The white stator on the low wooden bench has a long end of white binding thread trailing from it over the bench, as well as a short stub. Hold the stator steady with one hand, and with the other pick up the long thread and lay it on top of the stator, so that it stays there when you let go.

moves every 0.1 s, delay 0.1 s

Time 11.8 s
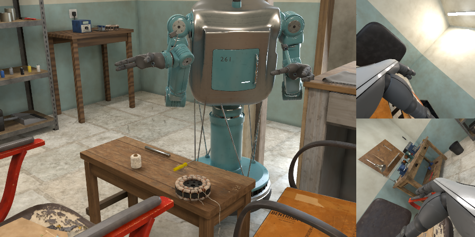C519 R460562580459497409411521540096t515488623i521606624m504606625e495614659 L593571572428503431431506572096t515512623i521394624m504394625e628614680

hold
Rm500498500
Ri498500500m500481499
Ri496500500m500456485
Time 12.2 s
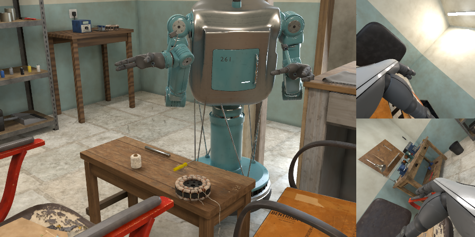C519 R460562580459497409411521540096t515488623i521606624m504601625e495614659 L593571572428503431431506572096t515512623i521394624m504394625e628614680

Ri495500500m501445462
Rm502458456
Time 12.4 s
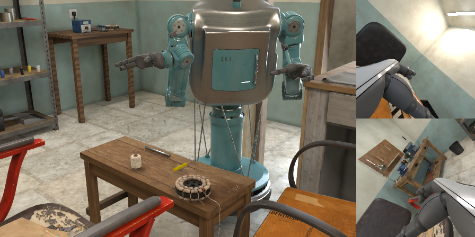C519 R460562580459497409411521540081t515488623i518606624m504562610e495614659 L593571572428503431431506572096t515512623i521394624m504394625e628614680

Ri498500500m502482468
hold
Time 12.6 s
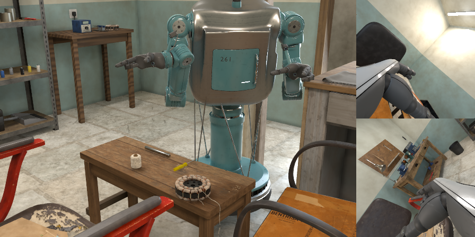C519 R460562580459497409411521540071t515488623i516604624m506544582e495614659 L593571572428503431431506572096t515512623i521394624m504394625e628614680

Rm500499494
Rm500500496
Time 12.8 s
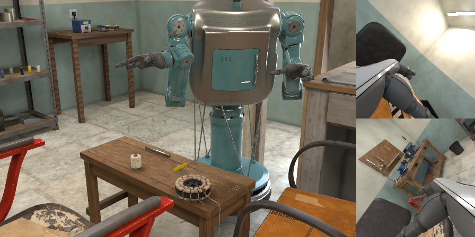C519 R460562580459497409411521540072t515488623i516605624m506544578e495614659 L593571572428503431431506572096t515512623i521394624m504394625e628614680

Le511499497
Rm500500498 Le527496492
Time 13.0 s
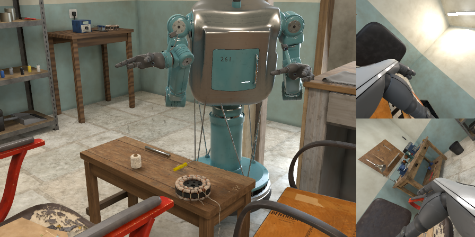C519 R460562580459497409411521540072t515488623i516605624m506544575e495614659 L593571572428503431431506572096t515512623i521394624m504394625e630614679

Le538492487
Le541489485
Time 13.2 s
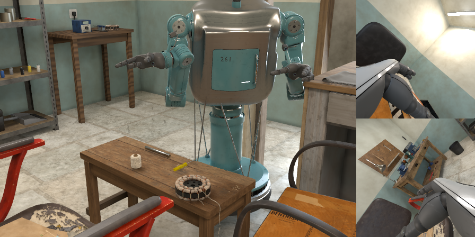C519 R459562580459497409411521540072t515488623i516605624m506544574e495614659 L592572572428503431431506572096t515512623i521394624m504394625e636613678

L500502500501501501500
hold
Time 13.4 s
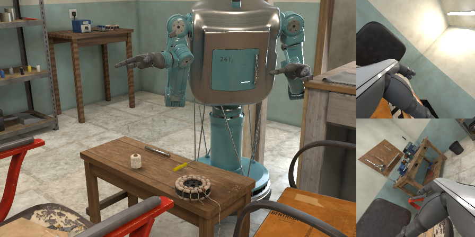C519 R459562580459497409411521540072t515488623i516605624m506544574e495614659 L592571572427503431432505573096t515512623i521394624m504394625e636613678

hold
hold
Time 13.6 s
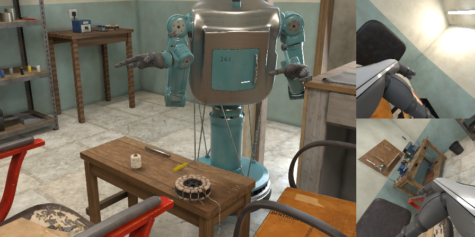C519 R459562580459497409411521540072t515488623i516605624m506544574e495614659 L592572572427503432432505573096t515512623i521394624m504394625e636613678

hold
L501501499
Le492502503
Le486502505
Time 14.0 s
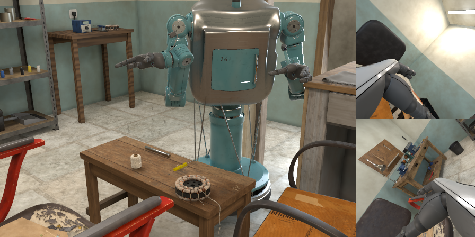C519 R460562580459497409411521540072t515488623i516605624m506544574e495614659 L592572572427503432432505573096t515512623i521394624m504394625e634613678

Le486502505
L500499501
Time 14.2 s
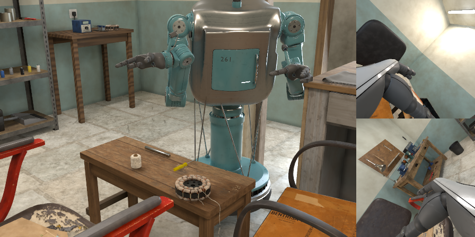C519 R460562580459497409411521540072t515488623i516605624m506544574e495614659 L592572572427503432432505573096t515512623i521394624m504394625e631613679

hold
hold
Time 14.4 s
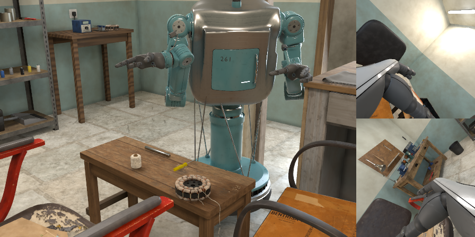C519 R460562580459497409411521540072t515488623i516605624m506544574e495614659 L592572572427503432432504573096t515512623i521394624m504394625e631613679

R500500500
hold
R500496500e488495499 L500496500e508495498
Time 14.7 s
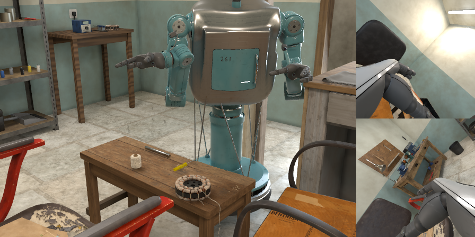C519 R460562580459497409411521540072t515488623i516605624m506544574e495614659 L592572572427503432432505573096t515512623i521394624m504394625e631613679

R500489501e476487498 L500488501e512488497
R500482502499500500500e474478498 L500481501499500500500e507482498
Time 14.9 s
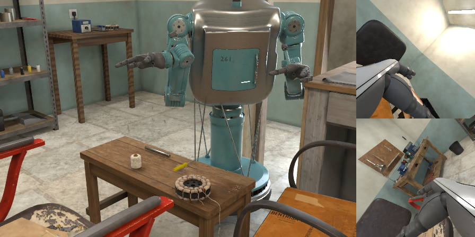C519 R460560580459497409411521540072t515488623i516605624m506544574e490611658 L592570572427503432432505573096t515512623i521394624m504394625e634611678

R500477501e484476498 L500477501e502479499
R500473500e496475496 L500473501e501478497
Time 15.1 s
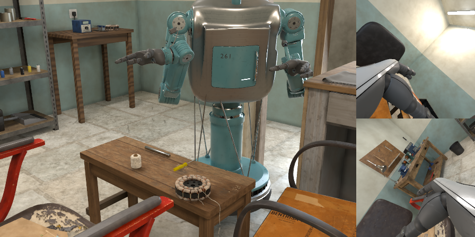C519 R460555581459496409411521540072t515488623i516605624m506544574e486606658 L592566572427502432432505573096t515512623i521394624m504394625e634607678

R500474500e501476497 L500474501e500478497
R500478500e501477501 L500478500e500478499
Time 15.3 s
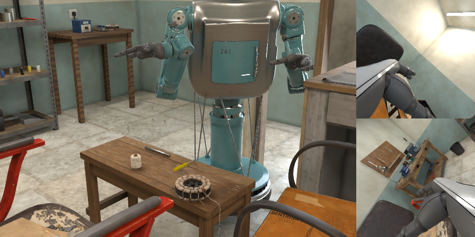C519 R460549581459496409411521540072t515488623i516605624m506544574e486600657 L592559573427502432432505573096t515512623i521394624m504394625e634602677

R500480500e500478503 L500480499e500478501
R500480500e500478504 L500480500e500478501
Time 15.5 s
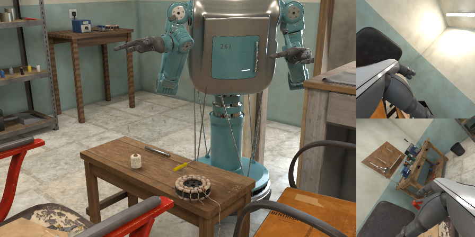C519 R460545581459496409411521540072t515488623i516605624m506544574e486596657 L592555573427503432432505573096t515512623i521394624m504394625e634597677

R500481500e500478503 L500480500e500478502
R500480500e500478502 L500480500e500478501
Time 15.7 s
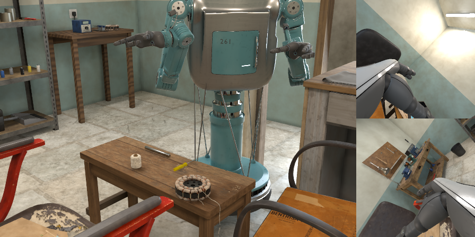C519 R460540581459496409411521540072t515488623i516605624m506544574e486591658 L592550573427502432432505573096t515512623i521394624m504394625e634592678

R500480500e499478502 L500481500e501478501
R500481500e494477502 L500482499e501479502
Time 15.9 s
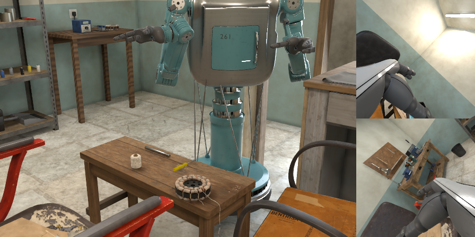C519 R460536581459496409411521540072t515488623i516605624m506544574e486586658 L592546573427502432432505573096t515512623i521394624m504394625e634588678

R500481499e493476501 L500481499e500479501
R500482499501500500500e496477502 L500481499e500478501
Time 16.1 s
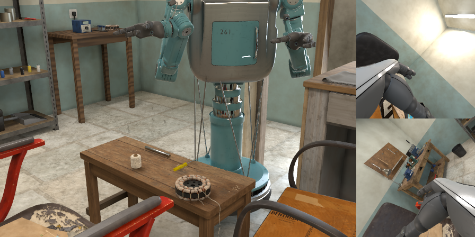C519 R460532581459496409411521540072t515488623i516605624m506544574e485581659 L592542572427502432432505573096t515512623i521394624m504394625e634583678

R500485499e499478506 L501486499501500500500e500478504
R500492499e499484507 L500493500e500484505
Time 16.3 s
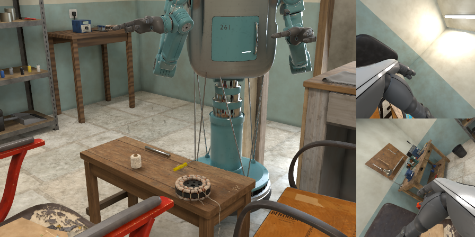C519 R460528580459497409411521540072t515488623i516605624m506544574e484576660 L592538572427502432432505573096t515512623i521394624m504394625e634578679

L500499500e500493503
hold
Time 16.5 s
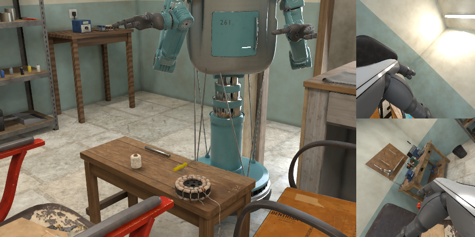C519 R460527580459497409411521540072t515488623i516605624m506544574e484574661 L592537572427503432432505573096t515512623i521394624m504394625e634576680

hold
hold
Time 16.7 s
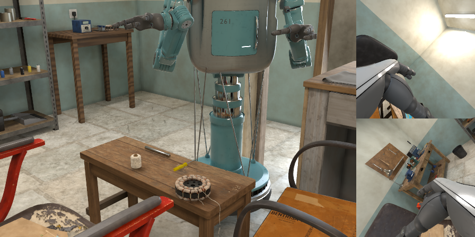C519 R460527580459497409411521540072t515488623i516605624m506544574e484574661 L592538572427503432432504573096t515512623i521394624m504394625e635576679

hold
R503503497502498501500t500504501i500496501 L497502500500500498500
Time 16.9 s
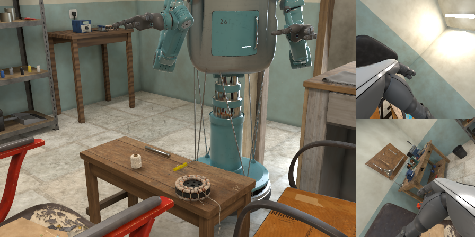C519 R460527580459497409411521540072t515488623i516605624m506544574e484574661 L592537572427503432432505573096t515512623i521394624m504394625e635576679

R506506494504496502500t500510501i499491501 L493505501500501496500
R509511489507493503500t500511501i500489501 L487511502500502492500
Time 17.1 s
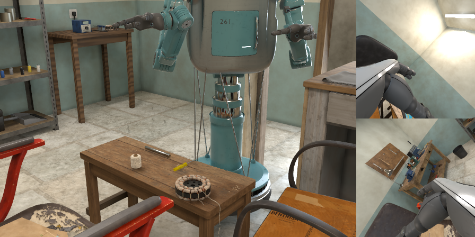C519 R461528579460499408410519539068t515490624i516603625m506544574e484574661 L591538572427504432432506573096t515512623i521394624m504394625e634576679

R512515485510490504500t500513500i500487500 L482516503500502488500
R514517483512489505500t500512500i500487500 L478519503500502485500
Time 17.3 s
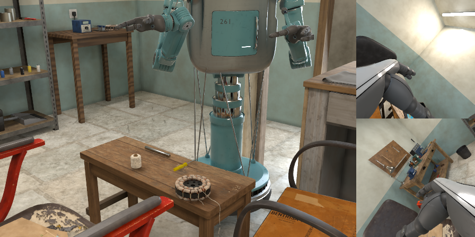C519 R463530576466503406407515534056t515498624i515595625m506544574e483574662 L588541573426510433434511574096t515512623i521394624m504394625e634577680

R515518482513488505500t500513500i500487500 L476520504500503484500
R515518482513488505500t500514500i500487500e491497499 L476521504500503484500
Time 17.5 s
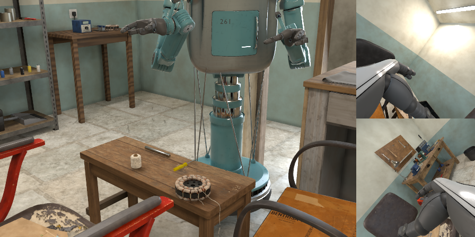C519 R466535573473511404404508527044t515506624i515586625m506544574e482574662 L583546573427518434437518575096t515512623i521394624m504394625e633577680

R515518482513488505500t500512500i500488500e490497497 L476521503500503485500
R515518481513488505500t500510500i500488500e491497496 L475520503500503485500
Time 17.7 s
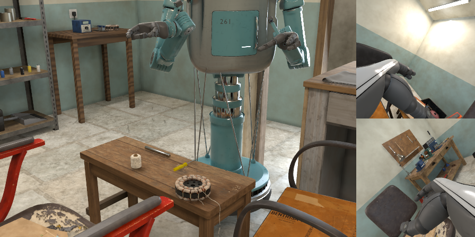C519 R470539569481519404402502519032t515514624i515578625m506544574e480573662 L578551574428527436441526576096t515512623i521394624m504394625e632577680

R516518480513488505500t500509500i500489500e493496494 L475520504500503484500e498499493
R516518480513488504500t500509500i500496500 L476521504500503484500e504497489
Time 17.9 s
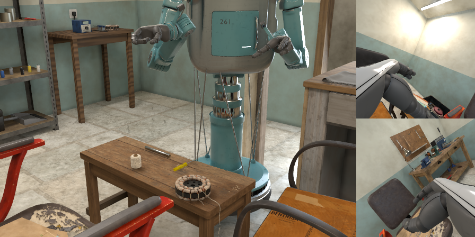C519 R474543564489528405401497511023t515520624i515571625m506544574e478573660 L572555575431535437446532578096t515512623i521394624m504394625e631577678

R516519480513487504500t500504500i500496500 L476522503500503484500e503498487
R516519480513487505500t500505499i500492499m500500499 L476521503500504484500
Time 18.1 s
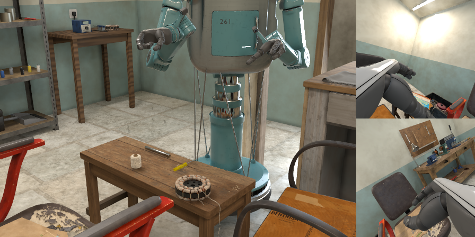C519 R478548560496537407400493501016t515525624i516568625m506544574e477572658 L567560576434543438452538579096t515512623i521394624m504394625e631576676

R516519479513488505500t500501500i500498500m500500501 L475521504500504485500
R517519479512488505500t500504499i500497499m501500500 L476521504500504485500
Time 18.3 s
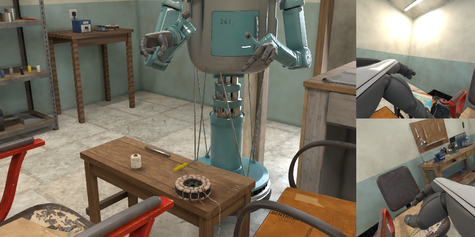C519 R481553556503546411401490491011t515527624i516563625m506544574e476571656 L562565577438551440459544580096t515512623i521394624m504394625e629577674

R517520479512488505500t500511497i501491497m500500498 L476522504500504484500
R517520478513488505500t500501500i500499500m499500500 L476521504500504484500
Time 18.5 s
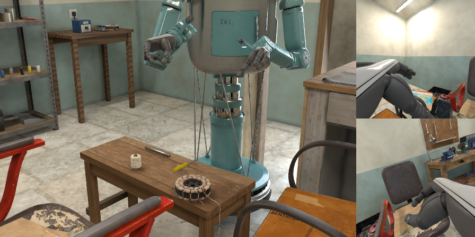C519 R485557551509554416403487481010t515528624i516563625m507543574e476569653 L557570578443558442466548581096t515512623i521394624m504394625e627577673

R516520478513488505500t500503499i500496499m500500499e497490481 L477520504500504485500
R516520478513487504500t500495502i499507502m500500502 L477521504500504485500
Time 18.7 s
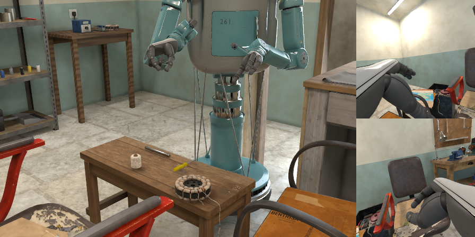C519 R489562547514563423405486471004t515532623i516560624m506543573e476567649 L552575578448564443475552582096t515512623i521394624m504394625e624576671

R516519478513488504500m500500501 L477521503500504485500e488497489
R517519478512488505500 L477520503500504485500e488497489
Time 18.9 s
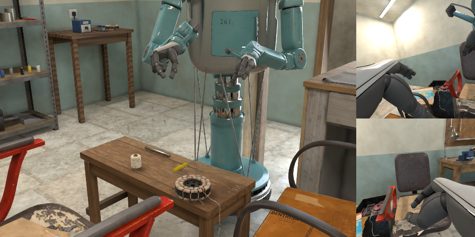C519 R493567542518570431409486461007t515531624i516562625m506543574e477565644 L547580579454570445483554582096t515512623i521394624m504394625e621576669

R517520478512488505500 L478520504499504485500e486497490
R516520478513488505500 L478520504499504485500
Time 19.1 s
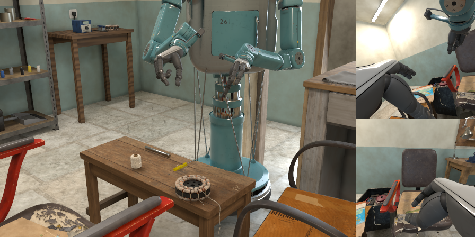C519 R497571538521577440413486452010t515528624i515565625m506543574e478562640 L543585580461574446492556582096t515512623i521394624m504394625e618575667

R516519478512488505500 L478519503500504485500
R515517481510489504500 L482517503500504488500
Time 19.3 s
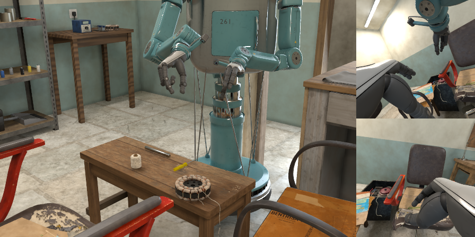C519 R500576533523583450419488443011t515528625i515565625m506543574e480559634 L538589581468578446501557582096t515512623i521394624m504394625e614575665

R512514485509491503500 L486513503500503491500e491496489
R508509489506494502500 L490508502500502493500e496495487
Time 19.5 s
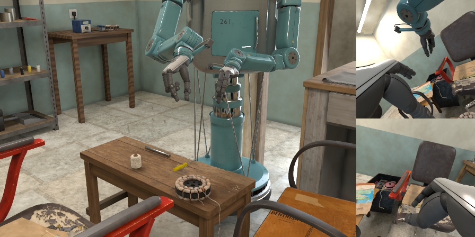C519 R503580530524587458424490436011t515528625i515565625m506543574e482556631 L535593581474581447508557582096t515512623i521394624m504394625e612574663

R505505493503497501500 L494505501500501496500e498496490
R502502497502499500500 L497503500
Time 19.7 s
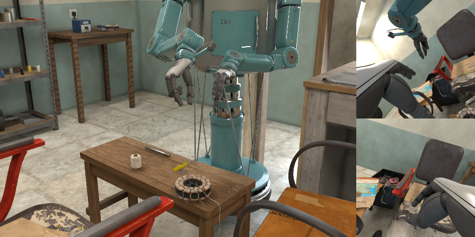C519 R505582527524589462426492433011t515528625i515565625m506543574e484555629 L533594581477582447511556582096t515512623i521394624m504394625e612573661

L499501500
R500500500500500500500
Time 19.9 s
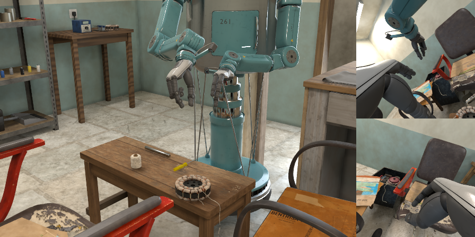C519 R505582527524590464427493432011t515528625i515565625m506543574e484555628 L532595582477582447512556582096t515512623i521394624m504394625e612573661

hold
hold
Le508494484
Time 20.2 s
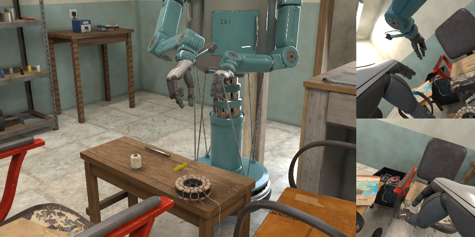C519 R506582527524590464427492432011t515528625i515565625m506543574e484555628 L532595582477582447512556582096t515512623i521394624m504394625e612573661

Le514487469
Le514482464
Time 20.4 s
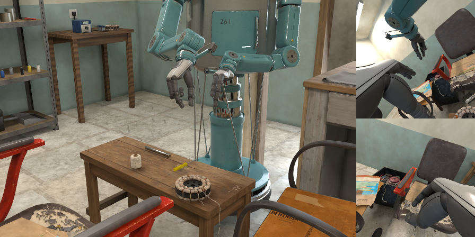C519 R505582527524590463427492432011t515528625i515565625m506543574e484555628 L532595582477582447512556582096t515512623i521394624m504394625e615570654

L500500500e510479464
Le507476465
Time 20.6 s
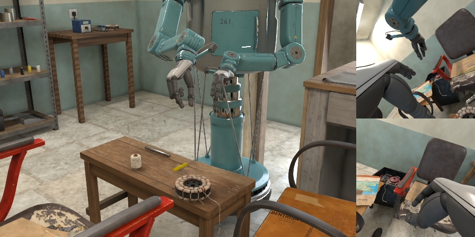C519 R505582527524590463427492432011t515528625i515565625m506543574e484555629 L532595582477581447512557582096t515512623i521394624m504394625e617566647

Le504474467
Le501473468
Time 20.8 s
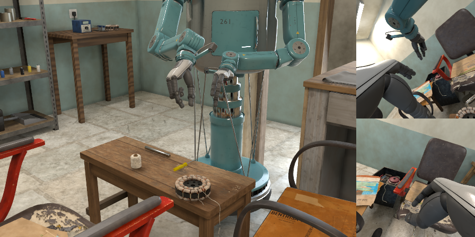C519 R505582527524590463427492432011t515528625i515565625m506543574e484555629 L532595582477581447512557582096t515512623i521394624m504394625e618560639

Le498471470
Le494469472
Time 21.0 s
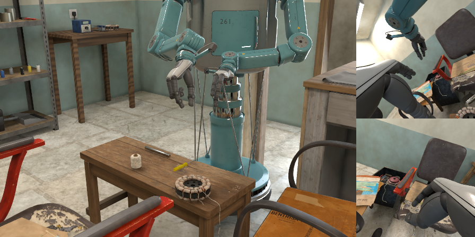C519 R505582527524590463427492432011t515528625i515565625m506543574e484555629 L532595582477581447512557582096t515512623i521394624m504394625e618554633

Le491468475
L500500500501500499500e490472480
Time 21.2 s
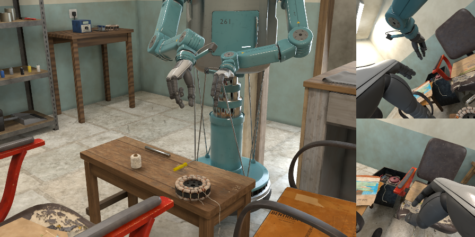C519 R505582527524590463427492432011t515528625i515565625m506543574e484555629 L532595582477581447512557582096t515512623i521394624m504394625e616547627

Le494484489
hold
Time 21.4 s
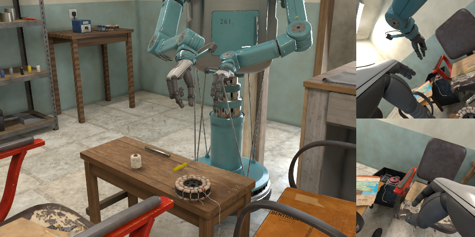C519 R505582527524590463427492432011t515528625i515565625m506543574e484555629 L532595581477582447512556582096t515512623i521394624m504394625e615543625

hold
hold
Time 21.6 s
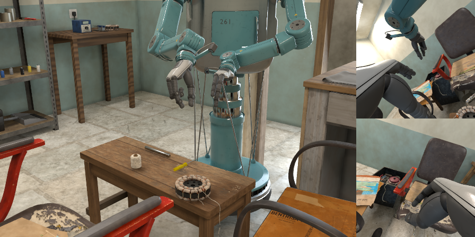C519 R505582527524590463427492432011t515528625i515565625m506543574e484555628 L532595582478582447512556582096t515512623i521394624m504394625e615543625

hold
R500501500
R500504500e504506501 L500499500
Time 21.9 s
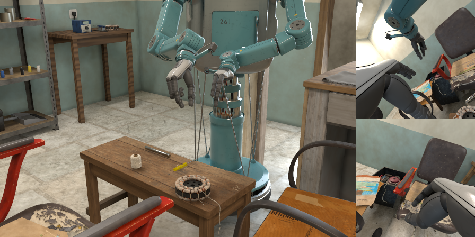C519 R505582527524590463427492432011t515528625i515565625m506543574e484555628 L532595582478582447512556582096t515512623i521394624m504394625e615543625

R500507500e508512502 Le502504496
R501511500e509517501 Le502506494
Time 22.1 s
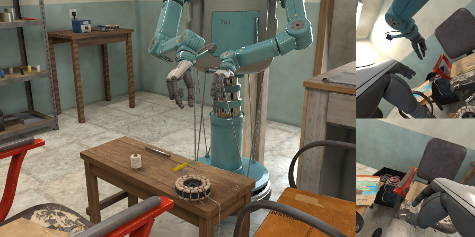C519 R505584527525590464427493432011t515528625i515565625m506543574e485557629 L532595582478582448512556582096t515512623i521394624m504394625e615544624

R500513500e508519501 Le503508493
R500515500e507522501 L500499500e503510492
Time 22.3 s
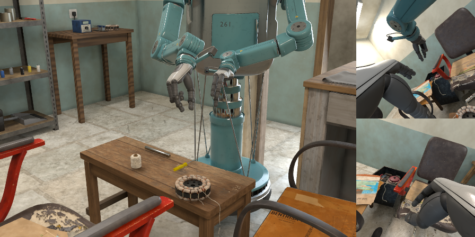C519 R506587527525590464427493432011t515528625i515565625m506543574e487561629 L532595582478582448512556582096t515512623i521394624m504394625e616546622

R500516499e507524500 Le503512491
R501519500e507526500 Le503513490
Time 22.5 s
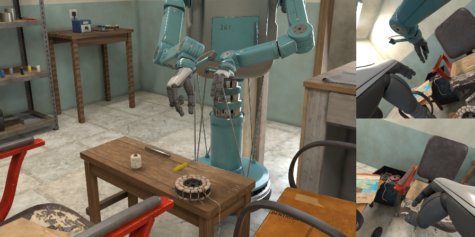C519 R506590527525590464427493432011t515528625i515565625m506543574e489567629 L532595582477582447512556582096t515512623i521394624m504394625e616548620

R500520500e507527500 Le502514489
R500521500e507528500 Le502514489
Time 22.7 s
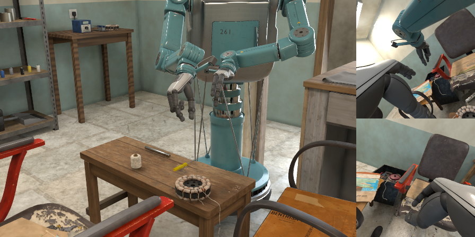C519 R505595527524590464427493432011t515528625i515565625m506543574e490573629 L532595582477582448512556582096t515512623i521394624m504394625e617551618

R500521500e508528500 Le502515489
R500521500e508528500 Le501515489
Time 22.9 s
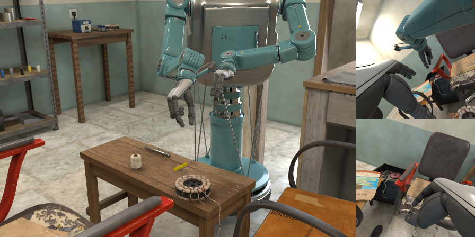C519 R506600527524590464427493432011t515528625i515565625m506543574e492579630 L532595582478582448512556582096t515512623i521394624m504394625e617555616

R500521500e508527499 Le500515489
R500519500e508527499 Le500515489
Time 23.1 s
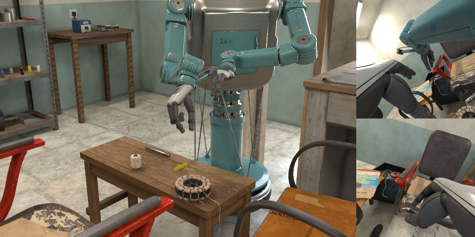C519 R506604527524590464427493432011t515528625i515565625m506543574e493585630 L532595582478582448512556582096t515512623i521394624m504394625e618558613

R500518500e508526498 Le499515489
R500516500e508525498 Le499514490
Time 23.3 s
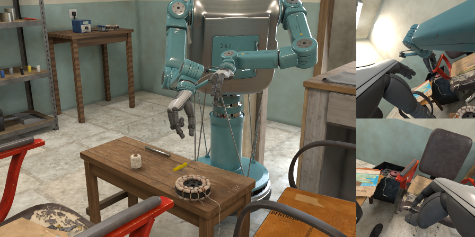C519 R506608527524590464427493432011t515528625i515565625m506543574e495591629 L532595582478582448512556582096t515512623i521394624m504394625e618561611

R500514500e508521499 L500500500e498512491
R500511500e508517499 L500501500e498510493
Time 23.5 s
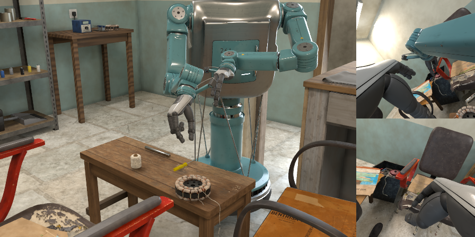C519 R506611527524590464427493432011t515528625i515565625m506543574e497595629 L532595582478582448512556582096t515512623i521394624m504394625e617564609

R500508500e508512500 Le499508495
R500506500e509509500 L499501500
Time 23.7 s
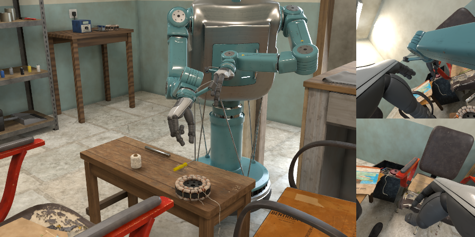C519 R505613527524590463427492432011t515528625i515565625m506543574e498598629 L532595582478582447512556582096t515512623i521394624m504394625e617566608

Re509505501
hold
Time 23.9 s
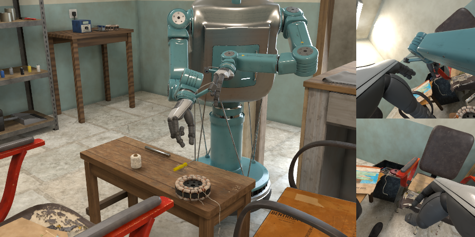C519 R505614527524590463427492432011t515528625i515565625m506543574e500600629 L532595582478582447512556582096t515512623i521394624m504394625e617567607

R500500500
hold
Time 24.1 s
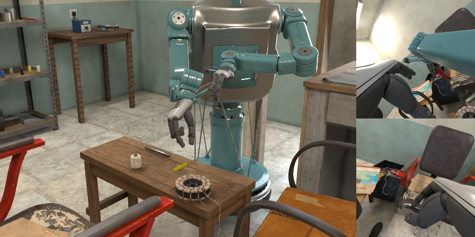C519 R506614527524590463427492432011t515528625i515565625m506543574e501599629 L532595582478582447512556582096t515512623i521394624m504394625e617567607

hold
R503505501501498501500 L500507499501502499500t500496501i500505501m500505500
R506511502503496501500e494500500 L500514497502505498500
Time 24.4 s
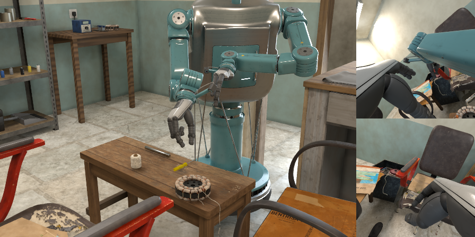C519 R506614527524590464427492432011t515528625i515565625m506543574e501600629 L532595582477582448512556582096t515512623i521395624m504394625e617567608

R511522502506493502500e485499498 L499524494503510496500i500505501m500505500
R515529503508490502500e480496495 L498532491504513495500t500496501m500501500
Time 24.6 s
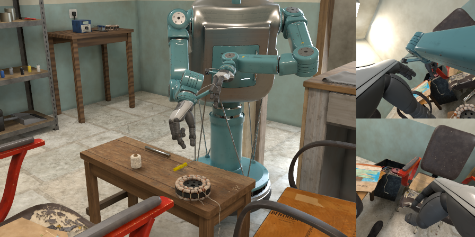C519 R507617528525591467430494429011t515528625i515565625m506543574e498599629 L532599581477584450518554582095t515508624i521399625m504398625e620567608

R517535505510489502500e478493493 L498537490505515494500t500492502i500504501m500501500
R519537505511488502500e479490489 L498538490505516494500t500498500i500501500
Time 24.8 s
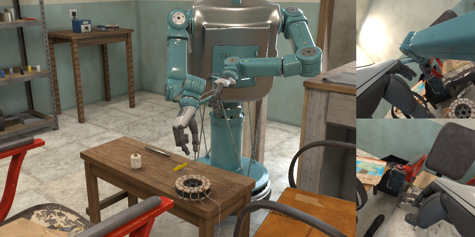C519 R511624529525594475436497424011t515528625i515565625m506543574e493598628 L531606579476586455528550582092t515507624i521400626m504399625e623567608

R519538506512487503500e484489486 L498539489505517494500t500496501i500502501m500502501
R519538505511487503500e496490487 L498539489506517493500t500494501i500504501m500504500
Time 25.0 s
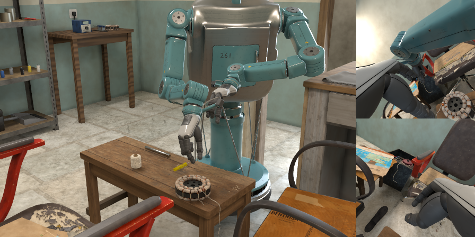C519 R515633530525596486443503418011t515528625i515565625m506543574e490596625 L531615577475589462541546579088t515503625i521402626m504399625e625566607

R519537505511488502500e507492489 L497539490506516493500t500502499i500499499m500501500
R519535505511488502500 L497538491505516494500i500498499
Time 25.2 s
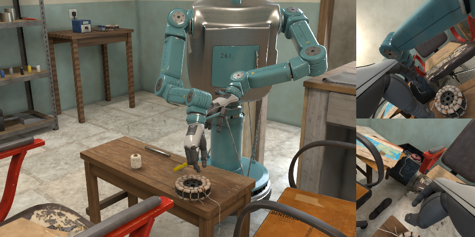C519 R519641532523597496451508413011t515528625i515565625m506543574e491594622 L531624575476592469553540575082t515500626i521404627m504402626e625565607

R516531504509490502500 L497534491505514495500
R513524504507492502500 L498528493504512496500e489497498
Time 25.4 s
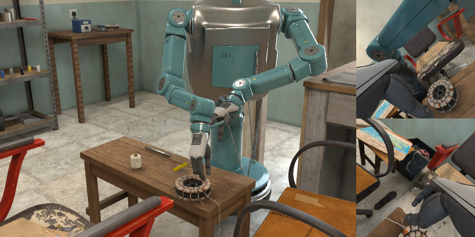C519 R523648533521597506458515410011t515528625i515565625m506543574e495592620 L530632573477594475563534570088t515504625i521402626m504401625e623566607

R509516503504494501500 L498518495502508497500t500501500e490496498
R506510501503496500500 L499511497502505498500e494499499
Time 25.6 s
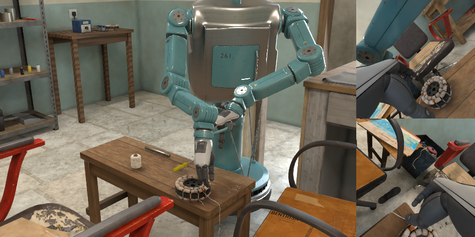C519 R525653535519597512463518409011t515528625i515565625m506543574e497591618 L530638572477595479569531565089t515505624i521401626m504401625e621565607

R503504500 Le497500500
R501501500500500500500 L500501500
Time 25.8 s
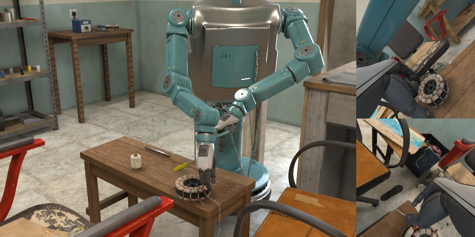C519 R526655535519597514465520409011t515528625i515565625m506543574e498590617 L529640571478596481571529564090t515506624i521401626m504401625e620565607

L500500500
hold
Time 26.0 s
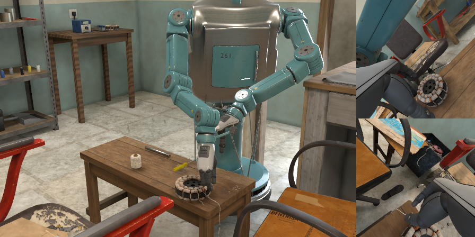C519 R526655535519597514465520409011t515528625i515565625m506543574e498590618 L529639571478596481571529564090t515506624i521401626m504401625e620565607

hold
hold
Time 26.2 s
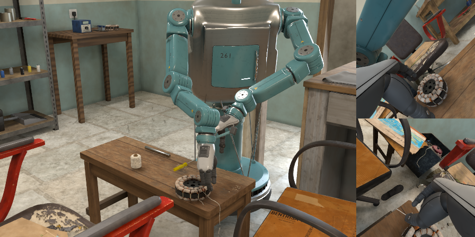C519 R527655535519597514465520409011t515528625i515565625m506543574e498590618 L529640571478596481571529564090t515506624i521401626m504401625e620565607

R497512500 L499520500
R495523500 L499540500
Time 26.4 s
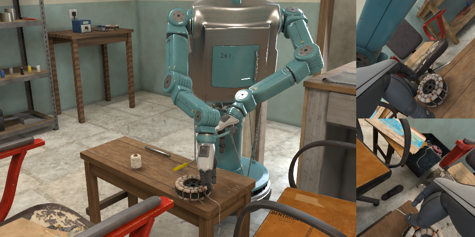C519 R526657535519597514465520409011t515528625i515565625m506543574e498590617 L529643571478596481571529564090t515506624i521401626m504401625e619567608

R495525501 L499545500
R495520502 L500539500
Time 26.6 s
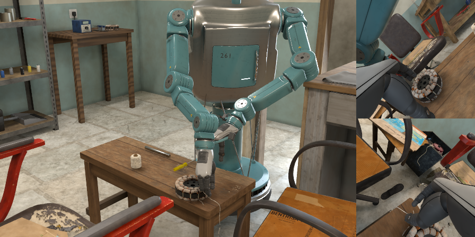C519 R525662535519597514465520409011t515528625i515565625m506543574e500590617 L529653571478596481571529564090t515506624i521401626m504401625e617575612

R496516502 L499530501
R497513502 L500523501
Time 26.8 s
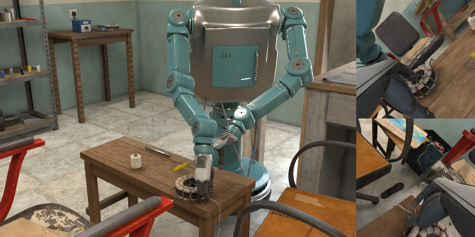C519 R524666535519597514465520409011t515528625i515565625m506543574e501589617 L529660571478596481571529564090t515506624i521401626m504401625e614581616

R498509502 L500516500
R499506502 L501510500e496511510
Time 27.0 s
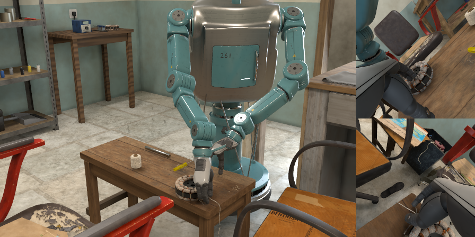C519 R523668536519597514465520409011t515528625i515565625m506543574e501589616 L529663571478596481572529564090t515506624i521401626m504400625e612584619

L501506500e499507506
R500501500 Le499503502
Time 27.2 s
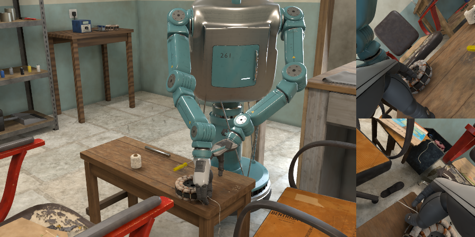C519 R523669536519597514465520409011t515528625i515565625m506543574e502589616 L529664571477595480571530563091t515506624i521401626m504399625e612585620

L501504500501500499500m500502501
hold
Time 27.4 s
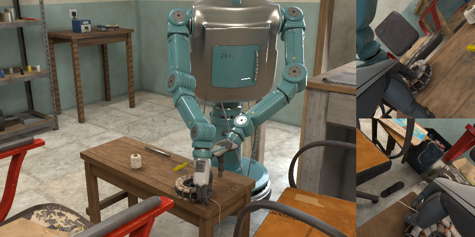C519 R523669536519597514465520409011t515528625i515565625m506543574e501589617 L529664571477595480571530563091t515506624i521401625m504399625e613586620

hold
Lm500503501
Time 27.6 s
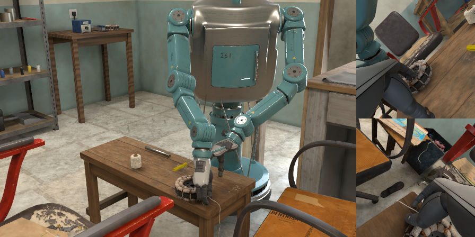C519 R523669536519597514465520409011t515528625i515565625m506543574e501589617 L529664571477595480571530563091t515506624i521401625m504399625e613586620

Lm500504501
hold
Lm500505501
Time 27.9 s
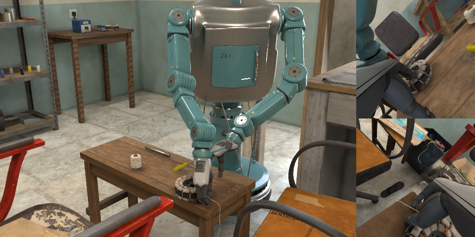C519 R523669536519597514465520409011t515528625i515565625m506543574e501589617 L529664571477595480571530563091t515506624i521401625m504398625e613586620

hold
Lm500506501
Rt500506500i500496500
R499501501i500495500 Lm500507501
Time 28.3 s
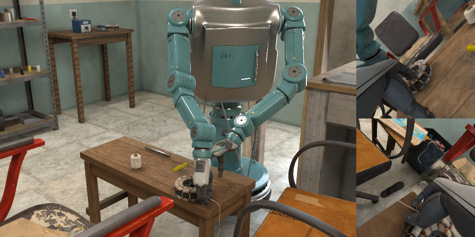C519 R523669536519597514465520409009t515529625i515564625m506543574e501589617 L529664571477595480571530563091t515506624i521401625m504398625e613586620

Rt500506500i500495500 Li500501500m500508501
R499501501t500505500i501495500
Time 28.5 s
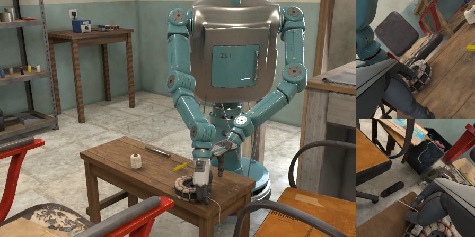C519 R523669537519597514465520409003t515534625i515560625m506543574e501590617 L529664571477595480571530563091t515506624i521401625m504398625e613586620

R499501501t500505500i501495500
R499502502t500505500i501495500 Lm500509501
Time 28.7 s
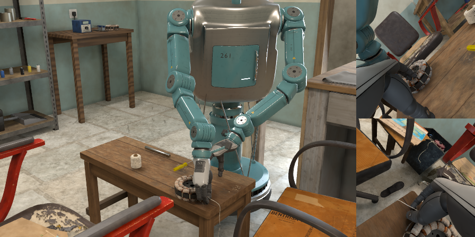C519 R523669537519597514465520409000t515536625i516558626m506543574e501590617 L529664571477595480571530563091t515506624i521401625m504399625e613586620

Rt499505500i500495500
R498501501t499505500i500495500 Lm500509501
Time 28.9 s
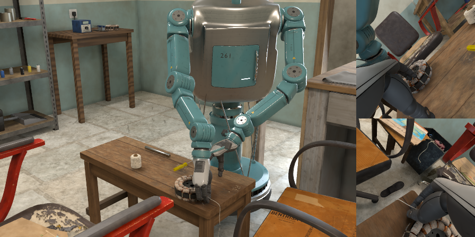C519 R523669537519597513465520409000t515539625i516555626m506543574e501590618 L529664571477595480571530563091t515506624i521401625m504399625e613586620

R498502501t500503499i500497499 Lm500510501
Rt501504499i501496499m500500498
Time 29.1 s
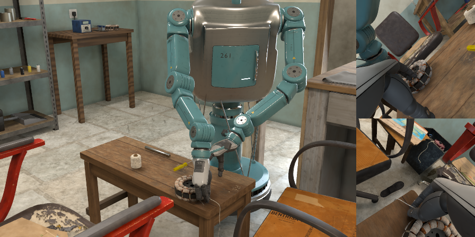C519 R522669537519597513465520409000t515541625i516553626m506543574e500591618 L529664571477595480571531563091t515506624i521401625m504399625e613586620

R499502501t501505499i501496499m500500497 Lm500510501
Rt500505499 Lm500510501
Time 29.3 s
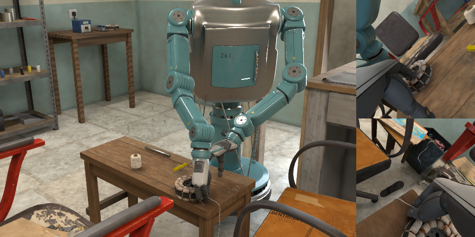C519 R522670537519597514465520409000t515540625i517551625m506544573e500591618 L529664571477595480571531563090t515506624i521401625m504400625e613586620

R501499500m500500499 Lm500510501
R504496498499500500500i500497499 Lm500510501
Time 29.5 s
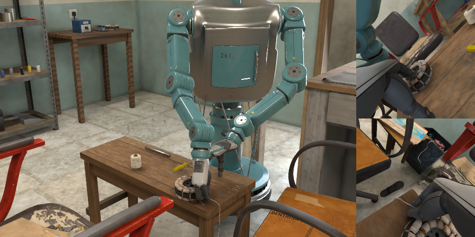C519 R522669538519597514465520409000t515540625i517552626m506543572e500591618 L529663571477595480571531563090t515506624i521401625m504400625e613586620

R507492495498500499500
R510489493497500498500i500497499 Lm500510501
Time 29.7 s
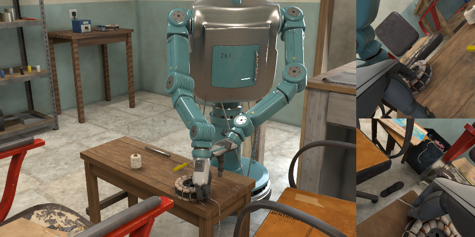C519 R524668537520597512465519408000t515541625i517552626m506543572e500591618 L528663571477595480571531563090t515506624i521401625m504400625e613586620

R513488492495500498500t501505499i501496499 Lm500510501
R519489492493500497500t501506499
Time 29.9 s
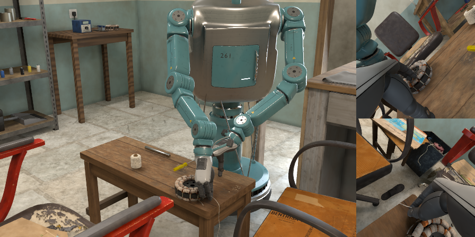C519 R527665535521597509465516408000t515541625i516552626m506543572e501591618 L528663571477595480571531563090t515506624i521401625m504400625e613586620

R524492493491500496500m500500499
R527494494490500495500
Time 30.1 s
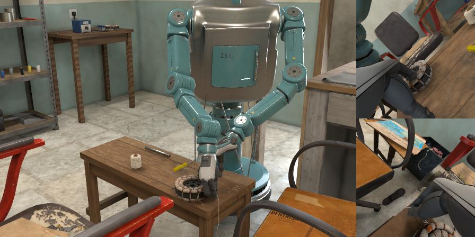C519 R532663533524597503465511407000t515542625i517552626m506544571e502592620 L528663571477595480571531563090t515506624i521401625m504401625e613586620

R529495495489500495500
R530493494489501495500
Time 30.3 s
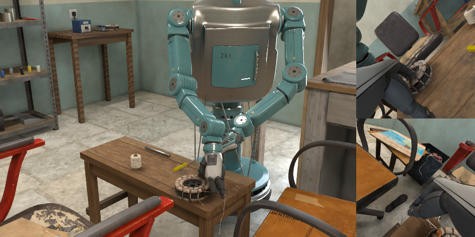C519 R538662532528596495466505406000t515542625i517552626m506544571e504593621 L528663571477595480571531563090t515506624i521401625m504401626e613586620

R531491494488501494500 Lm500510500
R531489495488501494500e509502504
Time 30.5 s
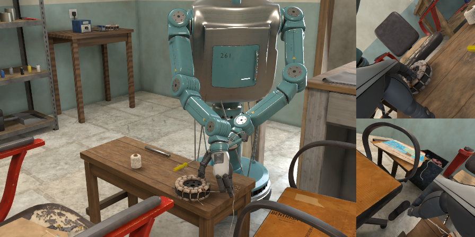C519 R545660530532594486465498406000t515542625i517552626m506544571e507594623 L528663571477595480571531563090t515506624i521401625m504401625e613586620

R530484495488500496500e505501502
R525475494489497500500
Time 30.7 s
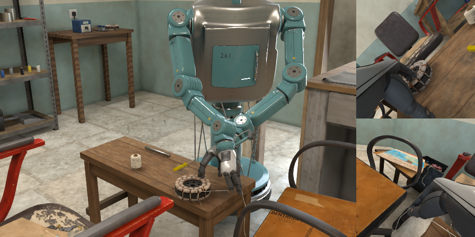C519 R552656529535591478464491407000t515542625i517552626m506543571e508594623 L528663571477595480571531563089t515506624i521401625m504401625e612586620

R518467496490495504500
R509462499491493508500 Lm500509501
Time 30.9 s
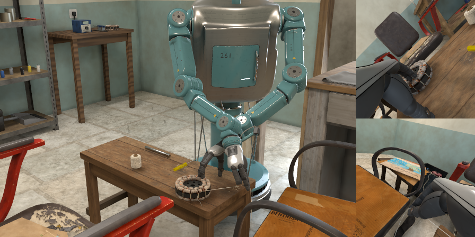C519 R556649528533590472468483407000t515542625i517552626m506543571e508595624 L528663571477595480571531563089t515506624i521401625m504402625e613586620

R499461503492492510500 Lm500508501
R488463510491492511500
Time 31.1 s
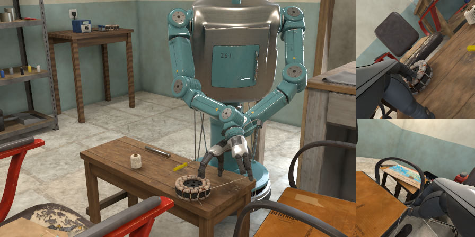C519 R556640528528591468475475406000t515542625i517552626m506543571e505596625 L528663571477595480571531563089t515506624i521401625m504402625e613586620

R479466516491492511500e462508512
R473472521491492511500
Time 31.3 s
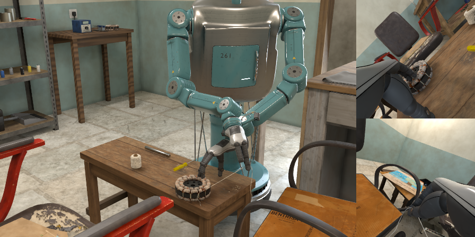C519 R551632531523590463483466407000t515542625i517552626m506543571e497598628 L529663571477595480571531563089t515506624i521401625m504402625e613586620

R469477523491492510500e459507521 Lm500508501
R467481524492493508500e460506523
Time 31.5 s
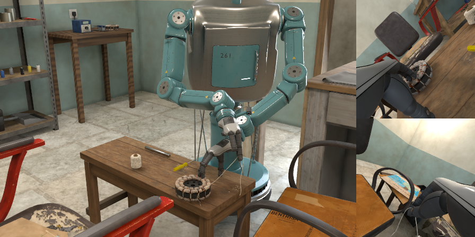C519 R545627536518589458492459409000t515542625i517552626m506543571e488600632 L529663571477595480571531563089t515506624i521401625m504401625e613586620

R467486524494494507500
R467492525495496506500 Lm500507501
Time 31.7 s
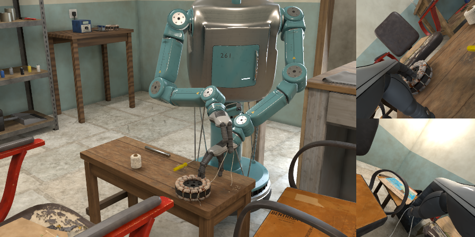C519 R537624541515588454498454411000t515542625i517552626m506543571e479601637 L528663571477595480571531563089t515506624i521401625m504401625e613586620

R467497526496497505500
R467500526497497504500
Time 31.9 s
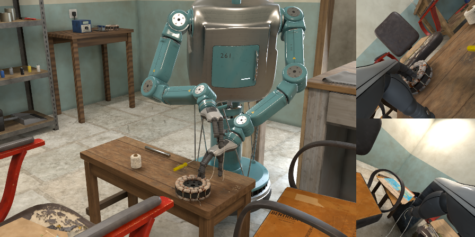C519 R530623547513587452502451413000t515542625i517552626m506543571e471600643 L529663571477595480571531563089t515506624i521401625m504401625e613586620

R468501524497497503500
R473501520497498503500
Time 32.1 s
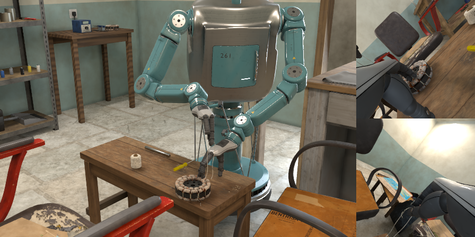C519 R523623552512586450505449414000t515542625i517552626m506543571e463599649 L529663571477595480571531563090t515506624i521401625m504401625e613586620

R479500515498498503500e477490515
R487500510e484491508 Lm500507501
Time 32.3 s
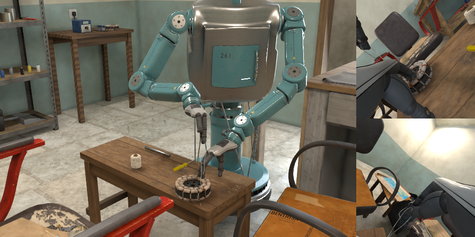C519 R518622556511585448508448415000t515542625i517552626m506543571e458597652 L529663571477595480571531563090t515506624i521401625m504401625e613586620

R492500506
R497500502500500501500
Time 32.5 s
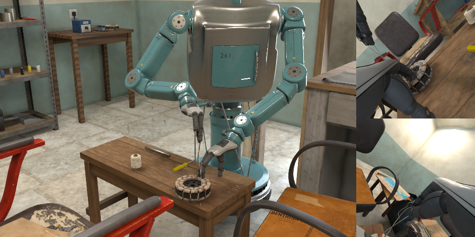C519 R517622557511585448508448415000t515542625i517552626m506543571e456595654 L529663571477595480571531563090t515506624i521401625m504401625e613586620

hold
hold
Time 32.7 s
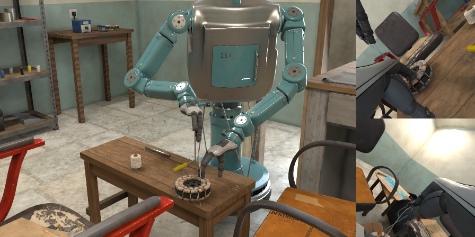C519 R516622557510585448509447415000t515542625i517552626m506543571e456595654 L529663571477595480571531563090t515506624i521401625m504401625e613586620

hold
hold
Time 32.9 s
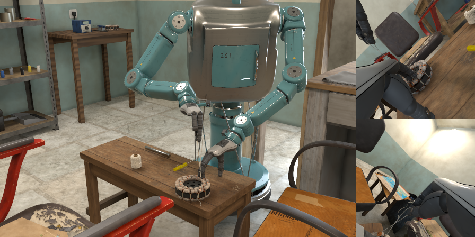C519 R516622557510585448509448415000t515542625i517552626m506543571e456595654 L529663571477595480571531563090t515506624i521401625m504401625e613586620

hold
hold
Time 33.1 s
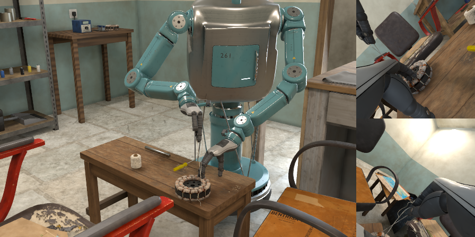C519 R516622557510585448509448415000t515542625i517552626m506543571e456595654 L529663571477595480571531563090t515506624i521401625m504401625e613586620

R500501499
hold
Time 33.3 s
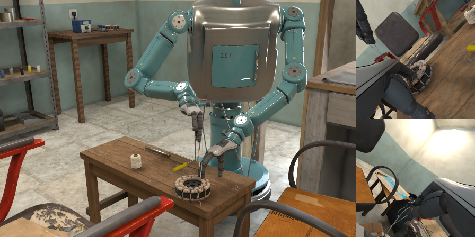C519 R516622557510585448509448415000t515542625i517552626m506543571e456595654 L529663571477595480571531563090t515506624i521401625m504401625e613586620

hold
hold
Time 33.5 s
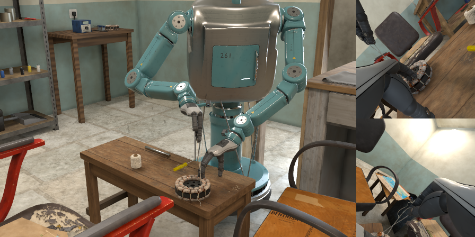C519 R516622557510585448509448415000t515542625i517552626m506543571e456595654 L529663571477595480571531563090t515506624i521401625m504401625e613586620

hold
hold
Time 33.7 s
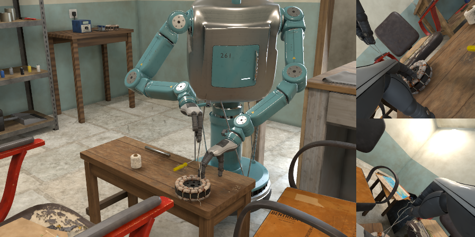C519 R516622557510585448509448415000t515542625i517552626m506543571e456595654 L529663571477595480571531563090t515506624i521401625m504401625e613586620

hold
Lm501507500
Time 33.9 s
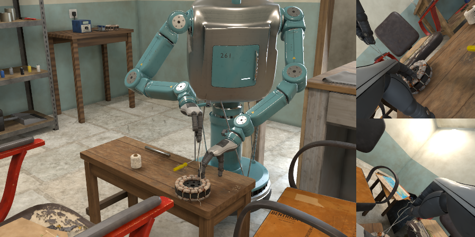C519 R516622557510585448509448415000t515542625i517552626m506543571e456595654 L529663571477595480571531563090t515506624i521401625m504401625e613586620

hold
hold
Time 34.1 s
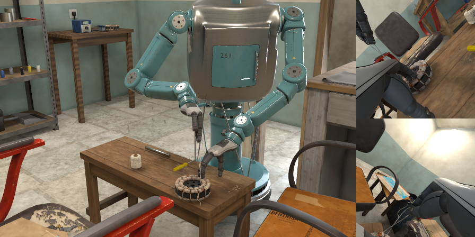C519 R516622557510585448509448415000t515542625i517552626m506543571e456595654 L529663571477595480571531563090t515506624i521401625m505400625e613586620

hold
Lm500508501
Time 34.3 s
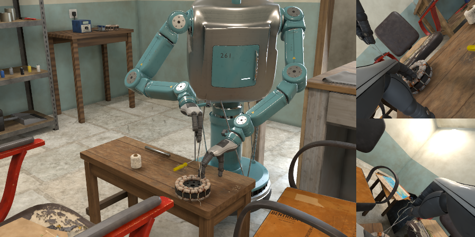C519 R516622557510585448509448415000t515542625i517552626m506543571e456595654 L529664571477595480571531563090t515506624i521401625m505400625e613586620

hold
hold
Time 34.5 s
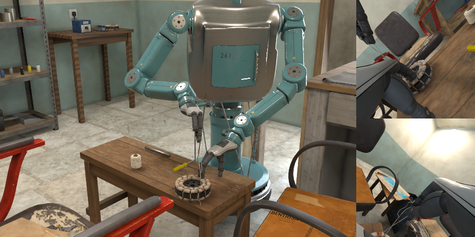C519 R516622557510585448509448415000t515542625i517552626m506543571e456595654 L529664571477595480571531563090t515506624i521401625m505400625e613586620

hold
Lm499508501
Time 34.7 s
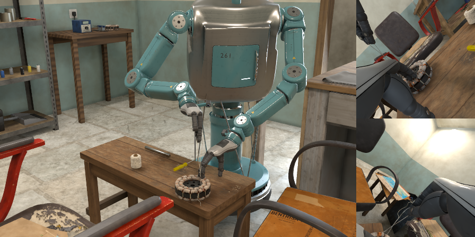C519 R516622557510585448509448415000t515542625i517552626m506543571e456595654 L529663571477595480571531563090t515506624i521401625m505400625e613586620

hold
hold
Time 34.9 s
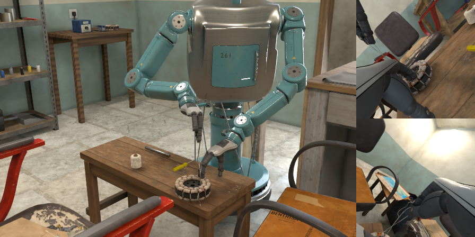C519 R516622557510585448509448415000t515542625i517552626m506543571e456595654 L529663571477595480571531563090t515506624i521401625m504401625e613586620

hold
Lm500508502
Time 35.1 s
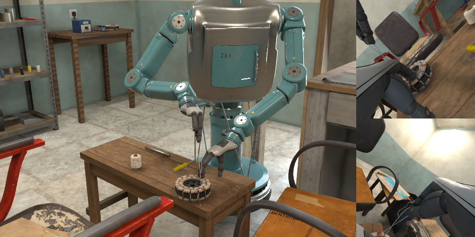C519 R516622557510585448509448415000t515542625i517552626m506543571e456595654 L529663571477595480571531563090t515506624i521401625m504401625e613586620

hold
hold
hold
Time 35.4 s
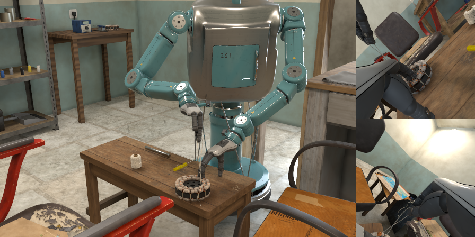C519 R516622557510585448509448415000t515542625i517552626m506543571e456595654 L529663571477595480571531563090t515506624i521401625m504401626e613586620

hold
hold
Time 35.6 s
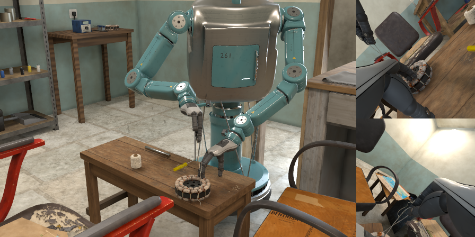C519 R516622557510585448509448415000t515542625i517552626m506543571e456595654 L529663571477595480571531563090t515506624i521401625m504401626e613586620

R497506500t501507498i501493498 Lm500508500
R494512501t502515494i502486494m500500499
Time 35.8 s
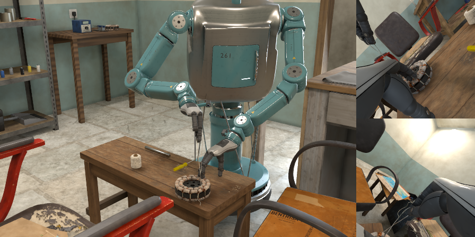C519 R516623557510585448509448415000t515542625i517552626m506543571e456595654 L529663571477595480571531563090t515506624i521401625m504401626e613586620

R490519502t503524490i504477490m500500497
R488524502t504528487i505473486
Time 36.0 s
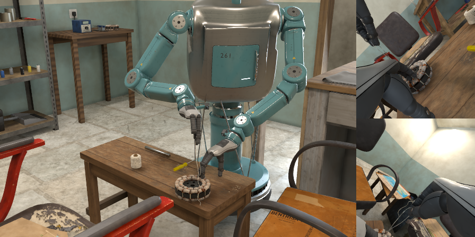C519 R514627558510585448509448415000t513543625i517551626m506544570e456596656 L529663571477595480571531563090t515506624i521401625m504400625e613586620

R489525501m500500497
R491525501m500500497
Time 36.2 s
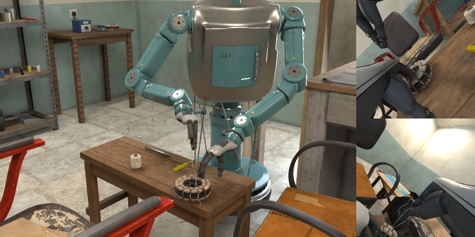C519 R512632558510585448509448415000t511543625i517550625m506544568e456596658 L529663571477595480571531563090t515506624i521401625m504401625e613586620

R492524500i505475487
R493524498m500500497
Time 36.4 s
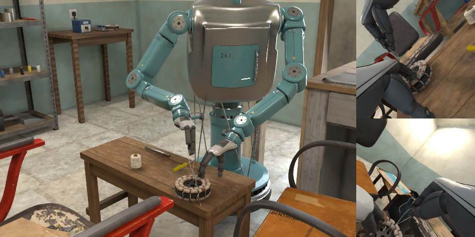C519 R510638558510585448509448415000t511543624i517549625m506544566e458598660 L529663571477595480571531563090t515506624i521401625m504401625e613586620

R495523497e508506502
R498522497m500501498e510506501
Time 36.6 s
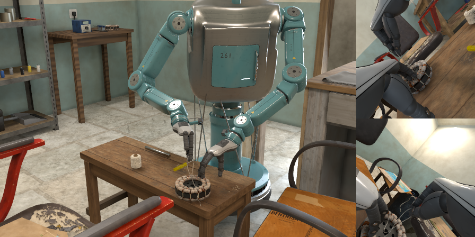C519 R508643557510585448509448415000t511543624i517549625m506544564e460599661 L528663571477595480571531563090t515506624i521401625m504401625e613586620

R500520496e512507500
R501519495e514508499
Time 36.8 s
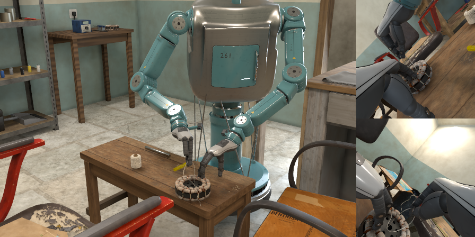C519 R508647557510585448509448415000t511543624i517549625m506544563e462601661 L529663571477595480571531563090t515506624i521401625m504401625e613586620

R502519493e516509498
R503519493e517508498 Lm501508501
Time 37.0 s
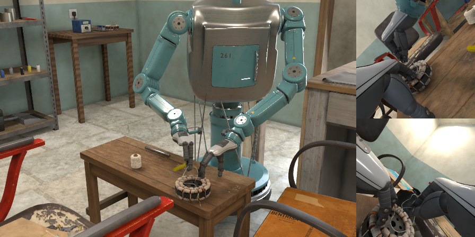C519 R509651555510585448509448415000t511543624i517549625m506545563e466602660 L528663571477595480571531563090t515506624i521401625m504401625e613586620

R502515495e514506498
R501510497t507527488e510504499
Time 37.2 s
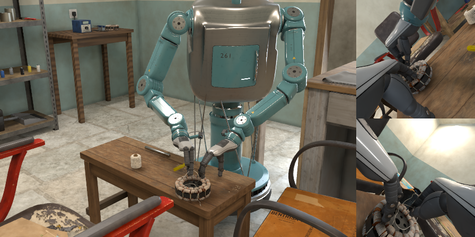C519 R509655554510585448509448415000t511543624i517549625m506545563e469604660 L529663571477595480571531563090t515506624i521401625m505401625e613586620

R501506498t506517493i503485493m500500502e506502500
R501502499t505498498i499505500m500499507e502501500
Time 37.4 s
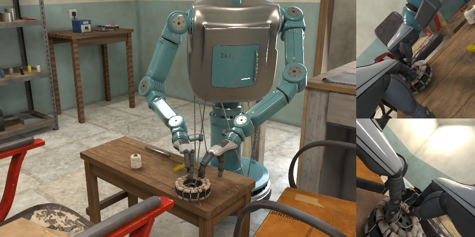C519 R510656554510585448509448415000t511543624i517550625m506545564e470604660 L529663571477595480571531563090t515506624i521401625m505401625e613586620

Rt505488500i499510499m500499509 Lm500508501
Rt503486500i498514500m500500506
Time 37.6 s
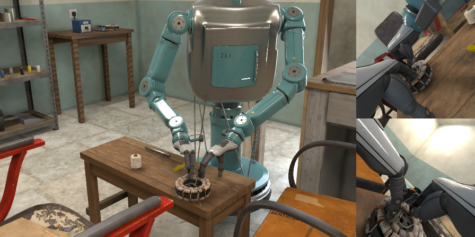C519 R510656554510585448509448415000t514540624i516553625m506543569e470605660 L529663571477595480571531563090t515506624i521401625m505401625e613586620

Rt501487501i499513501m500500502
Ri499509501m500500502 Lm499508501
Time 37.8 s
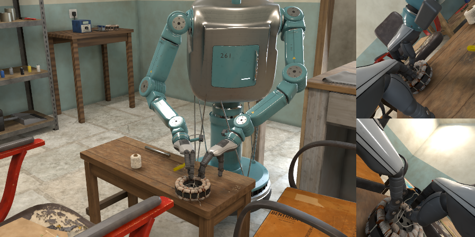C519 R510656554510585448509448415008t515530624i515563625m506544572e470605660 L529663571477595480571531563090t515506624i521401625m505401625e613586620

hold
Rm500500502
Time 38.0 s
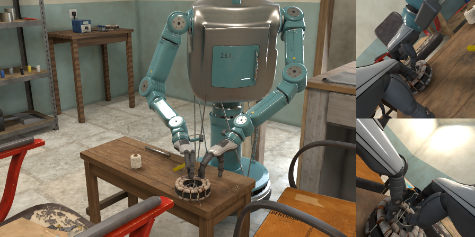C519 R510656554510585448509448415012t515527625i515566625m506544573e470605660 L529663571477595480571531563090t515506624i521401625m504401625e613586620

hold
hold
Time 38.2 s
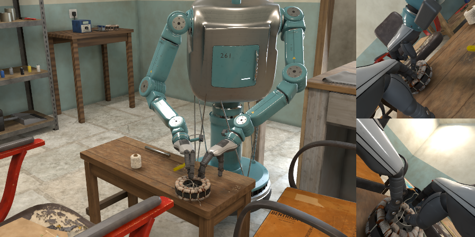C519 R510656554510585448509448415013t515527625i515567625m506544574e470605660 L529663571477595480571531563090t515506624i521401625m504401625e613586620

hold
hold
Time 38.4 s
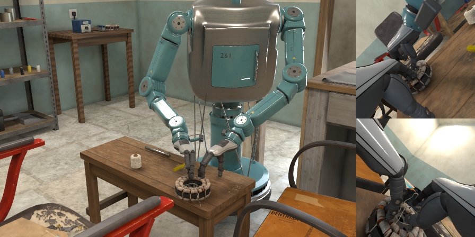C519 R510656554510585448509448415013t515527625i515567625m506544574e470605660 L529663571477595480571531563090t515506624i521401625m504401625e613586620

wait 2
R500500500
R499496502 L502500500
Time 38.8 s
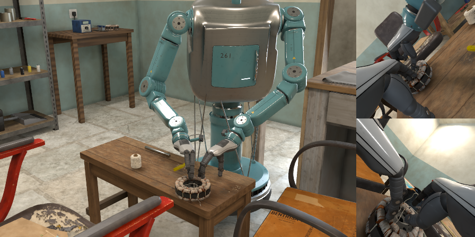C519 R510656554510585448509448415013t515527625i515567625m506544574e470605660 L529663571477595480571531563090t515506624i521401625m504401625e613586620

R499491505 L502495500
R499486508 L501486500m501506501e508492493
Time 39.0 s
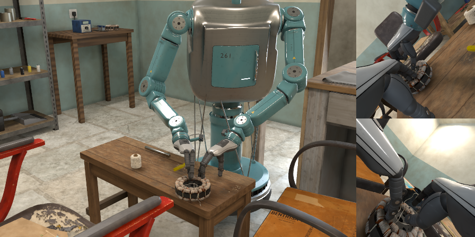C519 R509655554510585448509448415013t515527625i515567625m506544574e468604660 L529663571477595480571530563088t515506624i521401625m504405626e613585619

R499483512 L500477500m501500500e512488490
R496478517 L501470500m500494499e514481485
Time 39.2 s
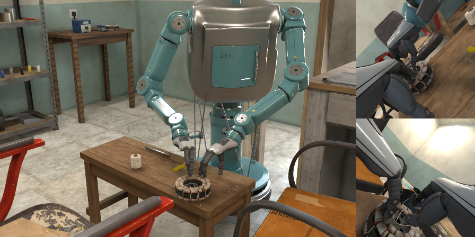C519 R509651556510585448509448415013t515527625i515567625m506544574e465602662 L529659571478596481571529563086t515506624i521401625m504408626e616582617

R492473523 L502466498m500493499e514476482
R488470529 L503462498e514473482
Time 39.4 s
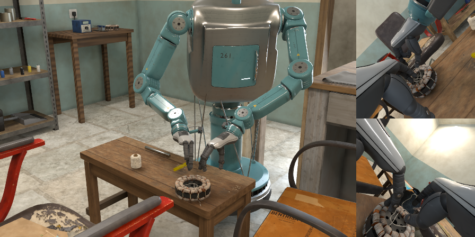C519 R508646561510585448509448415013t515527625i515567625m506544574e459599665 L529652571478596481571529564088t515506624i521401625m504404626e619577613

R485471532 L503461498e513472483
R483472532 L504463496e512472486
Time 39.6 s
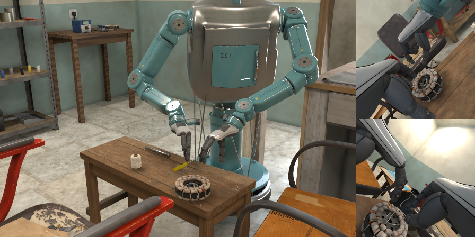C519 R505639567510585449509448415013t515527625i515567625m506544574e452595670 L530644571478596481571529564089t515506624i521401625m504401625e622571610

R483474530 L504467496e509474488
R485478526 L503472497
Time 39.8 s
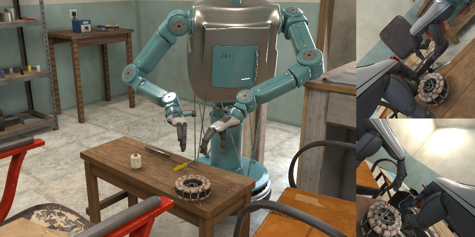C519 R501633574510585448509448415013t515527625i515567625m506544574e446589676 L531636570478596481571529564090t515506624i521401625m504401625e625566607

R488483521 L502478498
R493488514 L501485498
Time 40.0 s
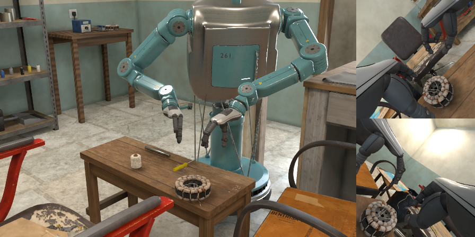C519 R498629580510585449509448415013t515527625i515567625m506544574e443584679 L531630569478596481572529563090t515506624i521401625m504401625e626562606

R496493508 L501492499
R498497503 L500497500
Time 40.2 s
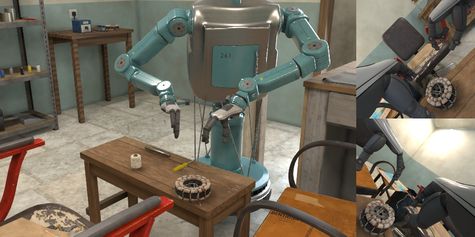C519 R497626582510585448509448415013t515527625i515567625m506544574e441582681 L532628569478596481572529563090t515506624i521401625m504401625e626560605

hold
hold
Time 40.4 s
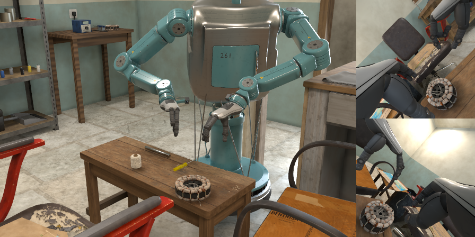C519 R497626583510585448509448415013t515527625i515567625m506544574e441582681 L532627569478596481572529564090t515506624i521401625m504401625e626560605

L500500500
hold
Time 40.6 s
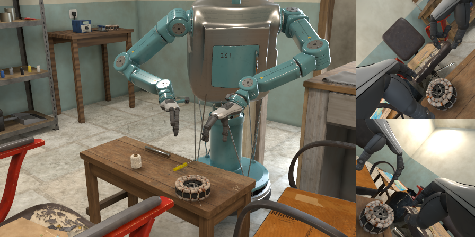C519 R497626583510585448509448415013t515527625i515567625m506544574e441582681 L532627569478596481572529564090t515506624i521401625m504401625e626560605

hold
hold
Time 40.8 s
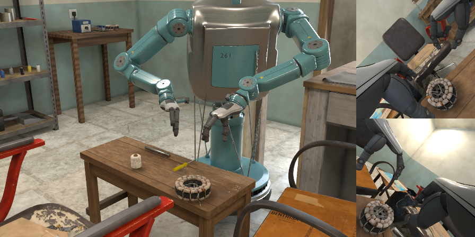C519 R497626583510585448509448415013t515527625i515567625m506544574e441582681 L532627569478596481572529564090t515506624i521401625m504401625e626560605

hold
hold
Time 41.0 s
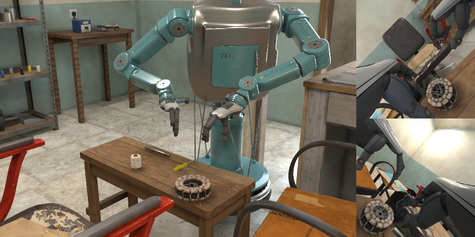C519 R497626583510585448509448415013t515527625i515567625m506544574e441582681 L532627569478596481572529564090t515506624i521401625m504401625e626560605

hold
hold
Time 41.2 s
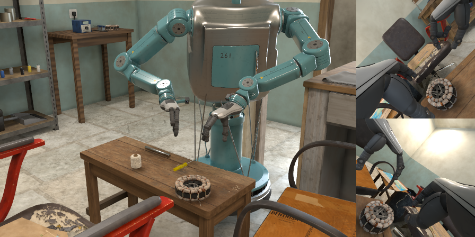C519 R497626583510585448509448415013t515527625i515567625m506544574e441582681 L532627569478596481572529564090t515506624i521401625m504401625e626560605

done
